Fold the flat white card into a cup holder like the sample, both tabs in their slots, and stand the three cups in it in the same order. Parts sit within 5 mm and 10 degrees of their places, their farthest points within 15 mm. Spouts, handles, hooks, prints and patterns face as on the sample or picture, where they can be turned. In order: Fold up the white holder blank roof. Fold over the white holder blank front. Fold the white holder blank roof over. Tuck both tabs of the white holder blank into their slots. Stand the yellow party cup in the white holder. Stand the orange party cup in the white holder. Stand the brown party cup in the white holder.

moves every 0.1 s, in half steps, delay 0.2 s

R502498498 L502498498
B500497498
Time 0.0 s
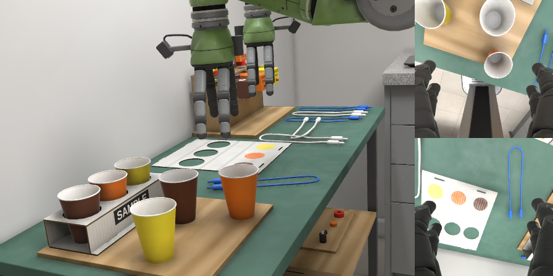C515 R527551534500600500485500401126t518426647i518574647m482574647r482426647e589512496 L500551456500600500515500599126t518574647i518426647m482426647r482574647e560505411

B500490493
B499480487
B499470480
B499461474
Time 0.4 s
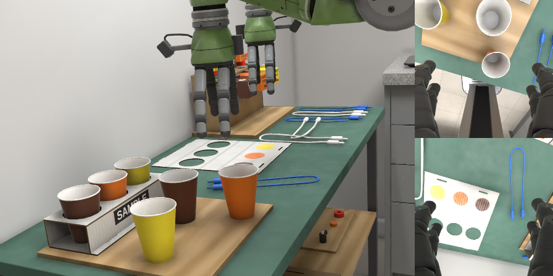C515 R528550537500600500484500401126t518426647i518574647m482574647r482426647e590512498 L500551459500600500516500599126t518574647i518426647m482426647r482574647e560505413

B498453469
B497447465
B497444462
B497442460
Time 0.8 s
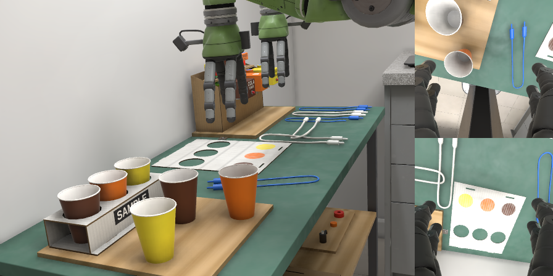C515 R542551565500600500475500403126t518426647i518574647m482574647r482426647e601512520 L507551490500600500525500597126t518574647i518426647m482426647r482574647e562505439

B497440459
B497441460
B497445463
B497450466
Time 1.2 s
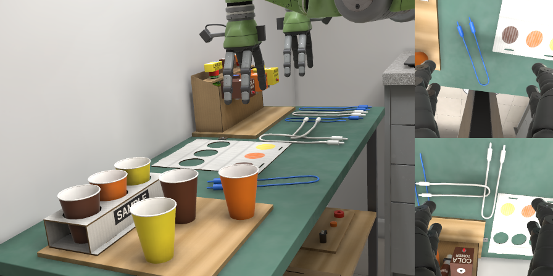C515 R560551593500600500465500406126t518426647i518574647m482574647r482426647e612512539 L518551522500600500535500594126t518574647i518426647m482426647r482574647e567505461

B498455470
B499463475
B499472481
B499482487
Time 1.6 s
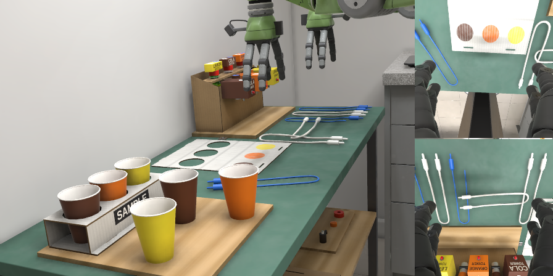C515 R582551620500600500455499411126t518426647i518574647m482574647r482426647e630512563 L533551554500600499545501589126t518574647i518426647m482426647r482574647e576505491

hold
hold
hold
hold
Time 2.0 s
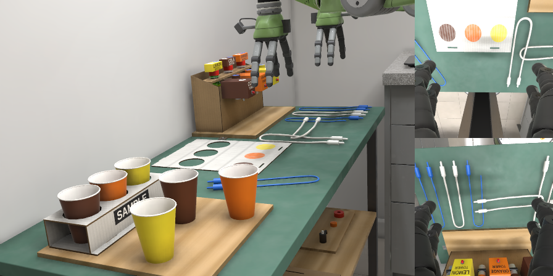C515 R587551625500600500453500412126t518426647i518574647m482574647r482426647e634512567 L536551560500600499547500588126t518574647i518426647m482426647r482574647e578505496

hold
hold
hold
hold
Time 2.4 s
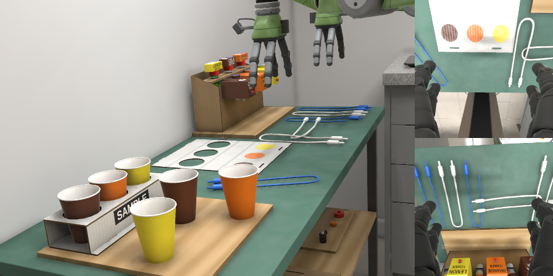C515 R586551624500600500453500412126t518426647i518574647m482574647r482426647e633512567 L535551559500600500547500588126t518574647i518426647m482426647r482574647e577505497

hold
hold
L500500496
R502502498 L502502498
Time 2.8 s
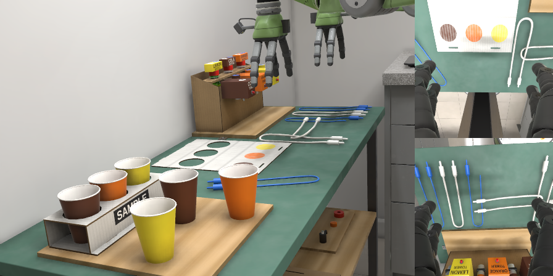C515 R587551624500600500453500412126t518426647i518574647m482574647r482426647e633512567 L536551559500600500547500588126t518574647i518426647m482426647r482574647e578505497

R502514500e500516500 L502514500e500516500
R502532500e500532500 L502532498e500532500
R502546498e500546500 L500546498e500544500
R500550498e500550500 L500550498e500548500
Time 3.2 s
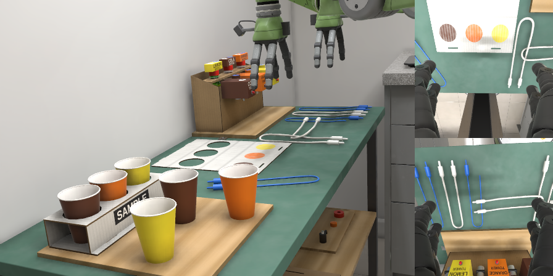C515 R587555624500600500453500412126t518426647i518574647m482574647r482426647e633515567 L536555559500600500547500588126t518574647i518426647m482426647r482574647e578508497

R500548498e500550500 L500548498e500548500
R500538498e498542502 L502538498e500544502
R502522496e498528502 L502522498e498530502
L502506498
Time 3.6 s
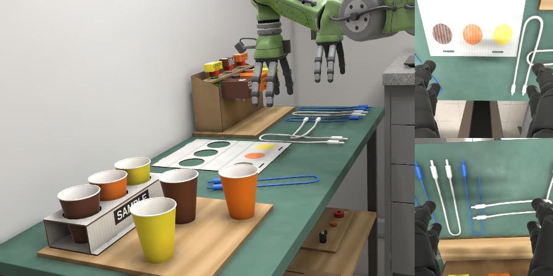C515 R587564624500600500453500412126t518426647i518574647m482574647r482426647e633523567 L536564559500600500547500588126t518574647i518426647m482426647r482574647e578516497

R502498498
hold
hold
hold
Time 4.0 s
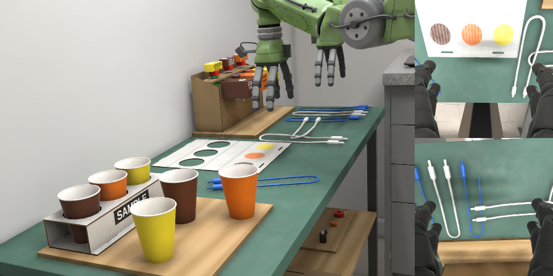C515 R587566624500600500453500412126t518426647i518574647m482574647r482426647e633526567 L536565559500600500547500588126t518574647i518426647m482426647r482574647e578520497

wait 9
R490496490t500505500i500495500m500495500r500505500 L496498498t500494500i500506500m500506500r500494500
R477494481t500511500i500489500m500489500r500511500 L488498499t500489500i500511500m500511500r500489500
R455492468502500502500t500511500i500489500m500489500r500511500 L474500501t500489500i500511500m500511500r500489500
R434490455502500504500t500509499i500489499m500489499r500511499 L462500502t500491500i500511500m500511500r500489500
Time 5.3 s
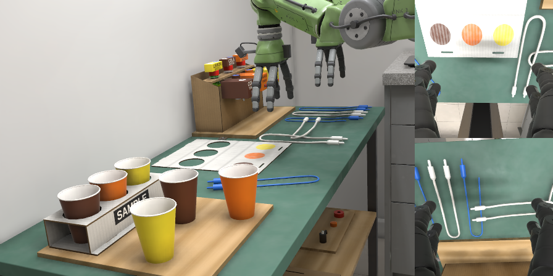C515 R585565623500600500453500412125t518430647i518570647m482570647r482430647e633526567 L535565559500600500547500588124t518570647i518430647m482430647r482570647e577519497

R420488445502500506500t500506500i500489500m500489500r500511500 L452500502t500494500i500511500m500511500r500489500
R413486440502498506500t500505500i500489500m500489500r500511500 L450498504t500495500i500511500m500511500r500489500
R411484438502498506500t500506500i500488500m500488500r500512500 L450498504t500495500i500511500m500511500r500489500
R411484438t500507500i500489500m500489500r500511500e456496504 L450498504t500493500i500511498m500511498r500489498
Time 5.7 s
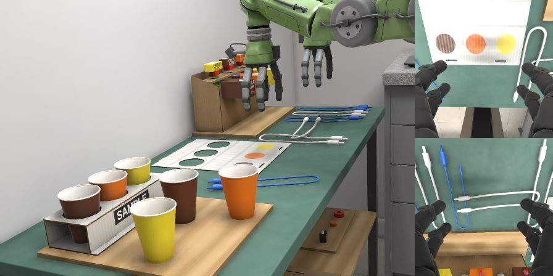C515 R573564616498600501453500412100t518441647i518557647m482557647r482443647e630527568 L528566560500600500547500588100t518559647i518443647m482443647r482557647e573518500

R411486440500500506500t500508500i500489500m500489500r500511500e452492502 L450498504t500492500i500511493m500511493r500489493
R411486440502500506500t500509500i500488500m500488500r500512500e450488498 L450498504t500491499i500512487m500512487r500488487
R411486440502500506500t500509500i500488500m500488500r500512500e450486496 L450502504t500491497i500512486m500512486r500488486
R413484440502500506500t500509500i500495500m500495500r500505500 L450504504502498502500t500491493i500504493m500504493r500496493
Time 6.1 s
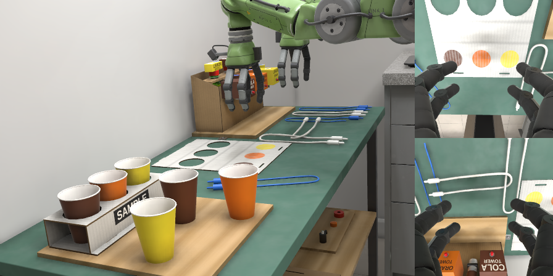C515 R552561602495600503454500411075t518451647i518541647m482541647r482459647e618526568 L516566562501600499547500588073t518549647i518460642m482460642r482540642e565516505

R428486449500498506500t500509500i500495500m500495500r500505500 L450516502t500491490i500504496m500504496r500496496
R444488462500498506500t500511500 L450526504t500489487
R469494477t500506499i500488498m500488498r500512498 L450540504t500489496i500507497m500507497r500493497
R487496489t500501500i500499500m500499500r500501500 L450548506t500503502i500501500m500501500r500499500
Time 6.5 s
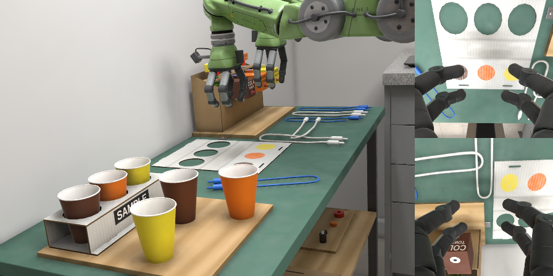C515 R535558590492600505454501411054t518463647i518533647m482533647r482467647e608524567 L505568563500600500546500589051t518536638i518469631m482469631r482531631e557515508

R498498496t500503499i500497499m500497499r500503499 L452552504t500502499i500499500m500499500r500501500
Rt500502501i500504501m500504501r500496501 L452552504t500500495
Rt500502500 L454552504t500496497i500504498m500504498r500496498
L458552504t500492499i500513495m500513495r500487495
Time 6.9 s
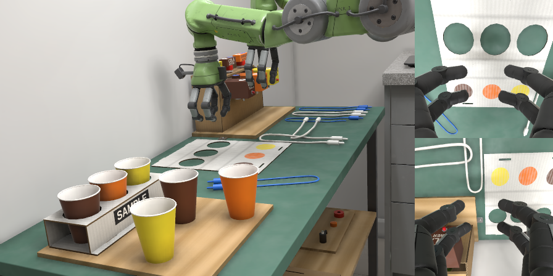C515 R532557588491599505455500411043t518468646i518527646m482527646r482473646e607524567 L494578564501600500546500589046t518533634i518471630m482471630r482529630e550516512

L470550503t500501499i500500501m500500501r500500501
L482544501t500501498i500494502m500494502r500506502
L492532500t500502499
L500518500
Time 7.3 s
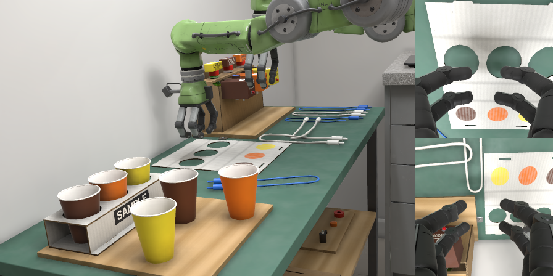C515 R532558588491599505455500411045t518469646i518530647m482530647r482470647e607524567 L487588565501600500546500589034t518528632i518478628m482478628r482522628e544515515

L502506498
hold
hold
hold
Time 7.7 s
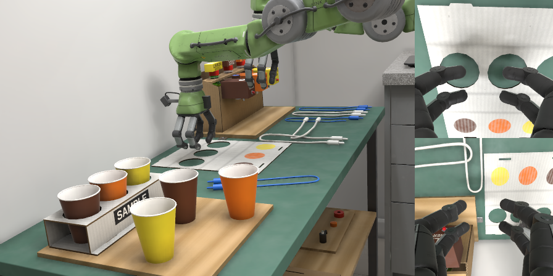C515 R532557588491599505455500411045t518469646i518530647m482530647r482470647e607524567 L485593565500600500546500589044t518530631i518470630m482470630r482530630e543515515

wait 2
R504498498 L504496498
hold
R504498498
L504498498
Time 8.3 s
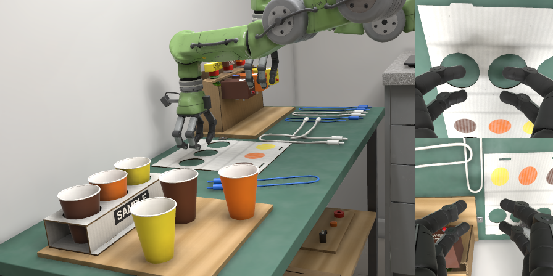C515 R532557588491599504455500411045t518469646i518530647m482530647r482470647e607524567 L485593565500600500546500589044t518530631i518470630m482470630r482530630e543516515

hold
L504500498
L502506498
L502516498
L502530498
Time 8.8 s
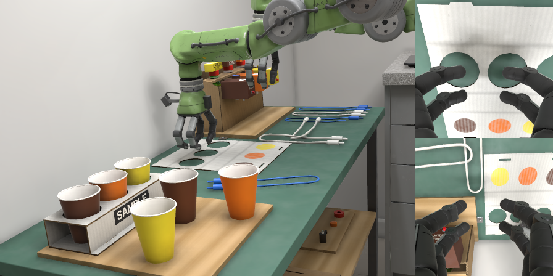C515 R532557588491599504455500411045t518469646i518530647m482530647r482470647e607524566 L486594565500600500546500589044t518530631i518470630m482470630r482530630e543516515

L504538498
L504534498
L504522498
L502510498
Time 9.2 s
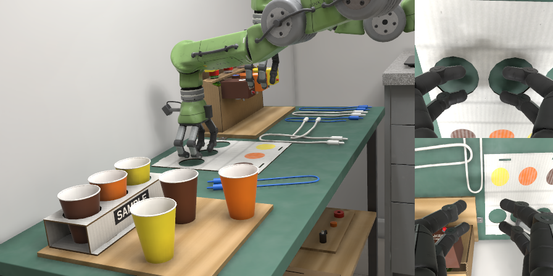C515 R532557588491599505455500411045t518469646i518530647m482530647r482470647e607524566 L486600565500600500546500589044t518530631i518470630m482470630r482530630e542516516

hold
Lm500500501
Lt500495500i500502501m500502501r500498501
Lt500493500i500504501m500504501r500496501
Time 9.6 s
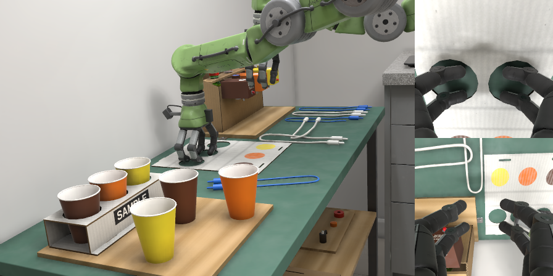C515 R532557588491599505455500411045t518469646i518530647m482530647r482470647e607524566 L486602565500600500546500589044t518530631i518470630m482470630r482530630e542516517

Lt500495500i500505501m500505501r500495501
Li500505500m500505500r500495500
Lt500499500i500505500m500505500r500495500
Li500505500m500505500r500495500
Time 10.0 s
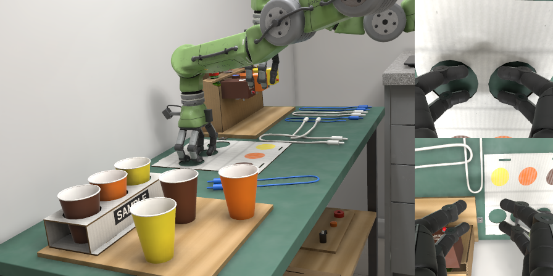C515 R532557588491599505455500411045t518469646i518530647m482530647r482470647e607524567 L485602565500600500546500589033t518524631i518475630m482475630r482525630e542516517

Lt500498500i500505500m500504500r500495500
Lt500498500i500504500m500504500r500496500
Lt500497501i500504501m500504501r500496501
Lt500499499i500504499m500504499r500496499
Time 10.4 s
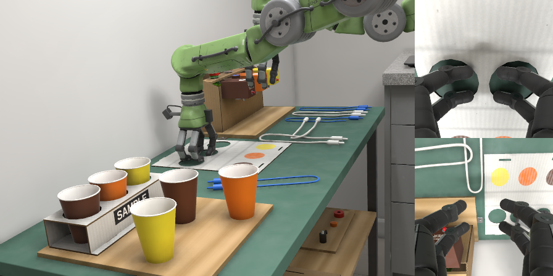C515 R532557588491599504455500411045t518469646i518530647m482530647r482470647e607524566 L485602565500600500546500589026t518522630i518480630m482479630r482520630e542516517

Lt500493496i500513494m500513494r500487494
Lt500487492i500521487m500521487r500479487
Lt500485491i500524485m500523485r500476485
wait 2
Rt500505501i500494500m500494500r500506500 L504498496502500504500
Rt500511501i500488500m500488500r500512500 L506492496507500512500
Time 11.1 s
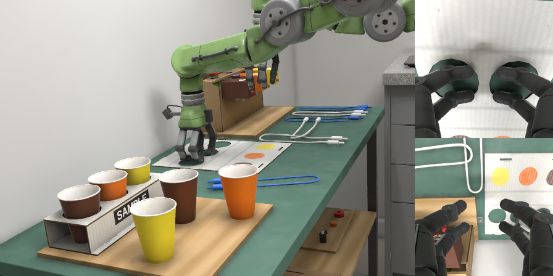C515 R532557588491599505455500411045t518469646i518530647m482530647r482470647e607524567 L485602565500600500546500589026t518522630i518480630m482480630r482520630e542516517

R496498500t500512500i500488500 L510486494511500524500
R488496499t500508498i500488497m500488497r500511497 L512482493518500535500
R464494500500500496500t500503499i500498499m500497499r500502499 L516480491522500543500
R436494501498500492500t500506498i500492497m500492497r500509497 L518480489524500547500
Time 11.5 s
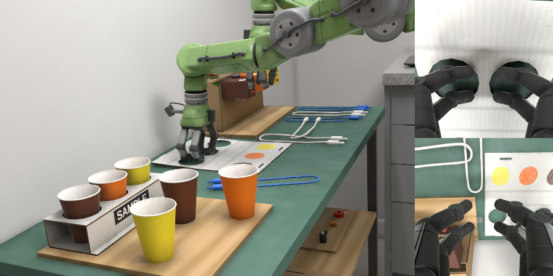C515 R531557589491599504455500411023t518481647i518519647m482520647r482480647e606524567 L486600565488599506546500589025t518522631i518480631m482480630r482520630e553528508

R408494504496500490500t500513496i500483494m500483494r500517494 L518484489524500549500
R396496503494502492500t500501500i500499500m500499500r500501500 L518484489524500549500m500522488r500478488
R400494494496500494500t500494502i500508503m500508503r500492503 L520484489526500551500
R411494486498500496500t500492503 L523484487526500551500
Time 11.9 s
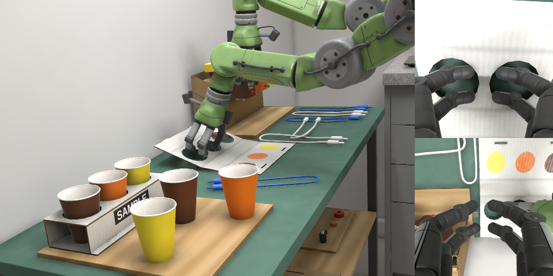C515 R520557589496600503455501411005t518488644i518510643m482510643r482490643e593518569 L488596564461590520546500589025t518521631i518480631m482481629r482519629e567539498

R425496473 L527484485526500551500
R436500465 L527484485526500553500
R442504456 L525486487526500553500
R446508456 L524488489526500553500
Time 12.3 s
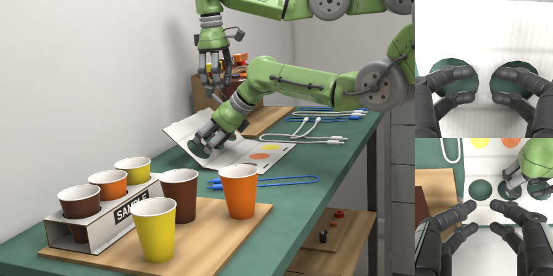C515 R500556586501600500454501411018t518483647i518517646m482517646r482483646e574508571 L491592562435568534545500589025t518521631i518480631m482481629r482519629e583549483

R458514462 L522490489524500549500
R475520473 L522492493520502545500i500524483r500479489
R491530482 L518492495515502533500
R505538486 L514494497511502524500
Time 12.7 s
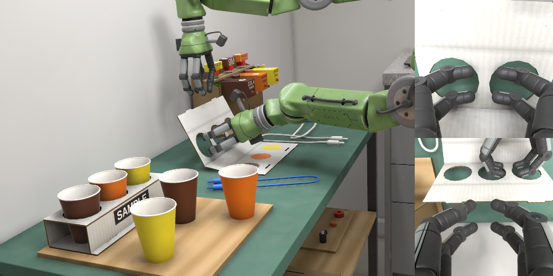C515 R489559577501600500454501411019t518482647i518517646m482517646r482483646e565501567 L495588560415532543545499589025t518521631i518480631m482481629r482519629e594556472

R515532487
R521516487
R531502485
R541496480 L502496500
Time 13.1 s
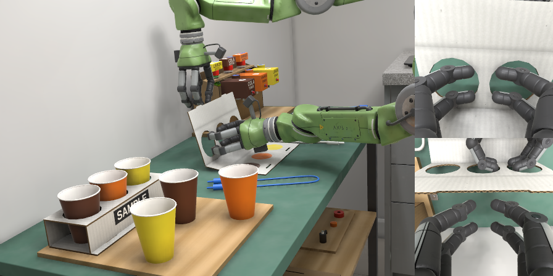C515 R489565574500600500454500411019t518482647i518517646m482517646r482483646e567507565 L497587559413519545546499589025t518521631i518480631m482481629r482519629e595557470

R543494480502500504500
R541496480502500506500
R543504478504500508500e547542484
R545512476506498510500e553546482 Lt500488494i500522486m500519488r500479489
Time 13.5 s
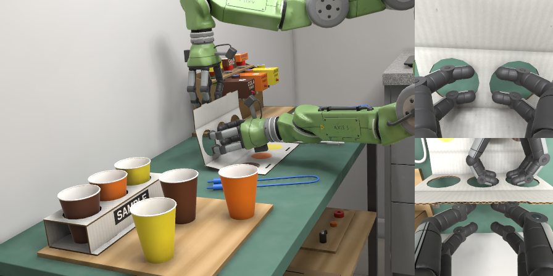C515 R495565571498600501454500411019t518482647i518518646m482517646r482483646e573514563 L497587559413518545546499589025t518522630i518480630m482482630r482519630e596557470

R545526476507498512500e559554481 Lt500491497i500519489m500516490r500483492
R543538478507498514500e559560483 Lt500494500i500514494m500512493r500488495
R535544482507498514500e555558486 Lt500497501i500510496m500508495r500492497
R525544487509498514500i500499501e550548488 Lt500500502i500506498m500504497r500496499
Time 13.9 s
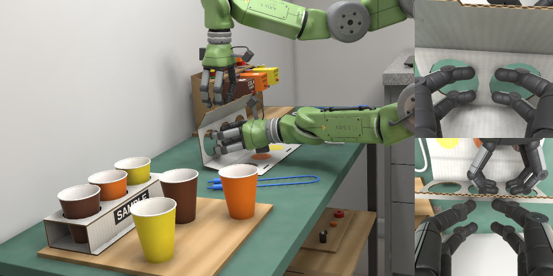C515 R503567567487599506454500411020t518482647i518518646m482517646r482483646e587527559 L498587559413516546546500589023t518520627i518482628m482482631r482519630e596557469

R516536493506500510500 Lt500501502i500504498m500502497r500497499
R508524498
R502504500
R498486502500500496500i500502501 Lm500504497r500498500
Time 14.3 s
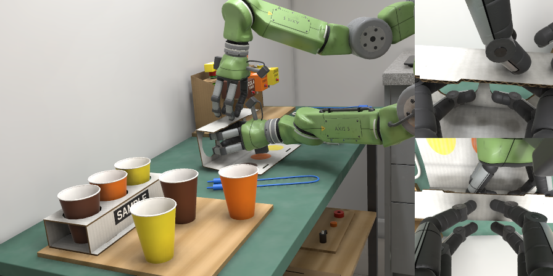C515 R507573565479597511454500411017t518483646i518516646m482517646r482483646e595533558 L497587559413517546546500589023t518520628i518482629m482481631r482519630e595557470

R486468509498500494500 L498496502498498496500
R469458517496500492500i500503501 L496500502493498488500
R449466528i500504501 L492502502487500479500
R435482535498500496500 L488504505483500471500
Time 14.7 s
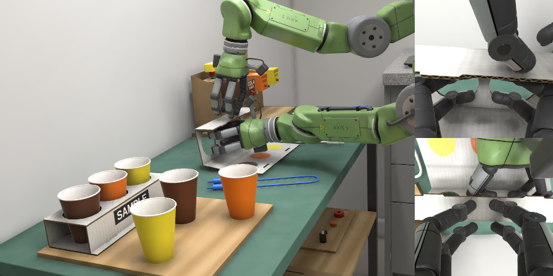C515 R506569566481598510454500411017t518483647i518515646m482517646r482483646e592531558 L496587559413518545546500589023t518521629i518482630m482481630r482519629e595557470

R431502535i500503501 L486510507480500463500
R433518533500500502500 L484512509478500457500
R443534532502500506500i500499500 L486514509476500457500
R451542528504500508500 L488514511476500457500
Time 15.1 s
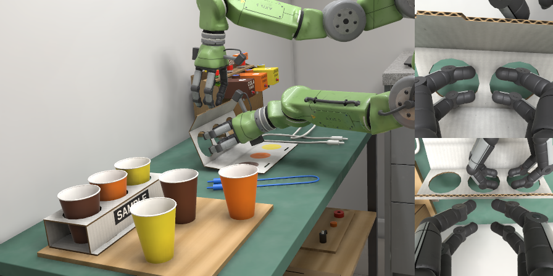C515 R494566572485599508454500411020t518483647i518519647m482517646r482483646e579520562 L494589560418540542545500589023t518521630i518482629m482481629r482519629e592553474

R459546522504500510500 L490512508478502459500
R465546520504500510500 L492510506480502463500
R473542515504500510500 L494510502485500473500
R482532511 L498506502489500484500i500502499m500502499
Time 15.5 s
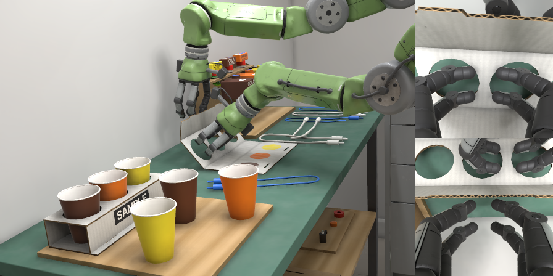C515 R482574578482598510454500411020t518483647i518518647m482517646r482483646e571515564 L491593562436569534546499589023t518521630i518482629m482481629r482519630e583548483

R492518504 L500502500494500492500i500501500m500501500r500499500
R498504502500500504500 Lt500501500i500499500m500499500r500501500
Lt500502500
L502498500500500502500t500503500i500498500m500498500r500503500
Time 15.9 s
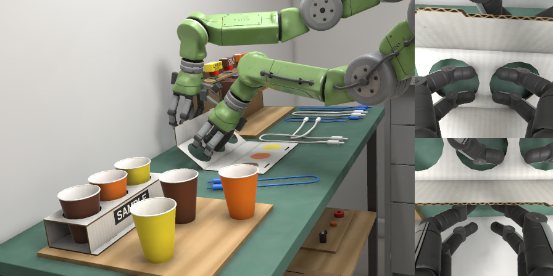C515 R478581580478597512454500411020t518483647i518518647m482517646r482483646e568514565 L491595563447580528546500589024t518521630i518482629m482481630r482519630e578545489

L502498500t500503500i500497500m500497500r500503500
Lt500505500i500492500m500493500r500507500
Lt500506501i500488501m500489501r500508501
Li500488501m500489501
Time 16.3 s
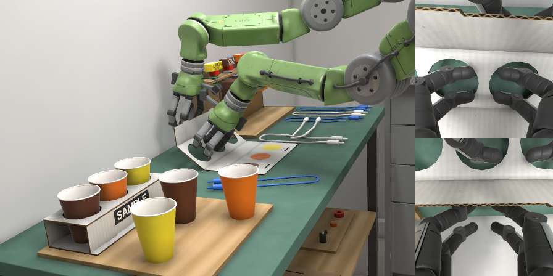C515 R478581580477597512454500411020t518483647i518518647m482517646r482483646e569514565 L491595562446580528546500589029t518525630i518479629m482479630r482522630e578545489

Li500494501m500495501
Li500499500m500499500
Li500502500m500501500r500501500
hold
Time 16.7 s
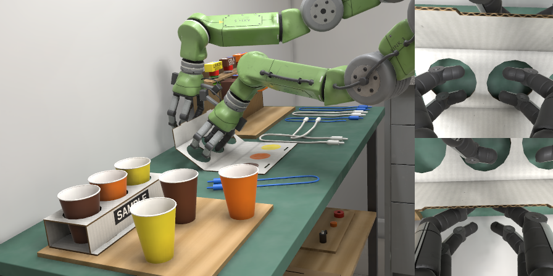C515 R478581580477597512454500411020t518483647i518518647m482517646r482483646e569514565 L491595562446580528546500589046t518530631i518468630m482469631r482529631e578545489

Lm500501500
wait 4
R506496500
hold
R504498500
hold
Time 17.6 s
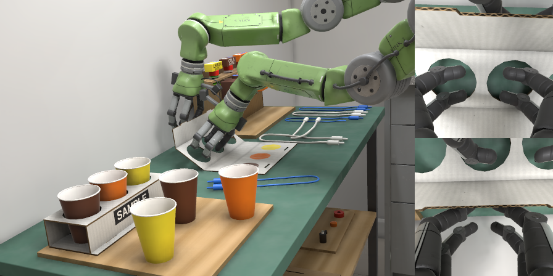C515 R478581580477597512454500411020t518483647i518518647m482517646r482483646e569515565 L491595562446580528546500589044t518530631i518470630m482470631r482530631e578545489

hold
R500498500 L500500498
R496500502 L500498496
R492500502502500502500 L508488494502500502500
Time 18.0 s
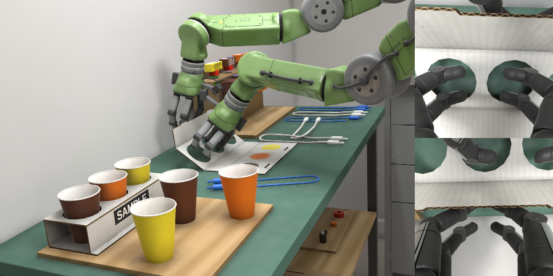C515 R478581580477597512454500411020t518483647i518518647m482517646r482483646e569514565 L490595562446580528546500589044t518530631i518470630m482470631r482530631e578545489

R490502502 L520478491502500506500
R492502502502500504500 L533474487505500512500
R494504504 L547478482509500516500
R498510502502500506500 L571490475513500525500
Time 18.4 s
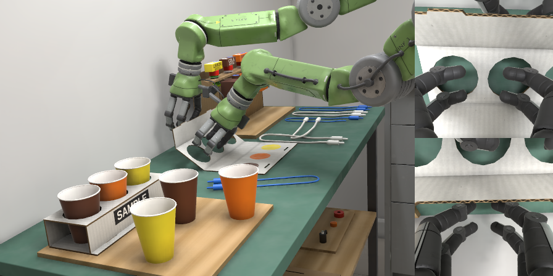C515 R475582581476596513454500411020t518483647i518518647m482517646r482483646e567512565 L492592561444578529546500589044t518530631i518470630m482470631r482530631e580545487

R498512502504500508500 L595500470517500533500
R500520502504500510500 L615510465520500541500
R498518502505500512500 L621512465522500545500
R500522502504500510500 L605516471520502539500
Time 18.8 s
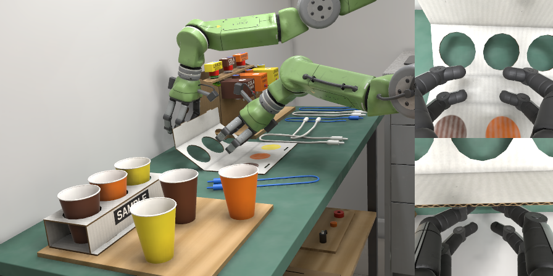C515 R474585582472595515454500411020t518483647i518518647m482517646r482483646e567512565 L508590556431563535545500589044t518530631i518470630m482470631r482530631e593549473

R498520502504500510500 L579518481517502529500
R498518502504500508500 L548522492511502518500
R502514502 L524528497504502510500
R508504498500500500500 L512528499
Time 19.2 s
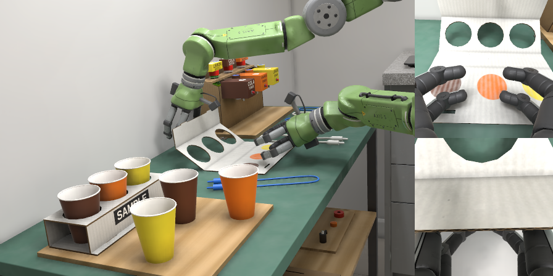C515 R473589582466592518454500411020t518483647i518518647m482517646r482483646e570517564 L527592550418539542546500589044t518530631i518470630m482470631r482530631e601551453

R520500491496500492500 L510526500500500502500
R539500480489500482500 L508524498500500500500
R555500474485500473500 Lm500503500r500502501
R563502471485500469500 Lm500504500r500503501
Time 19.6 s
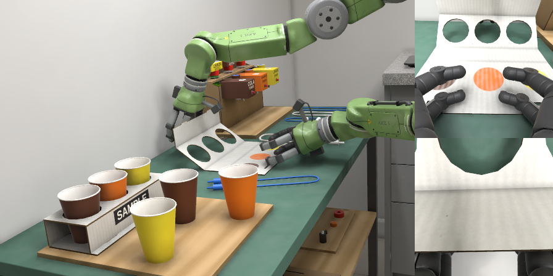C515 R477590580470594515454500411020t518483647i518518647m482517646r482483646e571519564 L529595551417534544547500588044t518530631i518470630m482467630r482528630e600552452

R561502471485500471500i500499499 Lm500505500
R561508471487500475500 Lm500506500
R555508474489500478500 Lr500504502
R545504478491500484500 Lm500507500
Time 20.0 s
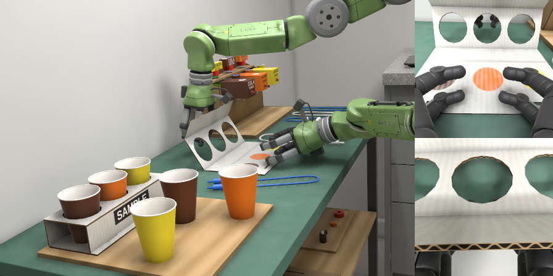C515 R489590574490599505454500411019t518482647i518517646m482517646r482483646e572519564 L529595551417535544547501588044t518530631i518470630m482467630r482528630e600552452

R539500482493500488500 Lr500505502
R533496485496500490500 Lm500508500
R527488487 Lm500508500
R526482489498500496500 Lm500509500r500505502
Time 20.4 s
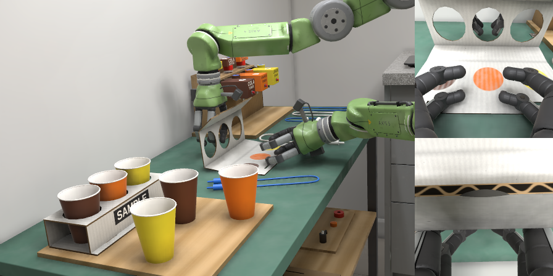C515 R497590569500600500454500411019t518482647i518517646m482517646r482483646e574521563 L529595551417535544547501588044t518530631i518470630m482467631r482529630e600552452

R526478489498500496500i500501500 Lr500505502
R527478487496500492500 Lr500505502
R531482485493500486500i500501501 Lm500509499r500505502
R533488485489498480500
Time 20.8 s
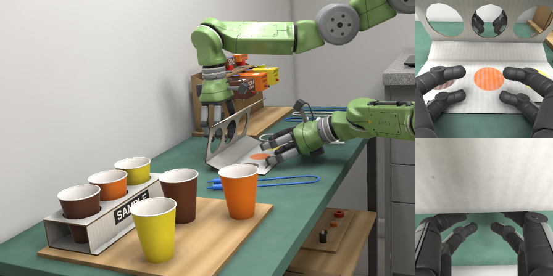C515 R502586567502600499453500412018t518482647i518517646m482517646r482483646e577523562 L529595551417535544547501588044t518530631i518470630m482468631r482529630e600552452

R531494485487498477500 Lm500510499
R529500485485498473500i500503501 Lr500506502
R527504487485500471500
R525504487487500473500 Lm500510498
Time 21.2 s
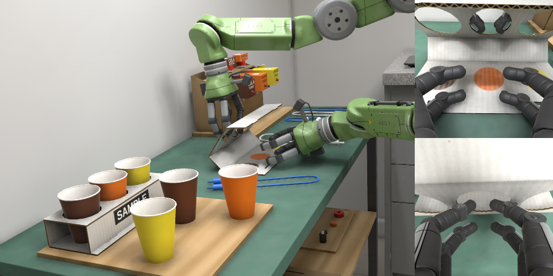C515 R508584564516598491454500411017t518482647i518516646m482517646r482483646e575520563 L529595551417535544547501588044t518530631i518470630m482468631r482529630e600552452

R526502489487500477500i500504501 Lm500511498
R527502487491498482500i500505501 Lr500506503
R531506485493498488500r500500501
R531508485496500492500i500506501
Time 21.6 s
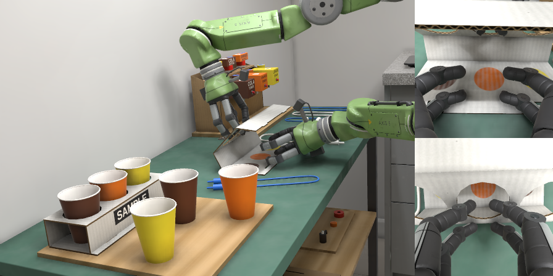C515 R513583561534593482454500411017t518482647i518515646m482517646r482482646e567510565 L529595551417535544547501588044t518530631i518470630m482469631r482530630e600552452

R528510489m500501501
R518510493498500496500i500501501m500502502
Ri500498500
Rr500501502
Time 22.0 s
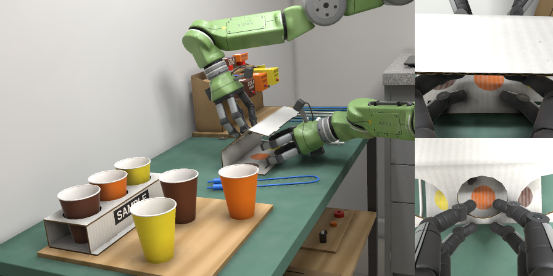C515 R517582559536591481454500411022t518482647i518521647m482516646r482482646e570512564 L529595551417535544547500588044t518530631i518470630m482470631r482530631e600552452

Ri500498499 Lm500509497
Rm500504501
Rr500501501
Rr500500501 Lm500504499r500507503
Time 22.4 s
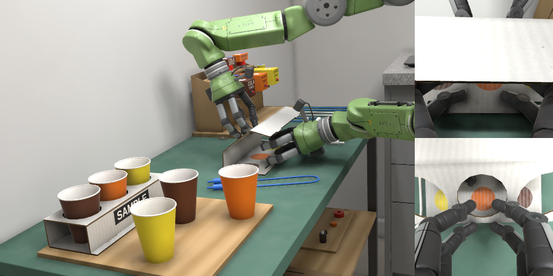C515 R517582559536591481454500411020t518482647i518518647m482516647r482483647e570512564 L529595551417535544547500588044t518530631i518470630m482475629r482529630e600552452

Rm500503501 Lm500501500r500508503
Rr500499501 Lm500500501r500509503
Lm500499501
Rr500498501 Lm500497501
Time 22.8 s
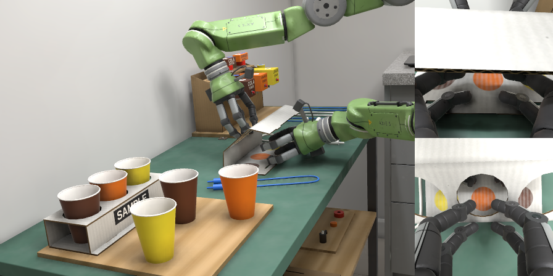C515 R517583559537591481454500411020t518482647i518518647m482518647r482484647e570512564 L529595551417535544547499588044t518530631i518470630m482476629r482528630e600552452

R506508502 Lm500496502r500510503
Lm500495502
R502510504r500497501 Lm500494503r500511504
R496514506500500500500 Lm500492503
R492516510502500502500 Lm500491503
R492516510502500504500r500497501 L502520494m500490503r500512503
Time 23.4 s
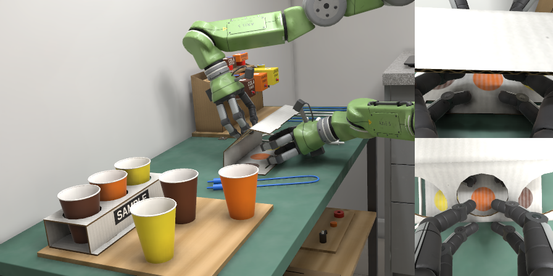C515 R517583559537591481454500411020t518482647i518518647m482518647r482484647e569511564 L529595551417535544547499588044t518530631i518470630m482476629r482528630e600552452

R496516508502500504500r500496501 L502510492m500491503
R502516506502500502500m500501501 L504498492m500491503
R506516504504500502500i500502501 L517490487r500505501
R508516502504500502500r500495501 L533482483r500502501
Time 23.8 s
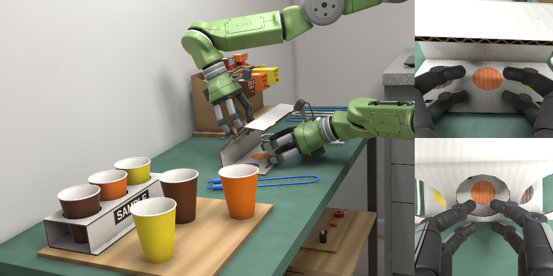C515 R515583560533592481454499411018t518482647i518516646m482519647r482484646e569512565 L529595550417535544546499589044t518530631i518470630m482470631r482535632e601552451

R512514499504500502500m500500501 L553478474m500502499r500494498
R512514499504500504500 L565480467m500505499r500492498
R512514499506498506500i500503502r500495502 L559480469m500505499r500493498
R512516499506498508500i500504502m500500501 L545478480498498498500m500503499r500496499
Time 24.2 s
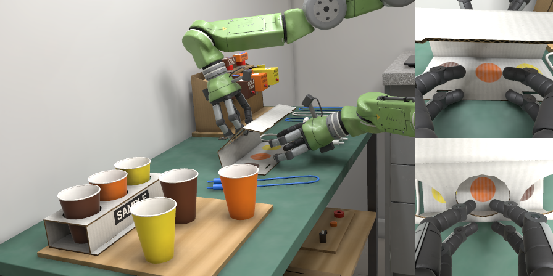C515 R514584561531594483454499411017t518482647i518516646m482518647r482483646e572515564 L537591546417536543546500589044t518530631i518470630m482466632r482536632e598550444

R514516497509500512500e538532488 L528476491e488498495
R516516497511500516500i500504501 L516474499
R518516495513500517500i500505501m500500501 L502470504
R518516495513500517500 L492466510500500500500
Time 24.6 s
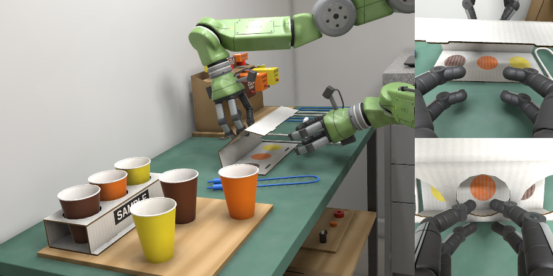C515 R515584560524596486454499411018t518482647i518516647m482518647r482482646e576519563 L545587542417537543546500589044t518530631i518470630m482470631r482531631e595548440

R516516497509500512500 L489470513
R512516499506500506500i500506501m500499501r500497502 L489474513
L492486506
Ri500506501m500499500
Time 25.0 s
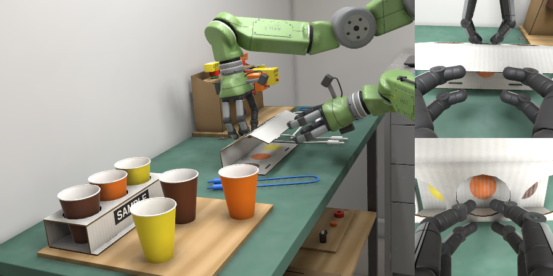C515 R516584560511599493454499411018t518482647i518516647m482518647r482482647e587527560 L544580544417537543546500589044t518530631i518470630m482470631r482530631e596548441

R506516502502500498500m500498500
Rr500496501
Ri500506502
Ri500507502 L500500502
L494498504
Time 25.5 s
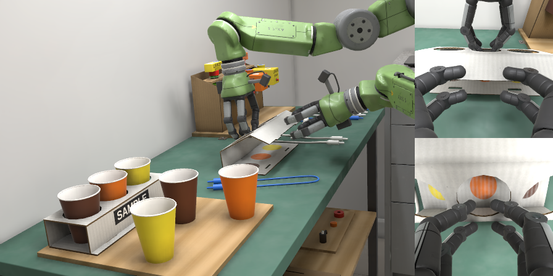C515 R516584560510599494454499411018t518482647i518516646m482519647r482483647e587527560 L543579544417537543546500589044t518530631i518470630m482470631r482530631e596548441

Rm500497499 L484490509
L473482513
L465478518
R506514500502502498500i500507502 L465482518
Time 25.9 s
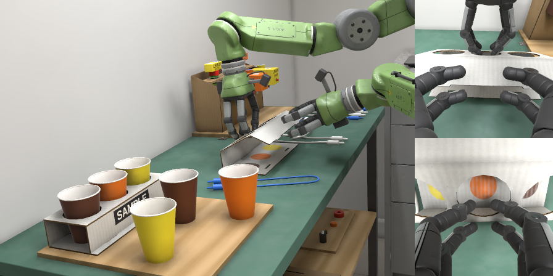C515 R517584560510599494454499411019t518482647i518517646m482518647r482483646e587527560 L540577546417537543546500589044t518530631i518470630m482470631r482530631e598548443

L473492515500502498500
R508514498 L480504511
Rr500495502 L488514507
R510514496 L492522502498500498500
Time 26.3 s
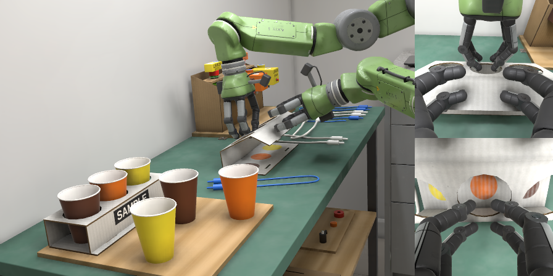C515 R517584560510599494454499411019t518482647i518517647m482517646r482483646e587527560 L534575549418538543546500589044t518530631i518470630m482470631r482530631e600549446

R512514495r500494502 L494526502
R512514495 L496532502
R512514495500500498500i500504501m500500501 L496536502500500498500
R512514497500500500500i500502500 L496536502
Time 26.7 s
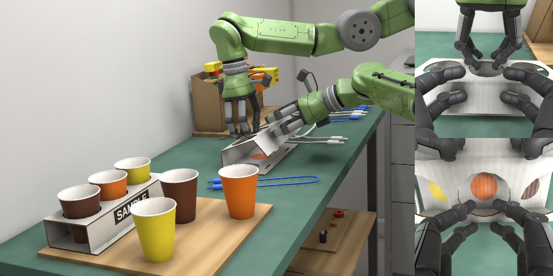C515 R517584559509599495454500411022t518482647i518521648m482516646r482483646e588528559 L533580550419539543547500588044t518530631i518470630m482471630r482530630e600550448

R512514497i500500499m500501501 L496530502m500499502r500500502
R512514497i500498499r500494503 L496522504500500500500
Ri500496499m500502501 Lm500498503
hold
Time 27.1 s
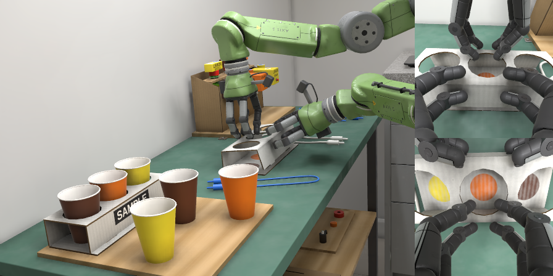C515 R518584559508600496454500411023t518482647i518522647m482516646r482483646e589529559 L533586549419541543547500588044t518530631i518470630m482471629r482530629e600550448

hold
Ri500498500m500503501 Lm500498503r500500503
hold
L492498506
L490498506m500497503
R512514495r500493503
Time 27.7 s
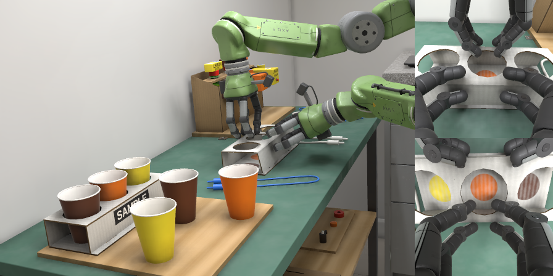C515 R518584559508600496454500411019t518482647i518518647m482516646r482483646e590529559 L533587549419541543547500588044t518530631i518470630m482471630r482530630e600550449

Rm500503502 L490498506
Rm500504502r500492503
hold
hold
R514516495 L494498504r500501503
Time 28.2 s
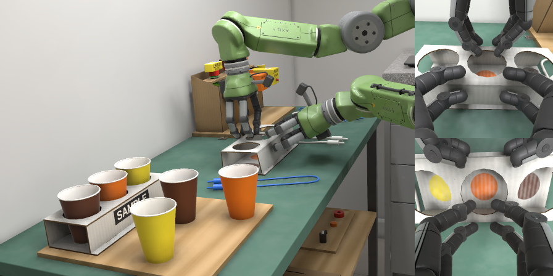C515 R517584559507600496454500411019t518482647i518517647m482516647r482483647e590529559 L533587550420541543547500588044t518530631i518470630m482471630r482530630e600550449

Rm500505501 L496500502m500496504
R512518495r500491503 L498502502
L498506502m500496503
Rr500491503 L498512502
Rm500505502 L498514500
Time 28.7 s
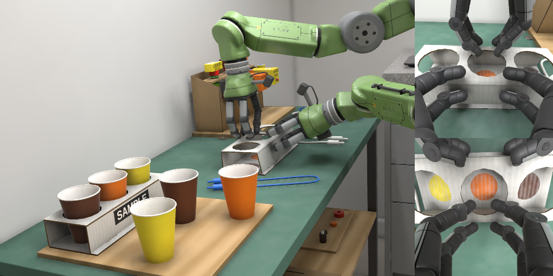C515 R518584559507600496454500411019t518482647i518517647m482517646r482483646e590529559 L533587550419541543547500588044t518530631i518470630m482470631r482529631e600550448

Rm500506502r500490503 L498514502r500502501
L498512502r500503501
L496508502
hold
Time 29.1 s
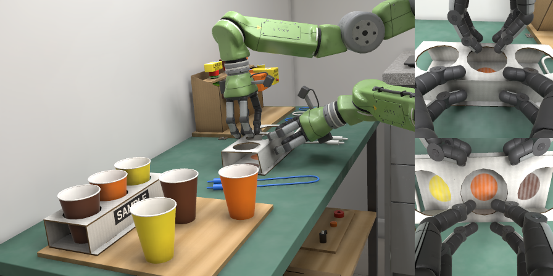C515 R518584559507600496454500411019t518482647i518517647m482516646r482483646e590529559 L534589549419541543547500588044t518530631i518470630m482470631r482529631e600551448

R510518498m500507502r500490503 L494502504m500497502
L492500506
Lr500502501
Rm500508502 Lm500497502
hold
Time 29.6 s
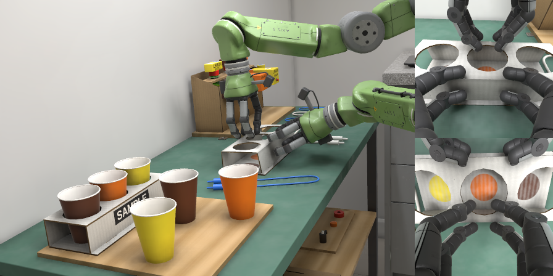C515 R518584559507600496454500411019t518482647i518517647m482516646r482483646e590529559 L533590549419541543547500588044t518530631i518470630m482470631r482530631e600551449

hold
Rr500489504
Rm500509503 L494500504
hold
L492500506
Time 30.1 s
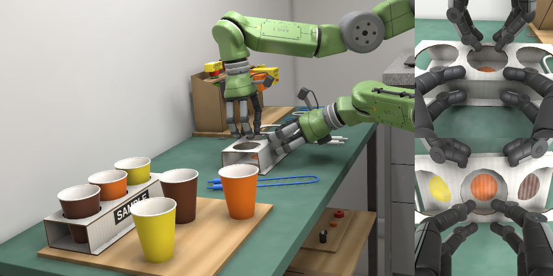C515 R518584559507600496454500411019t518482647i518517647m482516646r482483646e590529559 L533590549419541543547500588044t518530631i518470630m482470631r482530631e600551449

L490502506
Rr500488504 L490502506
Rm500510503
L490500506
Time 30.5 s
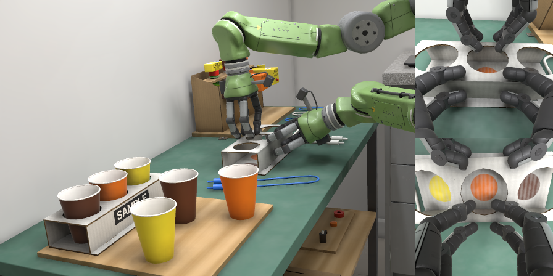C515 R518584559507600496454500411019t518482647i518517647m482517646r482483646e590529559 L533590550419541543547500588044t518530631i518470630m482470630r482530630e600551449

Lm500498502
hold
Rr500487504 L492500506500500502500
Lm500498503
Rm500511504 Lr500501503
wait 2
Rr500487504 L492502506500500500500m500498503
Rm500512503 L492504506
L492508504500500500500
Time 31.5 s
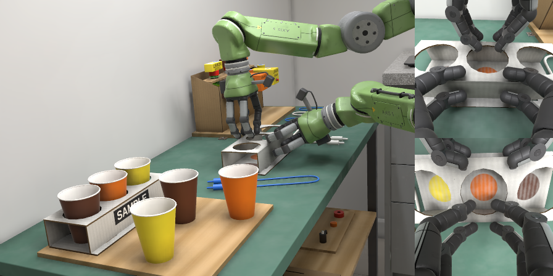C515 R518584559507600496454500411019t518482647i518517647m482516646r482483646e590529559 L533590550419541542547500588044t518530631i518470630m482469630r482530630e600551449

Rm500513503r500486504 L494508504500500500500m500498504
L494508504r500502503
hold
Rm500514503
Lr500503503
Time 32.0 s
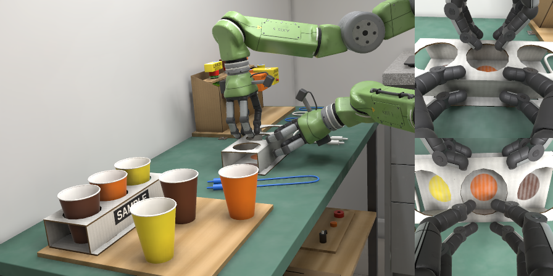C515 R518584559507600496454500411019t518482647i518517647m482516646r482483646e590529559 L533591550420542542547500589044t518530631i518470630m482470631r482529630e600551450

Lt501500500
R510518498498500496500 Lm500498503
R508512498m500514503r500485504 L494506502
R506506498500500498500 L498504502
R502500500m500514503 L502502500t499500500
R500496502500500500500 L506498498i500500501r500503502
R498496504m500506502 L510494494
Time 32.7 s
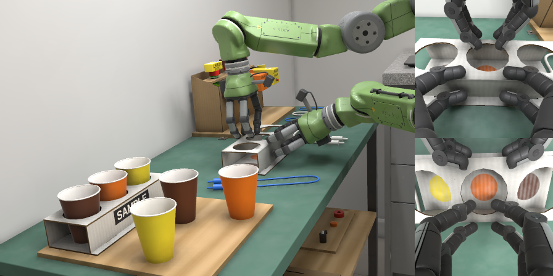C515 R518584559507600497453500412019t518482647i518517647m482522648r482480648e590529559 L533591550420542542547500588044t519530631i518470630m482470631r482530631e600551449

R498496504m500496500r500496501 L514490493r500502500
R498496504m500490498r500501500 L512492495m500501498r500499498
R500496502m500489497r500510497 L506496498500500500500m500502497
Rr500511497 Lr500498498
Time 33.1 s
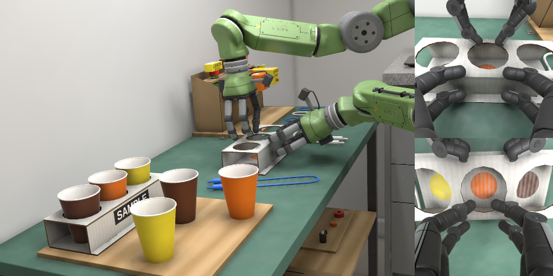C515 R517583560507600496453500412019t518482647i518517647m482527649r482470650e589528559 L535590549420542542547500588044t518530631i518470631m482468633r482532633e600550447

Rr500509497
hold
hold
L502500502
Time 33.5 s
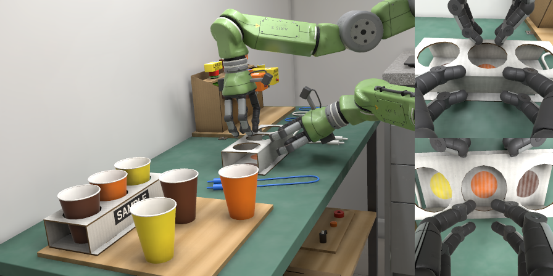C515 R517583560507600496453500412019t518482647i518517647m482518647r482481647e589528559 L535589548420542542547500588044t518530631i518470631m482470631r482530631e600550447

R500500500
hold
L502500500
hold
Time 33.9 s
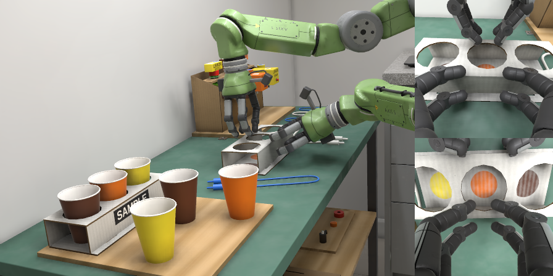C515 R517583560507600496453500412019t518482647i518517647m482518647r482482647e589528559 L535590549420542542547500588044t518530631i518470631m482470631r482530631e600550448

hold
R502496500 L502496500
R502484500e500484500 L502484500e500482502
R502468500e500466500 L502468500e500464502
R502452500e500450500 L502454500e500450502
R504444500e498446500 L502446500e500450500
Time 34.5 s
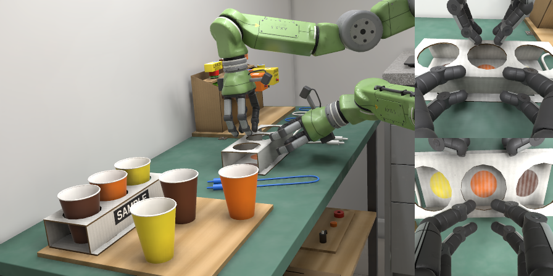C515 R516581560507600496453500412019t518482647i518517647m482518647r482482647e589525559 L535587549420542542547500588044t518530631i518470631m482470631r482530631e600547448

R504438500e498446500 L502438500e500450500
R504444500e498450500 L502444500e500450500
R502452500e498452500 L502452500e500452502
R502454502e498452500 L502454502e500454502
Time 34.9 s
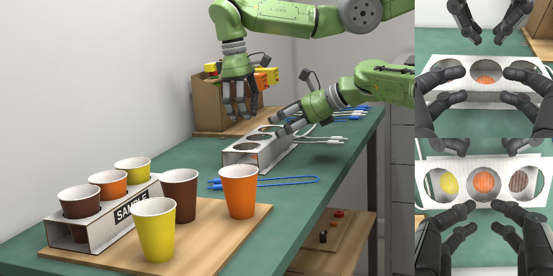C515 R517570560507600496454500411019t518482647i518517647m482518647r482482647e589516559 L535577549420542542547500588044t518530631i518470631m482470631r482530631e600539447

R502456502e498454500 L502456500e500454502
R502466500e500458500 L502466500e500456502
R502482500 L502482500e500474502
hold
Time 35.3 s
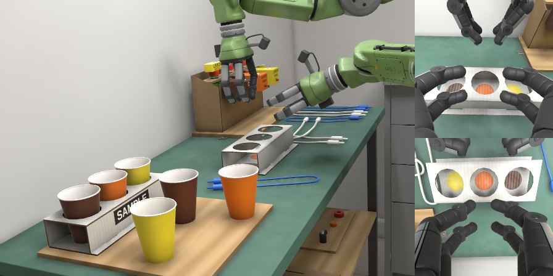C515 R517561560507600496453500411019t518482647i518517647m482518647r482482647e589506559 L535567549420542542547500588044t518530631i518470631m482470631r482530631e600529448

L502498500
hold
hold
hold
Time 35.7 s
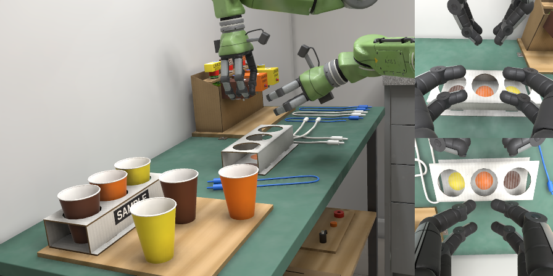C515 R516559560507600496453500412019t518482647i518517647m482518647r482482647e589503559 L535565549420542542547500588044t518530631i518470631m482470631r482530631e600526448

Lt500503503i500497502m500497503r500503503
Lt500512511i500486511m500486512r500514512
Lt500528516i500470516m500470516r500530516
Lt500535511i500463511m500463511r500536511
Lt500526505i500476505m500476505r500523505
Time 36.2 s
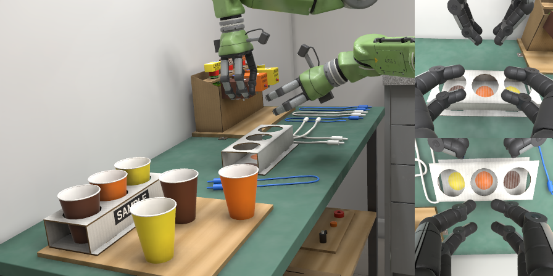C515 R516558560507600496453500412019t518482647i518517647m482518647r482482647e589503559 L535565549420542542547500588054t518535636i518465635m482465636r482535636e600526448

Lt501514500i500486500m500486500r500514500
Lt501507499
hold
R504498500 Lt500499500i500501500m500501500r500499500
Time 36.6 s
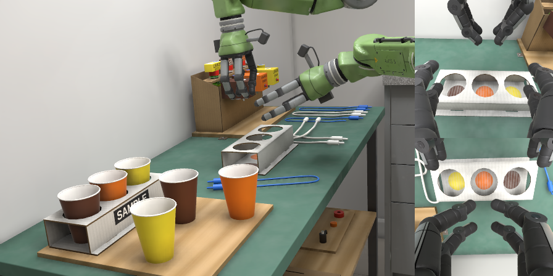C515 R516558560507600496453500412019t518482647i518517647m482518647r482482647e589503559 L535565549420542542547500588126t518571647i518429647m482429647r482571647e600526448

R512498505500500502500 L502498500498500494500t500490500i500507500m500507500r500493500
R523500517502500504500t500499500i500501500m500501500r500499500 L502498500493500486500t500487500i500512500m500512500r500488500
R546504536504500508500t500494500i500507500m500506500r500494500 L500496500485500473500t500490499i500511499m500510499r500489499
R571506557507500514500t500488500i500512500m500512500r500488500 L500494502476500459500t500493499i500510499m500510499r500490499
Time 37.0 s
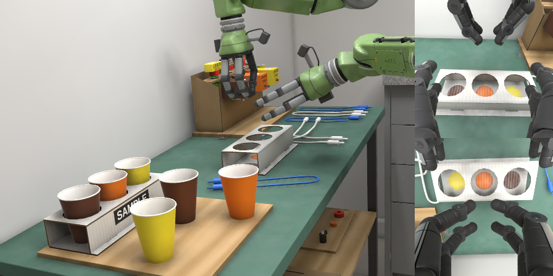C515 R518558561506600497453500412019t518482647i518517647m482518647r482482647e592505560 L535565549421545542547500588119t519567647i518431647m482431647r482569647e600525448

R591508572509500516500t500484500i500516500m500516500r500484500 L500492502470498445500t500495500i500511500m500511500r500489500
R600508580511500518500t500483500i500518500m500518500r500482500 L500492504467500437500t500495500i500512500m500512500r500488500
R602510584511500518500t500488500i500514500r500487500 L490494490467498433500t500495500i500512500m500512500r500488500
R602512586511500518500r500492500 L477496469465492433500t500494500i500510500m500510500r500490500
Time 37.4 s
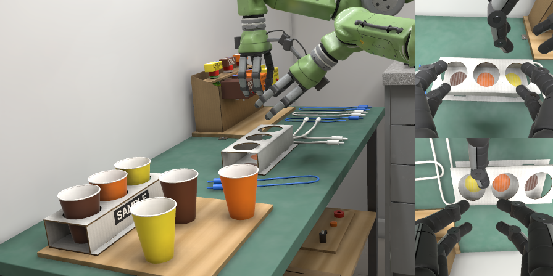C515 R532560573496600502453500412048t518468647i518531647m482531647r482469647e613514562 L535565548440574531546500589095t519557646i518446647m482446647r482554647e600523460

R596512580511500518500 L459496438469486435500t500492500i500505500m500505500r500495500
R589510572511500516500 L444496410473478439500t500491500i500503500m500504500r500497500
R570506555509500512500m500501500 L435496391480474451500t500501500i500503500m500503500r500497500
R548504536506500508500 L435498383487472467500t500495500i500516498m500516498r500484498
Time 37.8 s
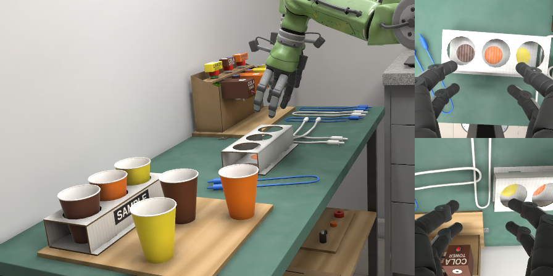C515 R552562591482598508454499411067t518459647i518542647m482541647r482459647e636520559 L530565539480597510540499592075t519548646i518457647m482456647r482544647e589517476

R525502519504500504500 L435500377491470482500t500499500i500501500m500501500r500499500
L435502377494470494500t500495500i500496500m500496500
R504500500 L435502377496472500500
R502500498 L437502377496472502500
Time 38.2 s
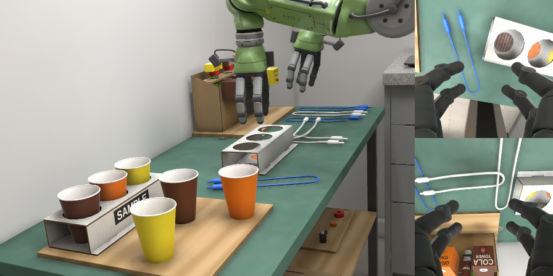C515 R560563598477597511454499411068t518458647i518542647m482541647r482458647e642521557 L517565516501600502521498598065t519544646i518463646m482463646r482537646e582513477

L437502377496472502500m500499500
L437502377496470502500r500501500
L437502377496470502500
L437502377496472500500
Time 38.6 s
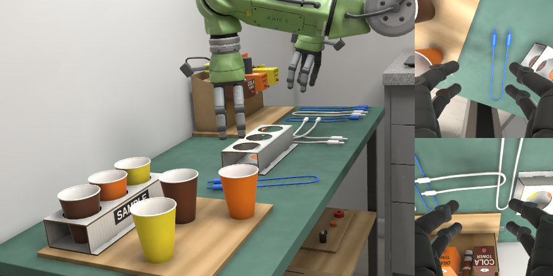C515 R560563598477597512454500411068t518458647i518542647m482542647r482458647e642521557 L505565494501600502503498600068t519542646i518458646m482458646r482541646e578513474

L437502379496472500500
L437502379496470502500
L437502379496470502500
L437502377496472500500
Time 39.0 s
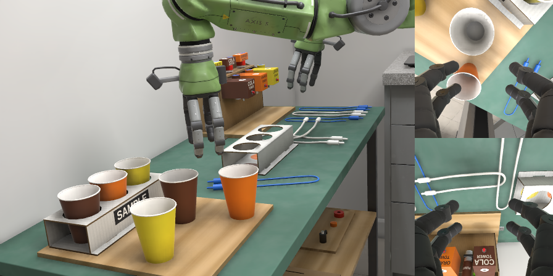C515 R560563598477597512454500411068t518458647i518542647m482542647r482458647e642521557 L489565467501600502480498598068t519542646i518458646m482458646r482542646e564510468

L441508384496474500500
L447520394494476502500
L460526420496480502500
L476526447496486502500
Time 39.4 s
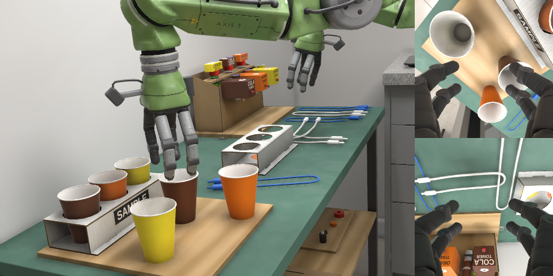C515 R560563597477597512454500411068t518458647i518542647m482542647r482458647e642521557 L478565445501600502464498593068t519542646i518458646m482458646r482542646e553507460

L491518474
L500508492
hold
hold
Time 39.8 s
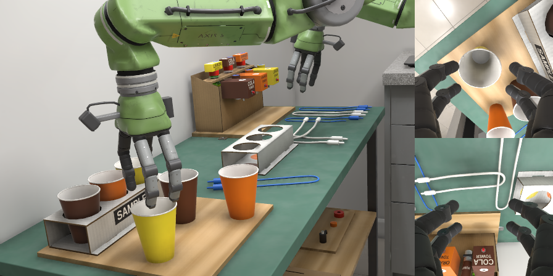C515 R560563597477597512454500411068t518458647i518542647m482542647r482458647e642521557 L471571433500600501454499589068t519542646i518458646m482458646r482542646e545505455

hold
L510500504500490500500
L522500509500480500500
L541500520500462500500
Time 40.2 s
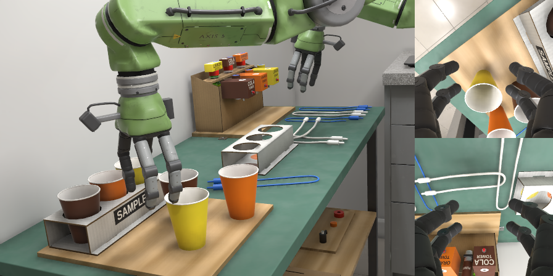C515 R560563597477597512454500411068t518458647i518542647m482542647r482458647e642521557 L471571433500600500454500589068t519542646i518458646m482458646r482542646e546505455

L553496528500450500500
L551496528500452500500
L541498522500462500500
L525508513500476498500
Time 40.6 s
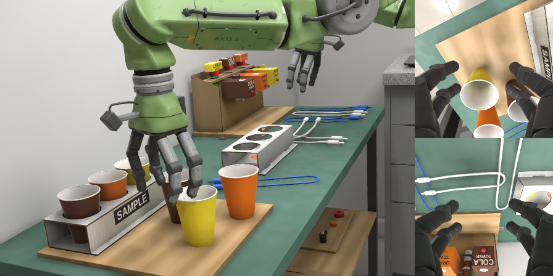C515 R560563597477597512454500411068t518458647i518542647m482542647r482458647e642521557 L480571437500600500431499572068t519542646i518458646m482458646r482542646e556511458

L510518506
L502530502
L500538500500500500500
L502534500
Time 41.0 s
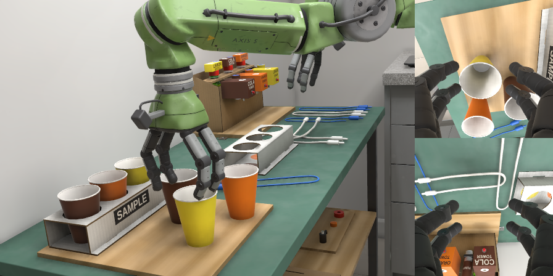C515 R560563598477597512454500411068t518458647i518542647m482542647r482458647e642521557 L484572440500600500421500561068t519542646i518458646m482458646r482542646e558513460

L504524500t500497500i500503500m500503500r500497500
L502508500t500492500i500508500m500509500r500492500
Lt500499500i500502500m500502500r500498500
Lt500497500i500505500m500505500r500495500
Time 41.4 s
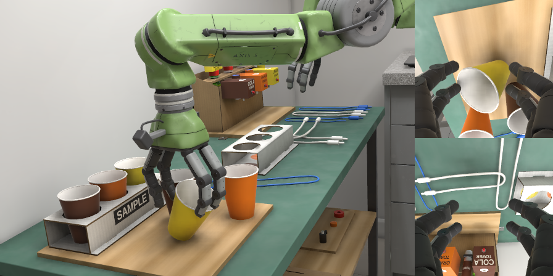C515 R560563597477597512454500411068t518458647i518542647m482542647r482458647e642521557 L484579439500600500421500561067t519541646i518458646m482458646r482541646e558514460

Lt500496500i500504500m500504500r500496500
Li500505500m500505500r500495500
Lt500495500i500505500m500499500r500496500
Li500505500m500505500r500495500
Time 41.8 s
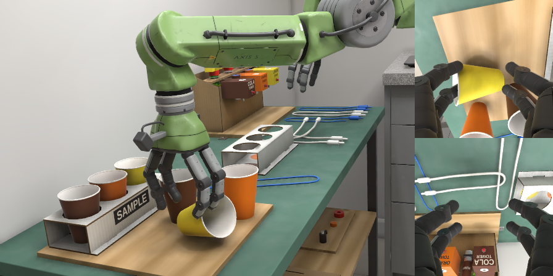C515 R560563597477597512454500411068t518458647i518542647m482542647r482458647e642521557 L484580440500600500421500561053t519535647i518465646m482465646r482534647e558515460

Li500501500m500502500r500498500
Lt500497500i500503500m500504500r500496500
L502496500t499500500i500499500m500501500r500501500
L502486500t500501500i500499500r500501500
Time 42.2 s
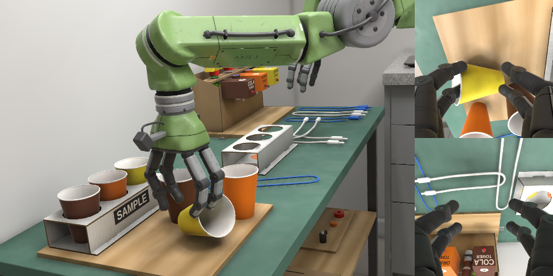C515 R560563597477597512454500411068t518458647i518542647m482542647r482458647e642521557 L484580440500600500421500561046t519531647i518469646m482468646r482530647e558515460

L502470500i500499500
L502446500
L504424504
L509414516
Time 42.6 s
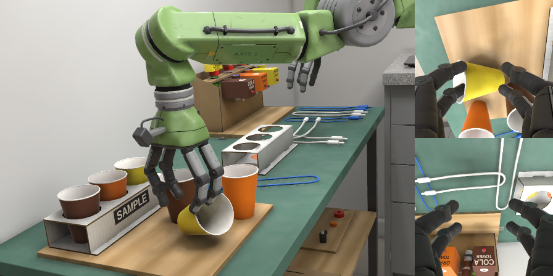C515 R560563597477597512454500411068t518458647i518542647m482542647r482458647e642521557 L484577439500600500421500561046t518531647i518469646m482469646r482531647e558514460

L515416533
L527436563
L538458592
L545480614
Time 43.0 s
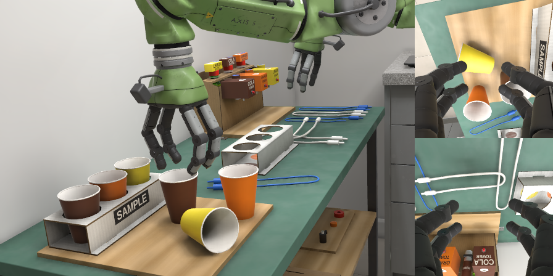C515 R560563597477597512454500411068t518458647i518542647m482542647r482458647e642521557 L485559444499600500421500561046t519531647i518469646m482469646r482531647e561509462

L549492624
L551500626
L551500626
L550502626
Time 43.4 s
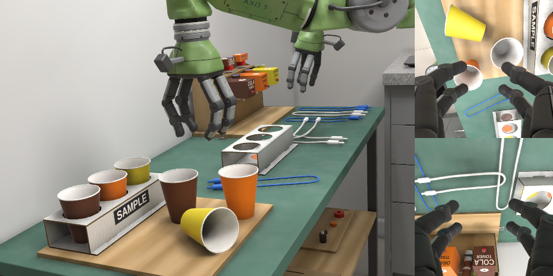C515 R560563598477597512454500411068t518458647i518542647m482542647r482458647e642521557 L494555467499600499421500561046t519531647i518469646m482469646r482531647e571511470

L550500628
L550500628
L552502628
L551502626
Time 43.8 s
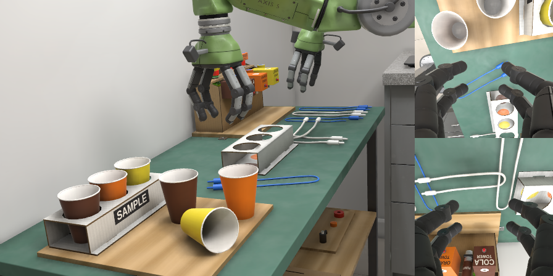C515 R560563598477597512454500411068t518458647i518542647m482542647r482458647e642521557 L504555494499600499421500561046t519531647i518469646m482469646r482531647e577513476

L551500626
L551500626
L550500626
L551500626
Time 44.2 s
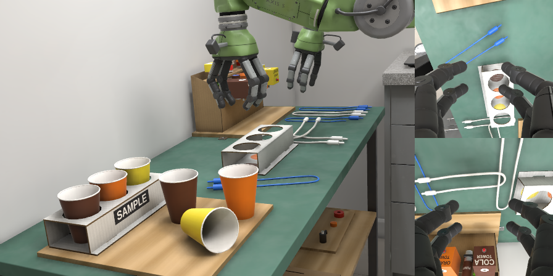C515 R560563598477597512454500411068t518458647i518542647m482542647r482458647e642521557 L514555520500600499421500561046t519531647i518469646m482469646r482531647e577514482

L551500626
L551504626
L550512626
L547530618
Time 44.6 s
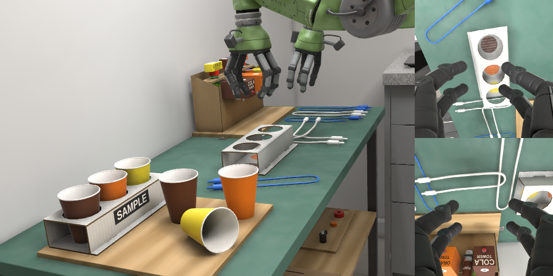C515 R560563598477597512454500411068t518458647i518542647m482542647r482458647e642521557 L524555546500600499421500561046t519531647i518469646m482469646r482531647e575514494

L543546604
L531544575
L520532545
L511516520
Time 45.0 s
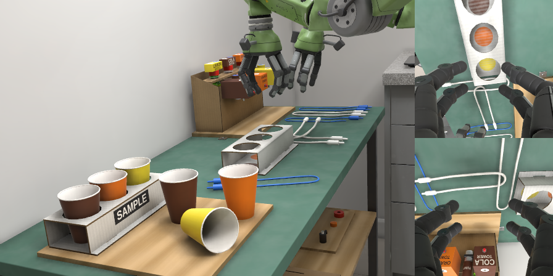C515 R560563598477597512454500411068t518458647i518542647m482542647r482458647e642521557 L533563569500600498421501561046t519531647i518469646m482469646r482531647e573514506

hold
L502500498
hold
hold
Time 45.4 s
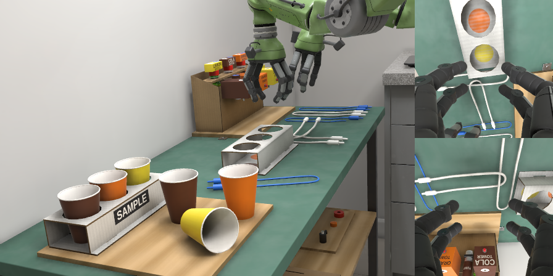C515 R560563598477597512454500411068t518458647i518542647m482542647r482458647e642521557 L535565573500600499421500561046t519531647i518469646m482469646r482531647e573514508

Re498502500 Le500488498
hold
hold
L494498492494510504500t500501500i500499500m500499500r500502500
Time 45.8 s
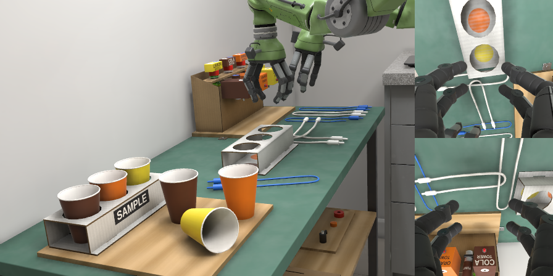C515 R560563598477597512454500411068t518458647i518542647m482542647r482458647e642521557 L535566573500600500421500561046t519531647i518469646m482469646r482531647e574513507

L481494487488520511500t500507500i500493500m500493500r500507500
L467494477481534521500t500512500i500488500m500488500r500512500
L457494468473546531500t500515500i500485500m500485500r500515500
L448494458470558541500t500510500
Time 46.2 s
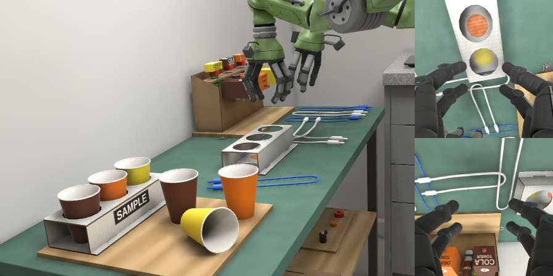C515 R560563598477597512454500411068t518458647i518542647m482542647r482458647e642521557 L532565571495600494427500568054t519535647i518465646m482465647r482535647e574512509

L444492452472562547500
L444494448476562553500
L444496448480558557500
L450498450486552557500
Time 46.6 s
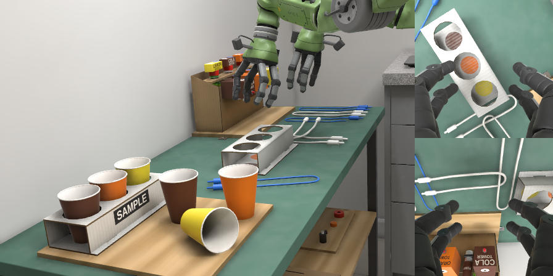C515 R560563598477597512454500411068t518458647i518542647m482542647r482458647e642521557 L521564564466593484456500590078t519547647i518453647m482453647r482547647e577513505

L454498454492546556500
L456500456497542560500
L458500456501538564500
L460500456507536562500
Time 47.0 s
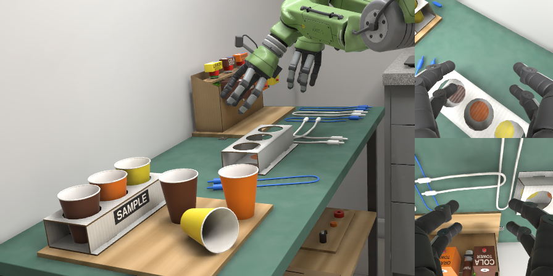C515 R560563598477597512454500411068t518458647i518542647m482542647r482458647e642521557 L508563554426567498497500600079t519548647i518453646m482453646r482548647e589524483

L460500456510536556500
L462500454510534542500
L466500453507530530500
L468500455507526520500
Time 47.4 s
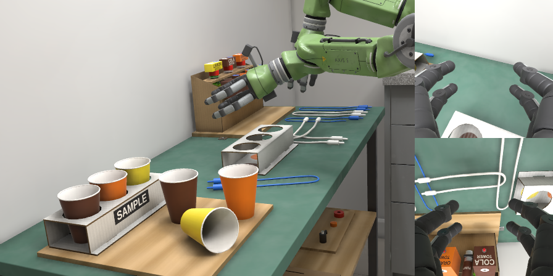C515 R560563598477597512454500411068t518458647i518542647m482542647r482458647e642521557 L499562547408535518519500598079t519548647i518453646m482452646r482548647e596528470

L470500455507522512500
L470498451504518508500
L472496447502516504500
L475496439500512502500
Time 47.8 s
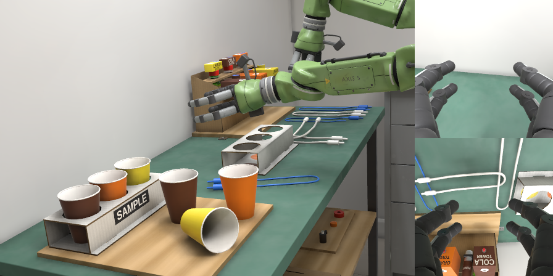C515 R560563598477597512454500411068t518458647i518542647m482542647r482458647e642521557 L491562537410520539539500592079t519548647i518453646m482452646r482548647e604529463

L477492433500510500500
L479494425498510498500e515478515
Re502496498 L478492417498510498500
L480498405496514494500
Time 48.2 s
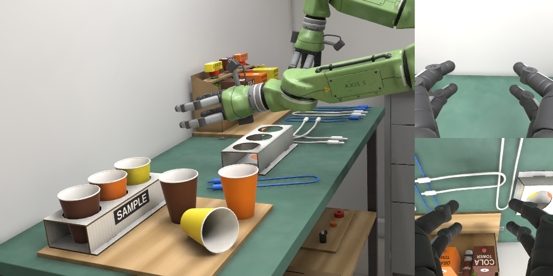C515 R560563598477597512454500411068t518458647i518542647m482542647r482458647e642521557 L486561526413519546547500588079t519548647i518453646m482452646r482548647e606526464

L483494395496516492500
L489498380493518488500
L494496372491520488500
L500496370489522486500
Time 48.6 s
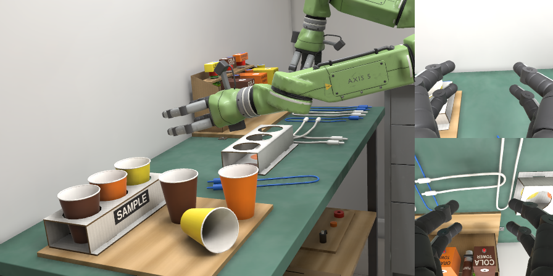C515 R561563598477597512454500411068t518458647i518542647m482542647r482458647e642521557 L482560504420524555557500582079t519548647i518453646m482452646r482548647e605523470

L504496370487522487500
L511498373487520487500
L519500377487518487500
L527502377485516487500
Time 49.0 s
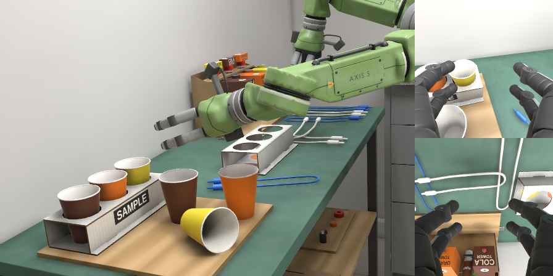C515 R560563598477597512454500411068t518458647i518542647m482542647r482458647e642521557 L483561477432535564568500573079t519548647i518453646m482452646r482548647e592522468

L535506376483516487500
L539512382483516489500
L537514390486516491500
L534520410490512492500
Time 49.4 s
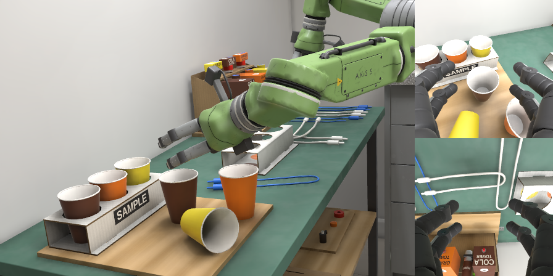C515 R560563597477597512454500411068t518458647i518542647m482542647r482458647e642521557 L489562451443548567576500565079t519548647i518453646m482452646r482548647e581520457

L529524429494510494500
L526534447496508498500
L522544455498506500500
L521554465
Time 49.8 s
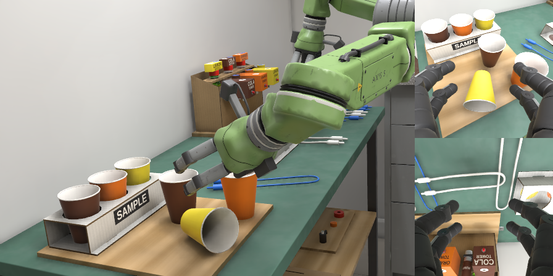C515 R560563597477597512454500411068t518458647i518542647m482542647r482458647e642521557 L496567435451554568581499559079t519548647i518452646m482452646r482548647e577517448

L519556469498502500500
L515548477498502500500
L509532486
L506516494
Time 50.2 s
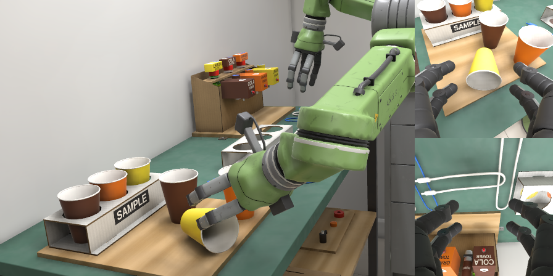C515 R560563597477597512454500411068t518458647i518542647m482542647r482458647e642521557 L500578426453554570583500556079t519548647i518452646m482452646r482548647e573517440

hold
hold
hold
hold
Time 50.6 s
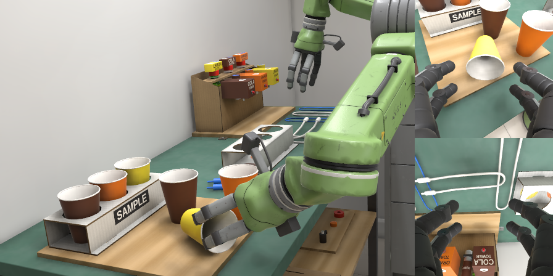C515 R560563597477597512454500411068t518458647i518542647m482542647r482458647e642521557 L501583424453554570583500556079t519548647i518452646m482452646r482548647e572517437

hold
L498502506
L495508514
L489514524
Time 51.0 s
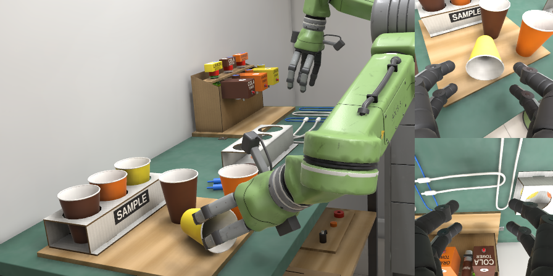C515 R560563597477597512454500411068t518458647i518542647m482542647r482458647e642521557 L501583424453554570583500556079t519548647i518452646m482452646r482548647e572517438

L483520533
L480522537
L482522537
L487516527
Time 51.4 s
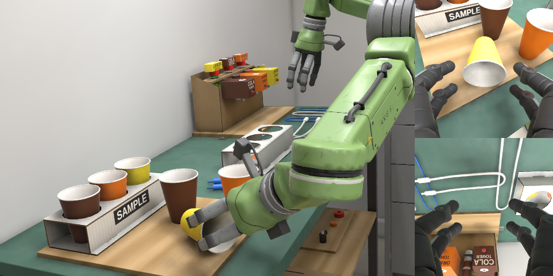C515 R560563597477597512454500411068t518458647i518542647m482542647r482458647e642521557 L498586430453554570583500556079t519548647i518452646m482452646r482548647e571518439

L493510518500498500500
L496504508
hold
hold
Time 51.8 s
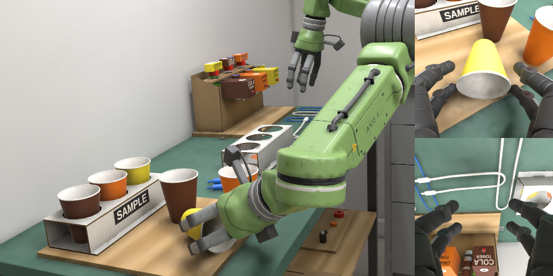C515 R560563597477597512454500411068t518458647i518542647m482542647r482458647e642521557 L495590435453554569583500556079t519548647i518452646m482452646r482548647e570520441

Lt500497500i500503500m500503500r500497500
Lt500491500i500509500m500509500r500492500
Lt500488500i500512500m500512500r500488500
Lt500489500i500512500m500512500r500488500
Lt500499500i500502500m500502500r500498500
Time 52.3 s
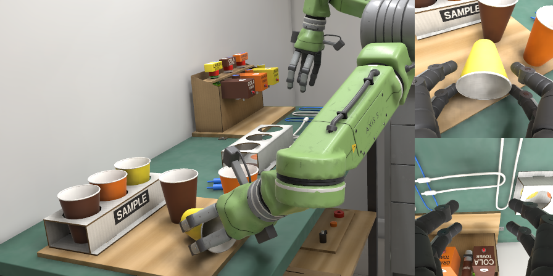C515 R560563597477597512454500411068t518458647i518542647m482542647r482458647e642521557 L495590435453554569583500556064t519539647i518460646m482460647r482541647e570520442

Lt500498500i500504500m500505500r500496500
L502496500t500497499i500504499m500506499r500495499
L502490500
L502482502t500497500i500504500
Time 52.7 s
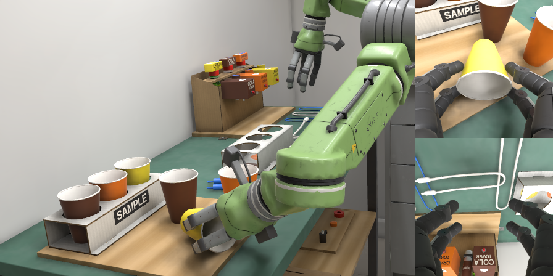C515 R560563597477597512454500411068t518458647i518542647m482542647r482458647e642521557 L495590435453554569583500556054t519535647i518466646m482465647r482535647e570520442

L504466502t500497500
L502452502
L502444500
L502446502
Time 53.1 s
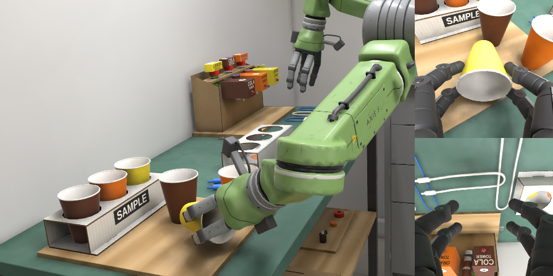C515 R560563597477597512454500411068t518458647i518542647m482542647r482458647e642521557 L495584435453555569582500557052t519534647i518467647m482466646r482534646e572519444

L502458500
L502474500
L502488500
hold
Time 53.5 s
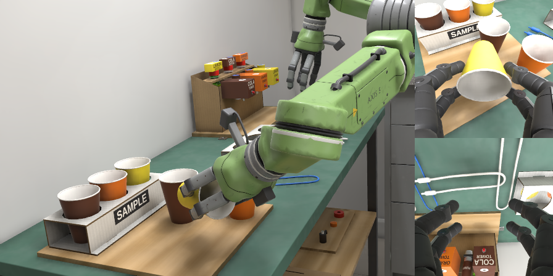C515 R560563597477597512454500411068t518458647i518542647m482542647r482458647e642521557 L495575435453555569582500557051t519534647i518467647m482467646r482534646e574518446

L502498502
hold
Lr500497500
L504490500
L504478500i500503499
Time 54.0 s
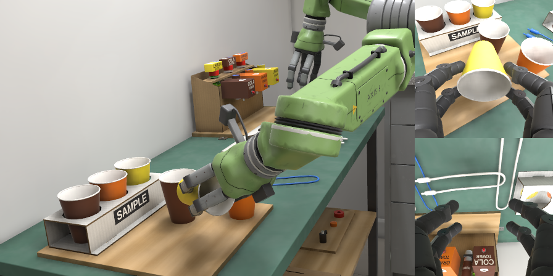C515 R560563597477597512454500411068t518458647i518542647m482542647r482458647e642521557 L495575435453554569583500556051t519534647i518467647m482467646r482534646e574518446

R508500504500496500500 L502460502
R514500505500492500500 L502442508498502498500
R522500509500484502500 L507430524490504494500m500502500
R531500515500478502500 L514426545484508491500
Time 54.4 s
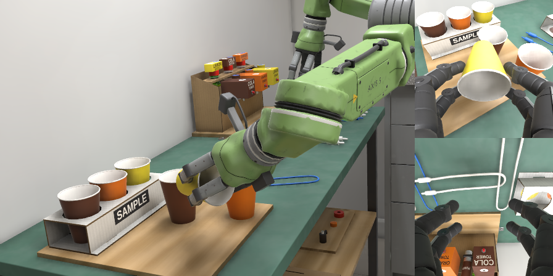C515 R561563598477597511456500410068t518458647i518542647m482542647r482458647e642520557 L495567435453555569583500556050t519534647i518468646m482467646r482534646e575517447

R539500518500472500500 L523434579475516485500
R541498518500470500500 L528448603469522481500
R541500516500468500500e510506490 L531466619467526481500
R541500518500468500500e506504490 L533482623465530483500
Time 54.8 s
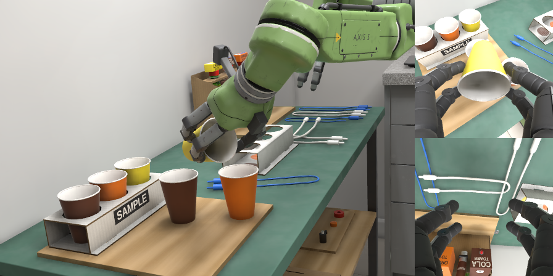C515 R567563600475597507471500404068t518458647i518542647m482542647r482458647e645520555 L498556446463568563587501550050t519534647i518468646m482467646r482533646e579514455

R541500516500468500500 L533494625465530483500
R541500516500468500500 L533496625463530486500
R537502514500470500500 L535500625463530488500
R535500515500474498500e496504498 L535498625462530492500
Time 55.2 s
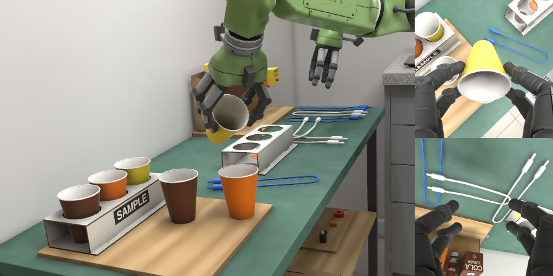C515 R575563604474596501494500400068t518458647i518542647m482542647r482458647e647520553 L505553471484586548595500532050t519534647i518468646m482467646r482533646e586512466

R524500509500480498500 L535498625462530494500
R516500505500488500500 L533498625462530494500
R508500504500494500500 L533498625462530496500
L535500625462530498500
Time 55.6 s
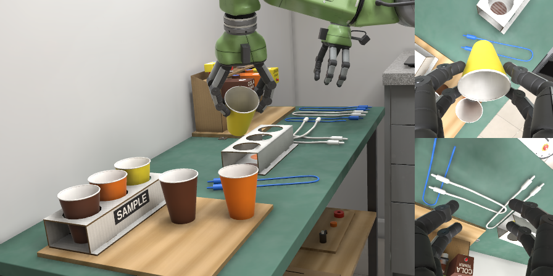C515 R581563606474597497512500401068t518458647i518542647m482542647r482458647e647520552 L513553500498598519600500508050t519533647i518468646m482467646r482533646e588509472

L538500626462530502500
L538500626462530504500
R502498498 L538500626464528506500
L540502626464528508500
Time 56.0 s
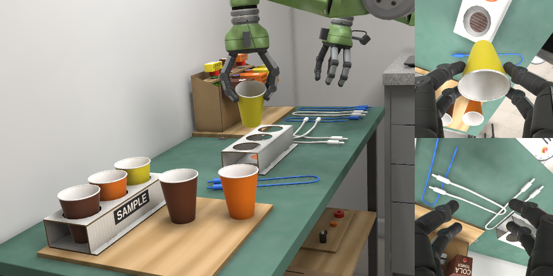C515 R582563607474597496513500401068t518458647i518542647m482542647r482458647e646520552 L519553522499600494599500490050t519533647i518468646m482467646r482533646e582506479

Re500498500 L539510622470530507500e478484603
Re500496500 L539520620478530507500e486494601
L537532619488528505500
L537538615496524502500
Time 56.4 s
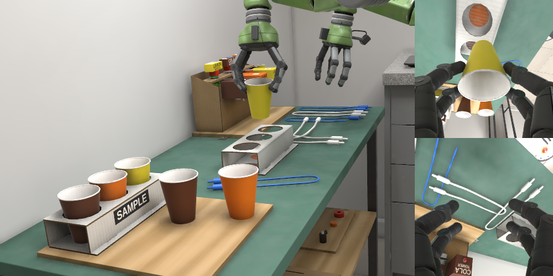C515 R582563607475597496513500401068t518458647i518542647m482542647r482458647e647520551 L527555548491595470595500469050t519533647i518468646m482467646r482533646e575501499

L530540595502518500500
L523538573504512500500
L514530541
L505520516
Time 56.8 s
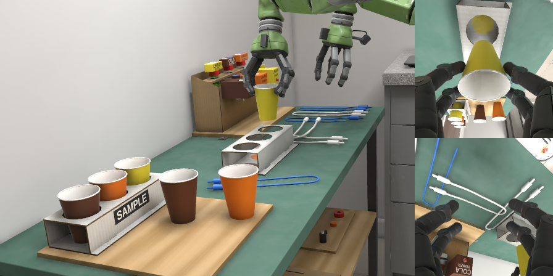C515 R582563607474597496513500401068t518458647i518542647m482542647r482458647e647519551 L534563572484593467589499454050t519533647i518468646m482467646r482533646e574499521

L500510500
hold
hold
hold
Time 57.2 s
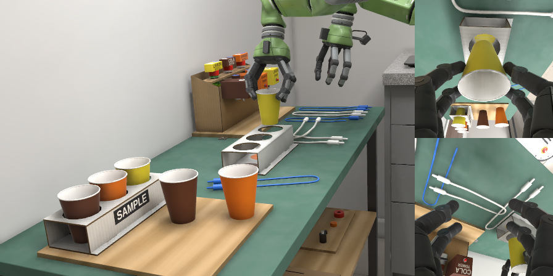C515 R582563607474597496513500401068t518458647i518542647m482542647r482458647e647519551 L535566574484593468589500454050t519533647i518468646m482467646r482533646e574499523

hold
hold
hold
R500498496 L500498496
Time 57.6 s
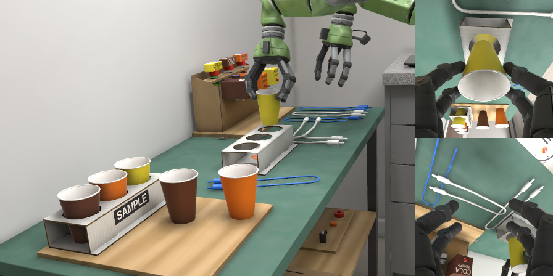C515 R582563607474597496513499401068t518458647i518542647m482542647r482458647e647519551 L535566574484594469589500454050t519533647i518468646m482467646r482533646e574499523

hold
L500498496
hold
hold
L500504496500500498500
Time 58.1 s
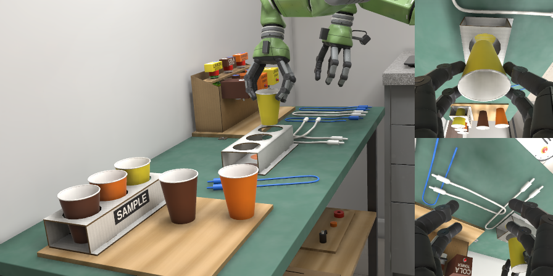C515 R582563607474597496513500401068t518458647i518542647m482542647r482458647e647519551 L534566574484594469589500454050t519533647i518468646m482467646r482533646e574499522

L500512496498500496500
L500522496498502496500
L502532496498502496500
L502540498
L502544498
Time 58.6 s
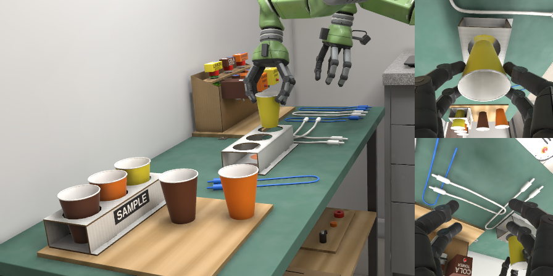C515 R582563607474597496513500401068t518458647i518542647m482542647r482458647e647519551 L534569574486593468588497453050t519533647i518468646m482467646r482533646e573499524

L500542498
L502538496
L502528498
L502516498i500501500r500499500
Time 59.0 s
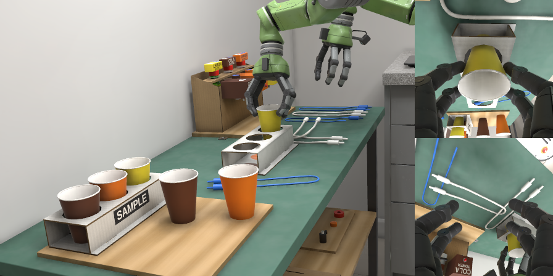C515 R582563607474597496513500401068t518458647i518542647m482542647r482458647e647519551 L534578574486593467588496453050t519533647i518468646m482467646r482533646e572501525

L500506498t500499500m500501500
Lt500501500i500499500m500499500r500501500
Lt500502500i500499500m500498500
Lt500503500i500498500m500498500r500502500
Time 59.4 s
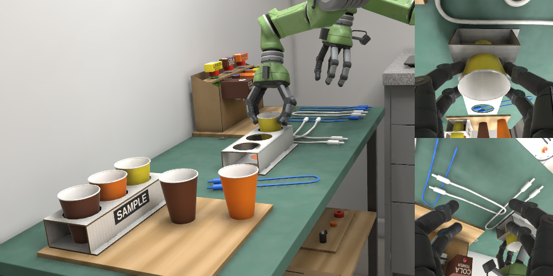C515 R582563607474597496513500401068t518458647i518542647m482542647r482458647e647519551 L534582574486593467588496453050t519533647i518468646m482467646r482533646e572502526

Lt500503500i500497500m500497500r500503500
L502498498t500505500i500494500m500494500r500506500
Lt500509500i500490500m500490500r500509500
Lr500508500
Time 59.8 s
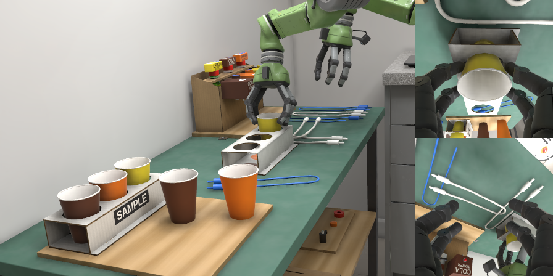C515 R582563607474597496513500401068t518458647i518542647m482542647r482458647e647519551 L534582574486594467588496453055t519536647i518466646m482465646r482535646e572502526

hold
hold
hold
hold
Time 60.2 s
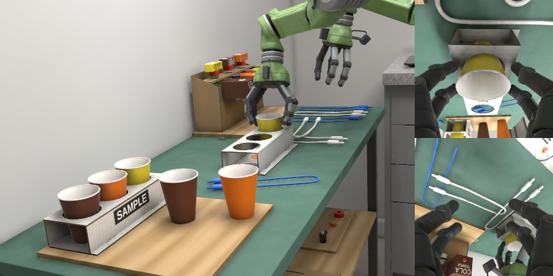C515 R582563607474597496513500401068t518458647i518542647m482542647r482458647e647519551 L534582574486594467588496453073t519545647i518456646m482456646r482544646e572502526

hold
L500488496
L500474496
L499456488
L495446474502502498500t500502500i500497500m500497500r500502500e505506468
L487458442504504496500e507528440
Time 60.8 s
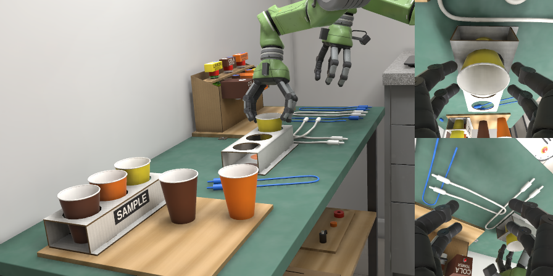C515 R582563607474597496513499401068t518458647i518542647m482542647r482458647e647519551 L534577573486594467588497453073t519545647i518456646m482456646r482545646e572501524

Re498506502 L478476413506508496500r500502500e510538415
L473492385508510494500
L468496371508512494500
L466500365508514494500
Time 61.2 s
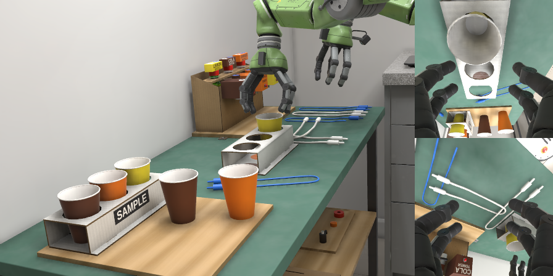C515 R582563607474597496513499401068t518458647i518542647m482542647r482458647e647520551 L530571558488595473586496448077t519547647i518453646m482453646r482546646e575508507

L466500365510514494500
L466500365510512494500
L466500367508512494500
L466500367508514494500e529520439
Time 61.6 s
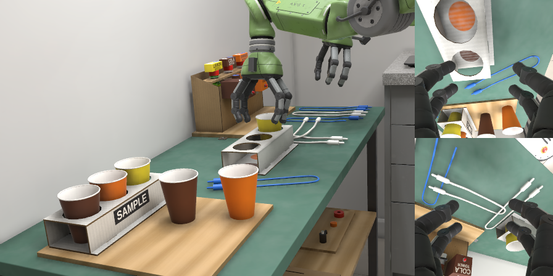C515 R582563606474597496513499401068t518458647i518542647m482542647r482458647e647520552 L523571530490598482580497440078t519547647i518453646m482453646r482547646e581515485

Re500504502 L466502367508514494500e528522451
L466502365508512494500
L466500365508512494500
L468500365508514494500
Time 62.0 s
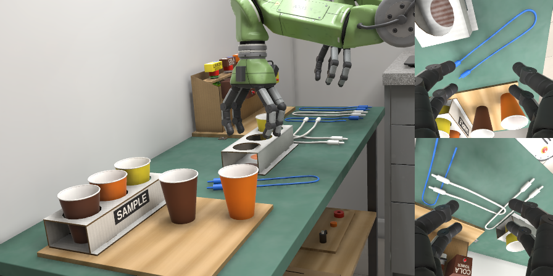C515 R582563606474597496513500401068t518458647i518542647m482542647r482458647e646521552 L516571503494599490574498432078t519547647i518453646m482453646r482547646e587519474

L468500367508514494500
L468500373508512494500
L471500385508510494500
L478502413504508496500
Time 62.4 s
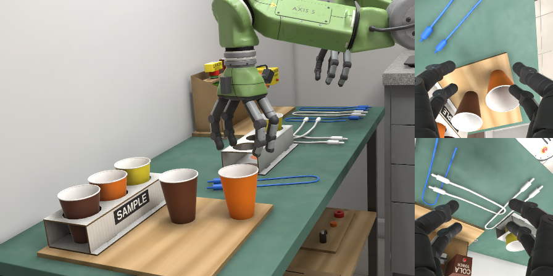C515 R582563606474597496513500401068t518458647i518542647m482542647r482458647e646520552 L509571477498600497567499426078t519547647i518453646m482453646r482547646e586519471

L487502442502506498500
L495500472
hold
hold
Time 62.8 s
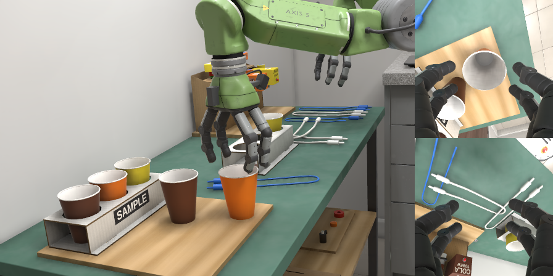C515 R581563606474597496513500401068t518458647i518542647m482542647r482458647e646520552 L506571464501600501564500423078t519547647i518453646m482453646r482547646e582519469

hold
hold
hold
hold
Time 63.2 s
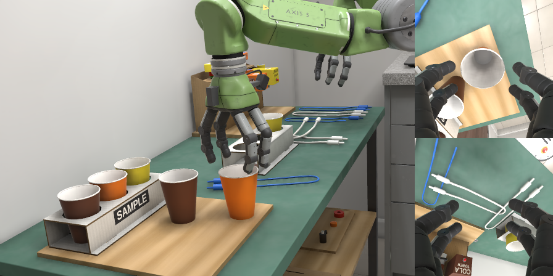C515 R582563606474597496513500401068t518458647i518542647m482542647r482458647e646520552 L506571464500600500564500423078t519547647i518453646m482453646r482547646e582519469

L502498502
hold
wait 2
L504506502
L506516506
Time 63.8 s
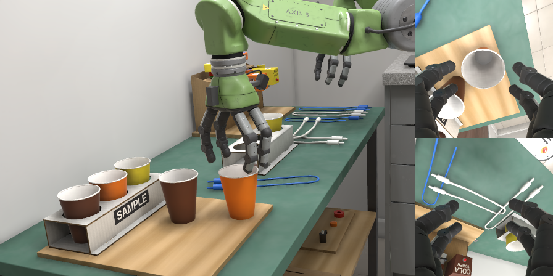C515 R582563606474597496513500401068t518458647i518542647m482542647r482458647e646520552 L506571464500600500564500423078t519547647i518453646m482453646r482547646e582519469

L506530506
L504538502
L502534500
L502524500t500497500i500504500m500504500r500497500
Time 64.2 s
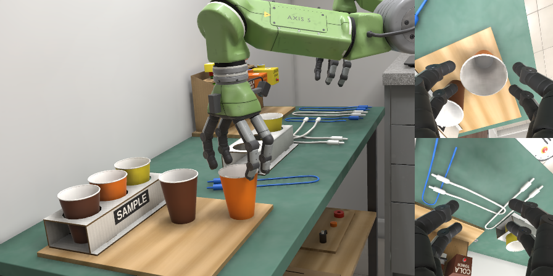C515 R582563606474597496513500401068t518458647i518542647m482542647r482458647e646520552 L507576465501600500564500423078t519547647i518453646m482453646r482547646e583521469

Lt500491500i500509500m500509500r500491500
Lt500488500i500513500m500513500r500488500
Lt500488500i500512500m500512500r500488500
Lt500498500i500505500m500505500r500495500
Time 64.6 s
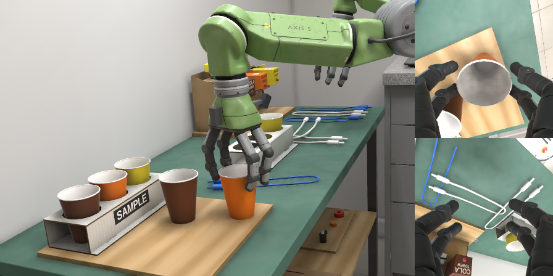C515 R582563606474597496513500401068t518458647i518542647m482542647r482458647e646520552 L507580465500600500564500423061t519539647i518461646m482461646r482539646e583522469

Lt500499500i500503500m500504500r500496500
hold
L502488502
L502474508i500502500
L507452530
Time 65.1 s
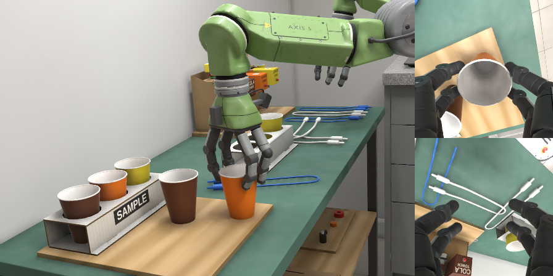C515 R582563606474597496513500401068t518458647i518542647m482542647r482458647e646520552 L507580465500600500564500423052t519535647i518467646m482465646r482535647e583522469

L514438557e506484508
L520442589500498500500e509484512
L525460615500496500500e507486514
L530480629
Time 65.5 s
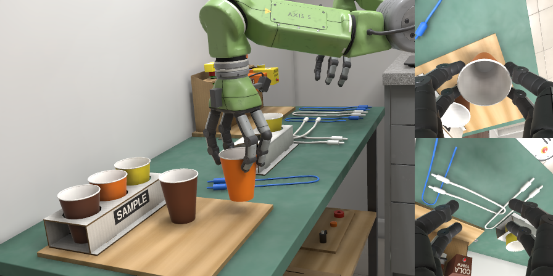C515 R582563606474597496513500401068t518458647i518542647m482542647r482458647e646520552 L508569473500600500564500423052t519535647i518467646m482466646r482535647e585518471

L530494631502496498500
L528500633
L528500633502496500500
L528498633502496500500
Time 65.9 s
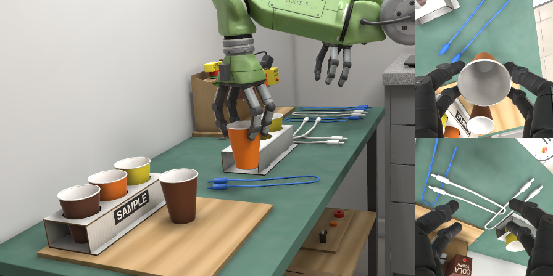C515 R582563606474597496513500401068t518458647i518542647m482542647r482458647e647519552 L513566496500600499566499424051t519535647i518467646m482466646r482535647e585516473

L530500633502496500500
L530498631504496500500
L530498631504496500500
L527498623502496500500e471490561
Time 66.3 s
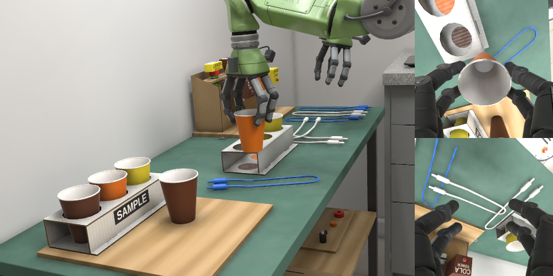C515 R582563606474597496513500401068t518458647i518542647m482542647r482458647e647519552 L519566527500600499568499426051t519534647i518467646m482466646r482535647e579513483

L525498609e475490559
L517500577502498500500e482490545
Re500498500 L510498548e489494528
L507500520
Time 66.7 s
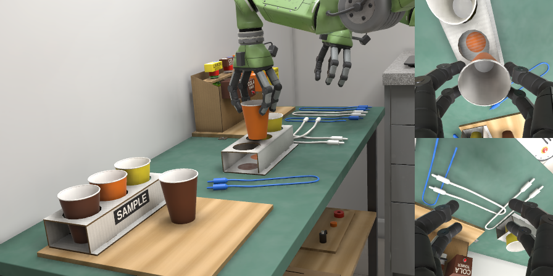C515 R582563606474597496513500401068t518458647i518542647m482542647r482458647e647520552 L524566549500600499569499428051t519534647i518467646m482466646r482534647e575511493

hold
hold
L500498498502500500500
L500500498
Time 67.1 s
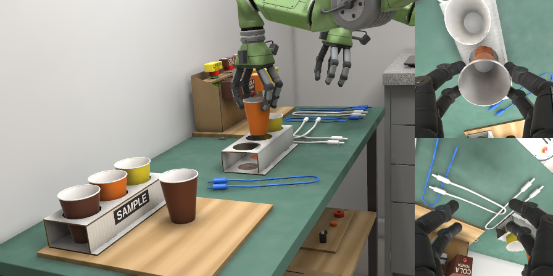C515 R582563606474597496513500401068t518458647i518542647m482542647r482458647e647520552 L525566556500600500570500428051t519534647i518468646m482466646r482534647e574511496

L502508500
L502516500
L502532500
L500546498
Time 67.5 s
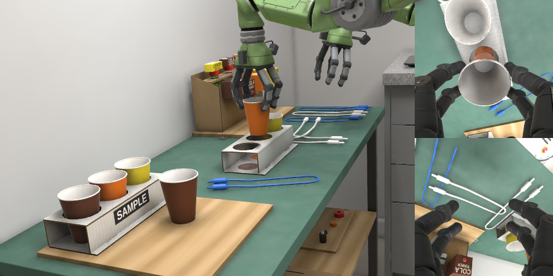C515 R582563606474597496513500401068t518458647i518542647m482542647r482458647e647520552 L525567556500600500570500428051t519534647i518468646m482466646r482534647e574511496

L502554496
L502550498
L502538498
L500524498
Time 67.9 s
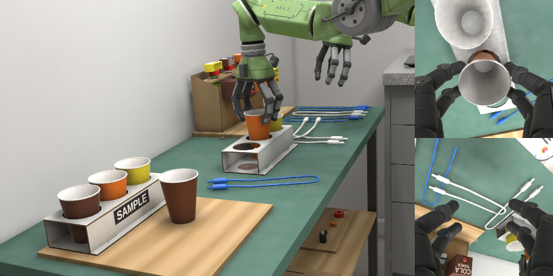C515 R582563606474597496513500401068t518458647i518542647m482542647r482458647e647520552 L525575556500600500570500428051t519534647i518468646m482466646r482534647e574514496

L502512498t500501500i500499500m500499500r500500499
Lt500504500i500494500m500496500r500504500
Lt500506500i500492500m500493500r500507500
Lt500505500i500493500
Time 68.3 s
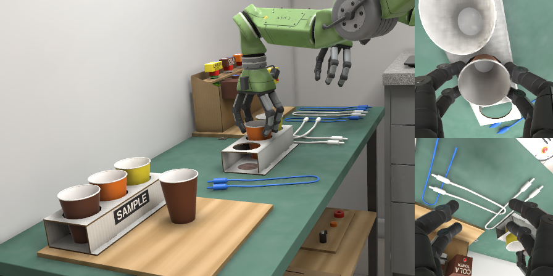C515 R582563606474597496513500401068t518458647i518542647m482542647r482458647e647520552 L525582556500600500570500428052t519535647i518467646m482466646r482534646e574515496

Lm500496500
hold
hold
hold
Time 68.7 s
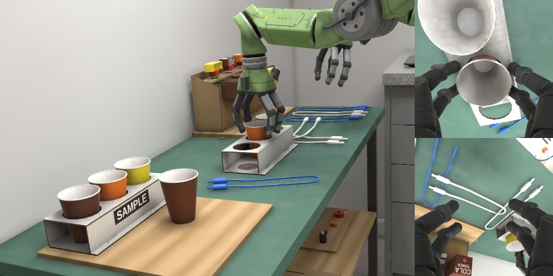C515 R582563606474597496513500401068t518458647i518542647m482542647r482458647e647520552 L525582556500600500570500428065t519540647i518459646m482459646r482541646e574515496

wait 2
L500486498
L500472498
L498456492
L493450480500498500500t500503500i500497500m500497500r500503500
L480460455500496500500t500506500i500495500m500495500r500505500
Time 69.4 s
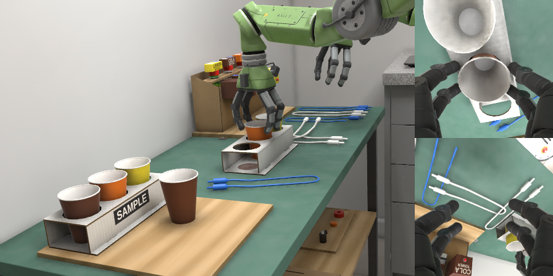C515 R582563606474597496513500401068t518458647i518542647m482542647r482458647e647520552 L525579556500600500570500428065t519540647i518459646m482459646r482541646e574515496

L465478427498494498500t500505500r500505500
L452490402498492498500m500497500
L443496388500490500500
L441500380500490500500
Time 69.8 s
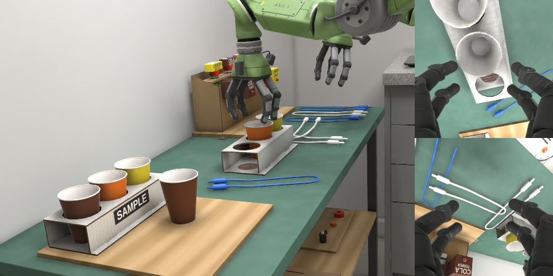C515 R582563607474597496513499401068t518458647i518542647m482542647r482458647e647520552 L520571545500600500572500431074t519546647i518455646m482455646r482545646e574513489

L441500378498490500500
L441500378498490502500
L441500380498490502500
L441500380498490500500
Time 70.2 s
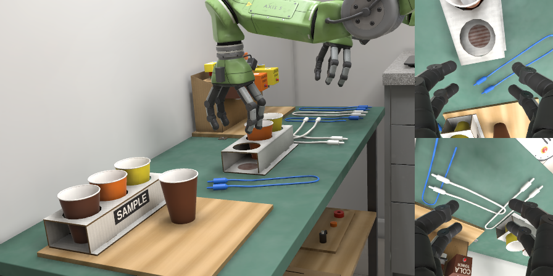C515 R582563606474597496513500401068t518458647i518542647m482542647r482458647e647520552 L508571523501600501576500435075t519546647i518455646m482454647r482546646e574514483

L441498380498490500500
L441498378498490502500
L441498380498490502500
L443500384498490500500
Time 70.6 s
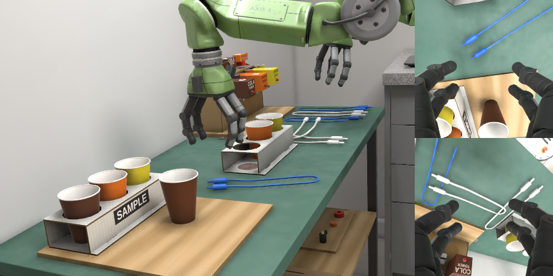C515 R582563606474597496513500401068t518458647i518542647m482542647r482458647e647520552 L496571498501600501581500441075t519546647i518455646m482454647r482546646e569514477

L445498392498490502500
L458498416498494502500
L471498441498496502500
L487498471
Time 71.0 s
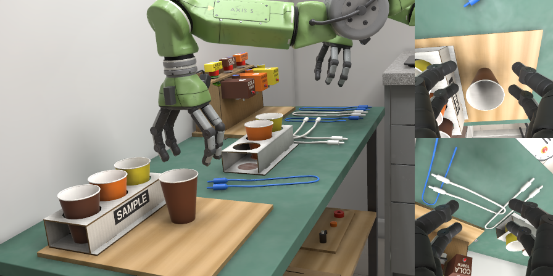C515 R582563606474597496513500401068t518458647i518542647m482542647r482458647e647520552 L483571472501600501585500448075t519546647i518455646m482454647r482546646e559512470

hold
hold
hold
hold
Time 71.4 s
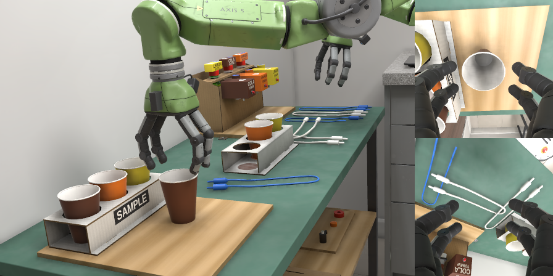C515 R582563606474597496513500401068t518458647i518542647m482542647r482458647e647520552 L480571466500600500586500449075t519546647i518455646m482454647r482546646e557511469

hold
L500508498
L500516496
L502528498
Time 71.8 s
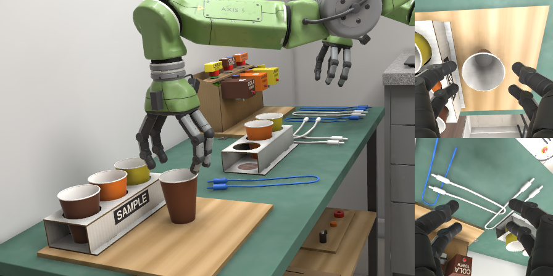C515 R582563606474597496513500401068t518458647i518542647m482542647r482458647e647520552 L480571466500600500586500449075t519546647i518455646m482454647r482546646e557511469

L502536500
L502534500
L502522500t500497500i500503500m500503500r500497500
L502510500t500492500i500509500m500509500r500491500
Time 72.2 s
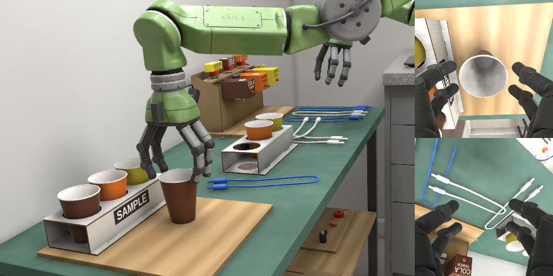C515 R582563606474597496513500401068t518458647i518542647m482542647r482458647e647520552 L480576466500600500586500449075t519546647i518455646m482454647r482546646e557513468

Lt500488500i500512500m500512500r500488500
Lt500488500i500511500m500512500r500488500
Lt500497500i500505500m500505500r500495500
Lt500498499i500504499m500504499r500496499
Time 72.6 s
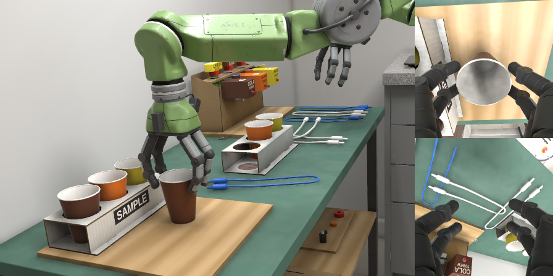C515 R582563606474597496513500401068t518458647i518542647m482542647r482458647e647520552 L480580466500600500586500449056t519536647i518464646m482464647r482537646e557514468

hold
L502488500i500503500
L506472506
L515450523m500502500r500497500
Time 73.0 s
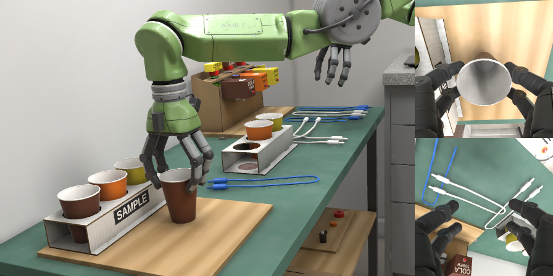C515 R582563606474597496513500401068t518458647i518542647m482542647r482458647e647520552 L480579466500600500586500449051t519534646i518467646m482466646r482534646e557514469

L526438547
L541444578
L552460602
L559478616m500503500
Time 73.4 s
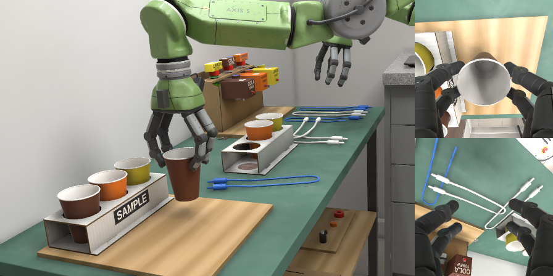C515 R582563606474597496513500401068t518458647i518542647m482542647r482458647e647520552 L484568475499600500586500449051t519534646i518467646m482466646r482534646e562511471

L563492619
L563498621
L563500621
L563500621
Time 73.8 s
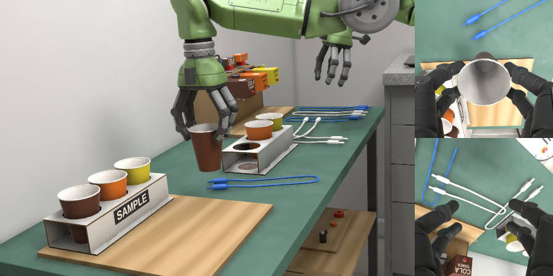C515 R582563606474597496513500401068t518458647i518542647m482542647r482458647e647520552 L495566496499600499586500449051t519534646i518467646m482467646r482534646e569511476

L563500619m500502500
L561500615
L557500608
L544498586
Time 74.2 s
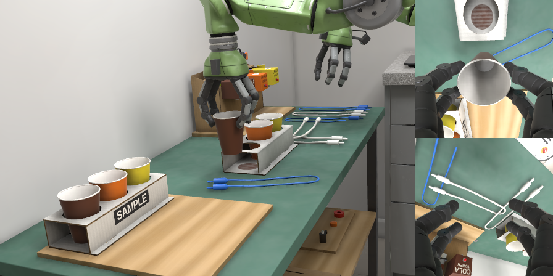C515 R582563606474597496513500401068t518458647i518542647m482542647r482458647e647520552 L509566524499600499586500449050t519533646i518467646m482467647r482534646e574509483

L531498559
L517500529
hold
hold
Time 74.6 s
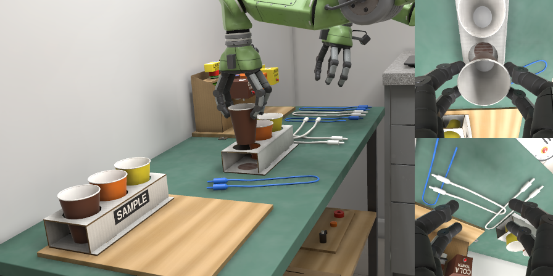C515 R582563607474597496513500401068t518458647i518542647m482542647r482458647e647520552 L516566537500600499586500449050t519533646i518467646m482467647r482534646e575508487

hold
hold
L502506500
L502516500
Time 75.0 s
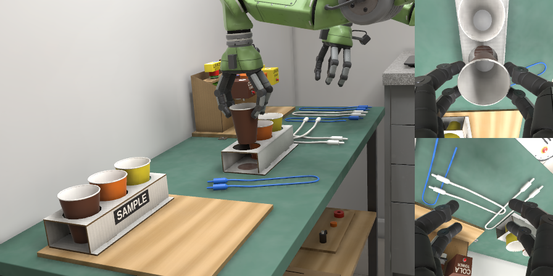C515 R582563606474597496513500401068t518458647i518542647m482542647r482458647e647520552 L516566537500600500586500449050t519533646i518467646m482467647r482534646e575508488

L502532500
L500546498
L500554498
L502552498
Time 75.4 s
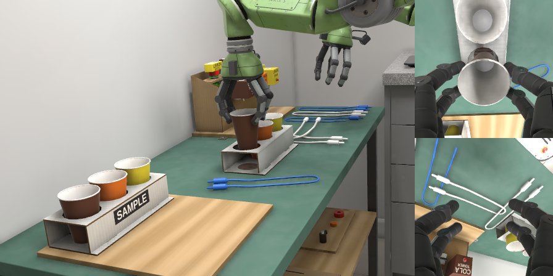C515 R582563606474597496513500401068t518458647i518542647m482542647r482458647e647520552 L516571538500600500586500449050t519533646i518467646m482467647r482533646e575509488

L502540500
L502524498
L502510500t500499500i500501500m500501500r500499500
Lt500501500i500499500m500499500r500501500
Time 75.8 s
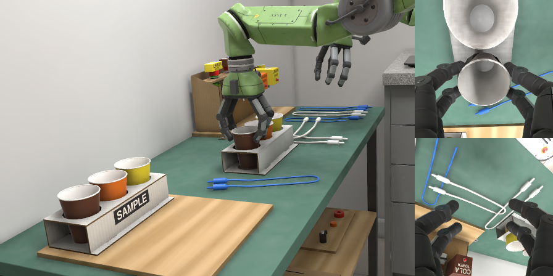C515 R582563606474597496513500401068t518458647i518542647m482542647r482458647e647520552 L516580538500600500586500449050t519533646i518467646m482467647r482533646e574512488

Lt500502500i500498500m500498500r500502500
Lt500503500i500497500m500497500r500502500
Lt500503500i500497500m500497500r500503500
Lt500505500i500493500m500494500r500506500
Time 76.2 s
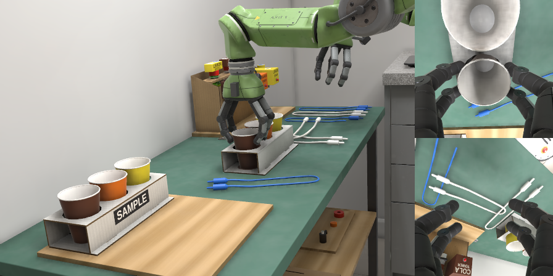C515 R582563606474597496513500401068t518458647i518542647m482542647r482458647e647520552 L516581538500600500586500449052t519535646i518466646m482466647r482535646e575513488

hold
Lt500503500m500496500
hold
hold
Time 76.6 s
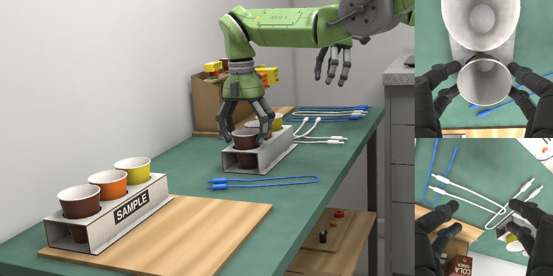C515 R582563606474597496513500401068t518458647i518542647m482542647r482458647e647520552 L516581538500600500586500449065t519540646i518459646m482460647r482540646e575513488

hold
L500484498t500506500i500495500m500495500r500505500
L502466498t500508500i500493500m500493500r500507500
L502436498
L506416496
L520412489m500498500r500502500
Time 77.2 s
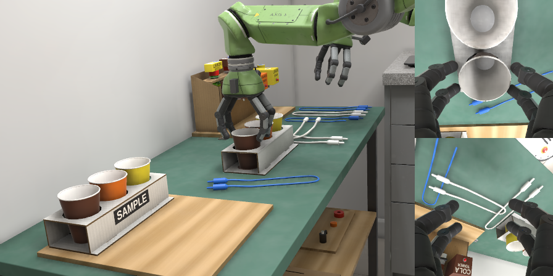C515 R582563606474597496513500401068t518458647i518542647m482542647r482458647e647520552 L516577538500600500586500449076t519547646i518454647m482455647r482545646e575511487

L537426480
L557452470500500498500
L566476463t500500501
L559492467
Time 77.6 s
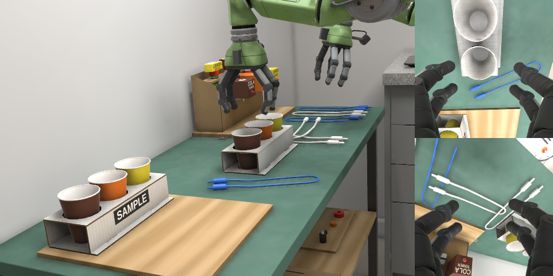C515 R582563606474597496513499401068t518458647i518542647m482542647r482458647e647520552 L521560535499600500586501449080t519548646i518453646m482452647r482548646e581506483

L541498478
L520502489
hold
L500500500
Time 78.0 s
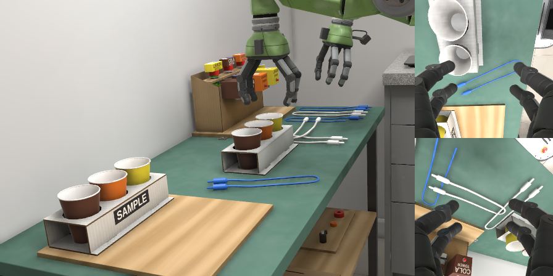C515 R582563606474597496513500401068t518458647i518542647m482542647r482458647e646520552 L531559529500600500586500449080t519548647i518452646m482452647r482548646e587505477

hold
hold
hold
hold
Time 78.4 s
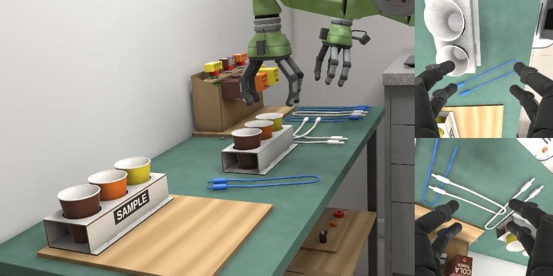C515 R582563607474597496513500401068t518458647i518542647m482542647r482458647e646520552 L531559530500600500586500449080t519548647i518452646m482452647r482548646e587505477

hold
hold
hold
hold
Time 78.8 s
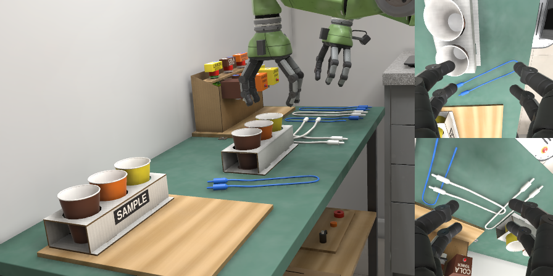C515 R582563606474597496513500401068t518458647i518542647m482542647r482458647e646520552 L531559529500600500586500449080t519548647i518452646m482452647r482548646e587505477

hold
hold
hold
hold
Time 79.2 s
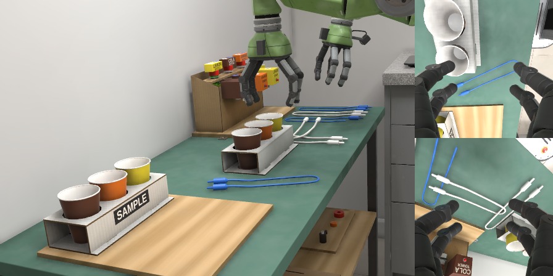C515 R582563606474597496513500401068t518458647i518542647m482542647r482458647e646520552 L531559529500600500586500449080t519548647i518452646m482452647r482548646e587505477

hold
hold
hold
hold
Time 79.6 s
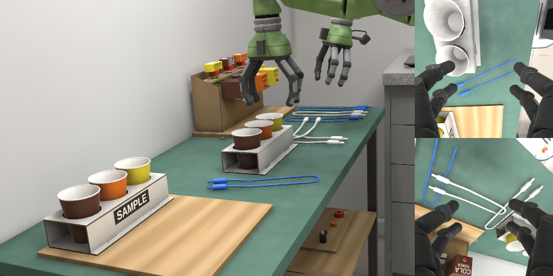C515 R582563606474597496513500401068t518458647i518542647m482542647r482458647e646520552 L531559529500600500586500449080t519548647i518452646m482452647r482548646e587505477

done
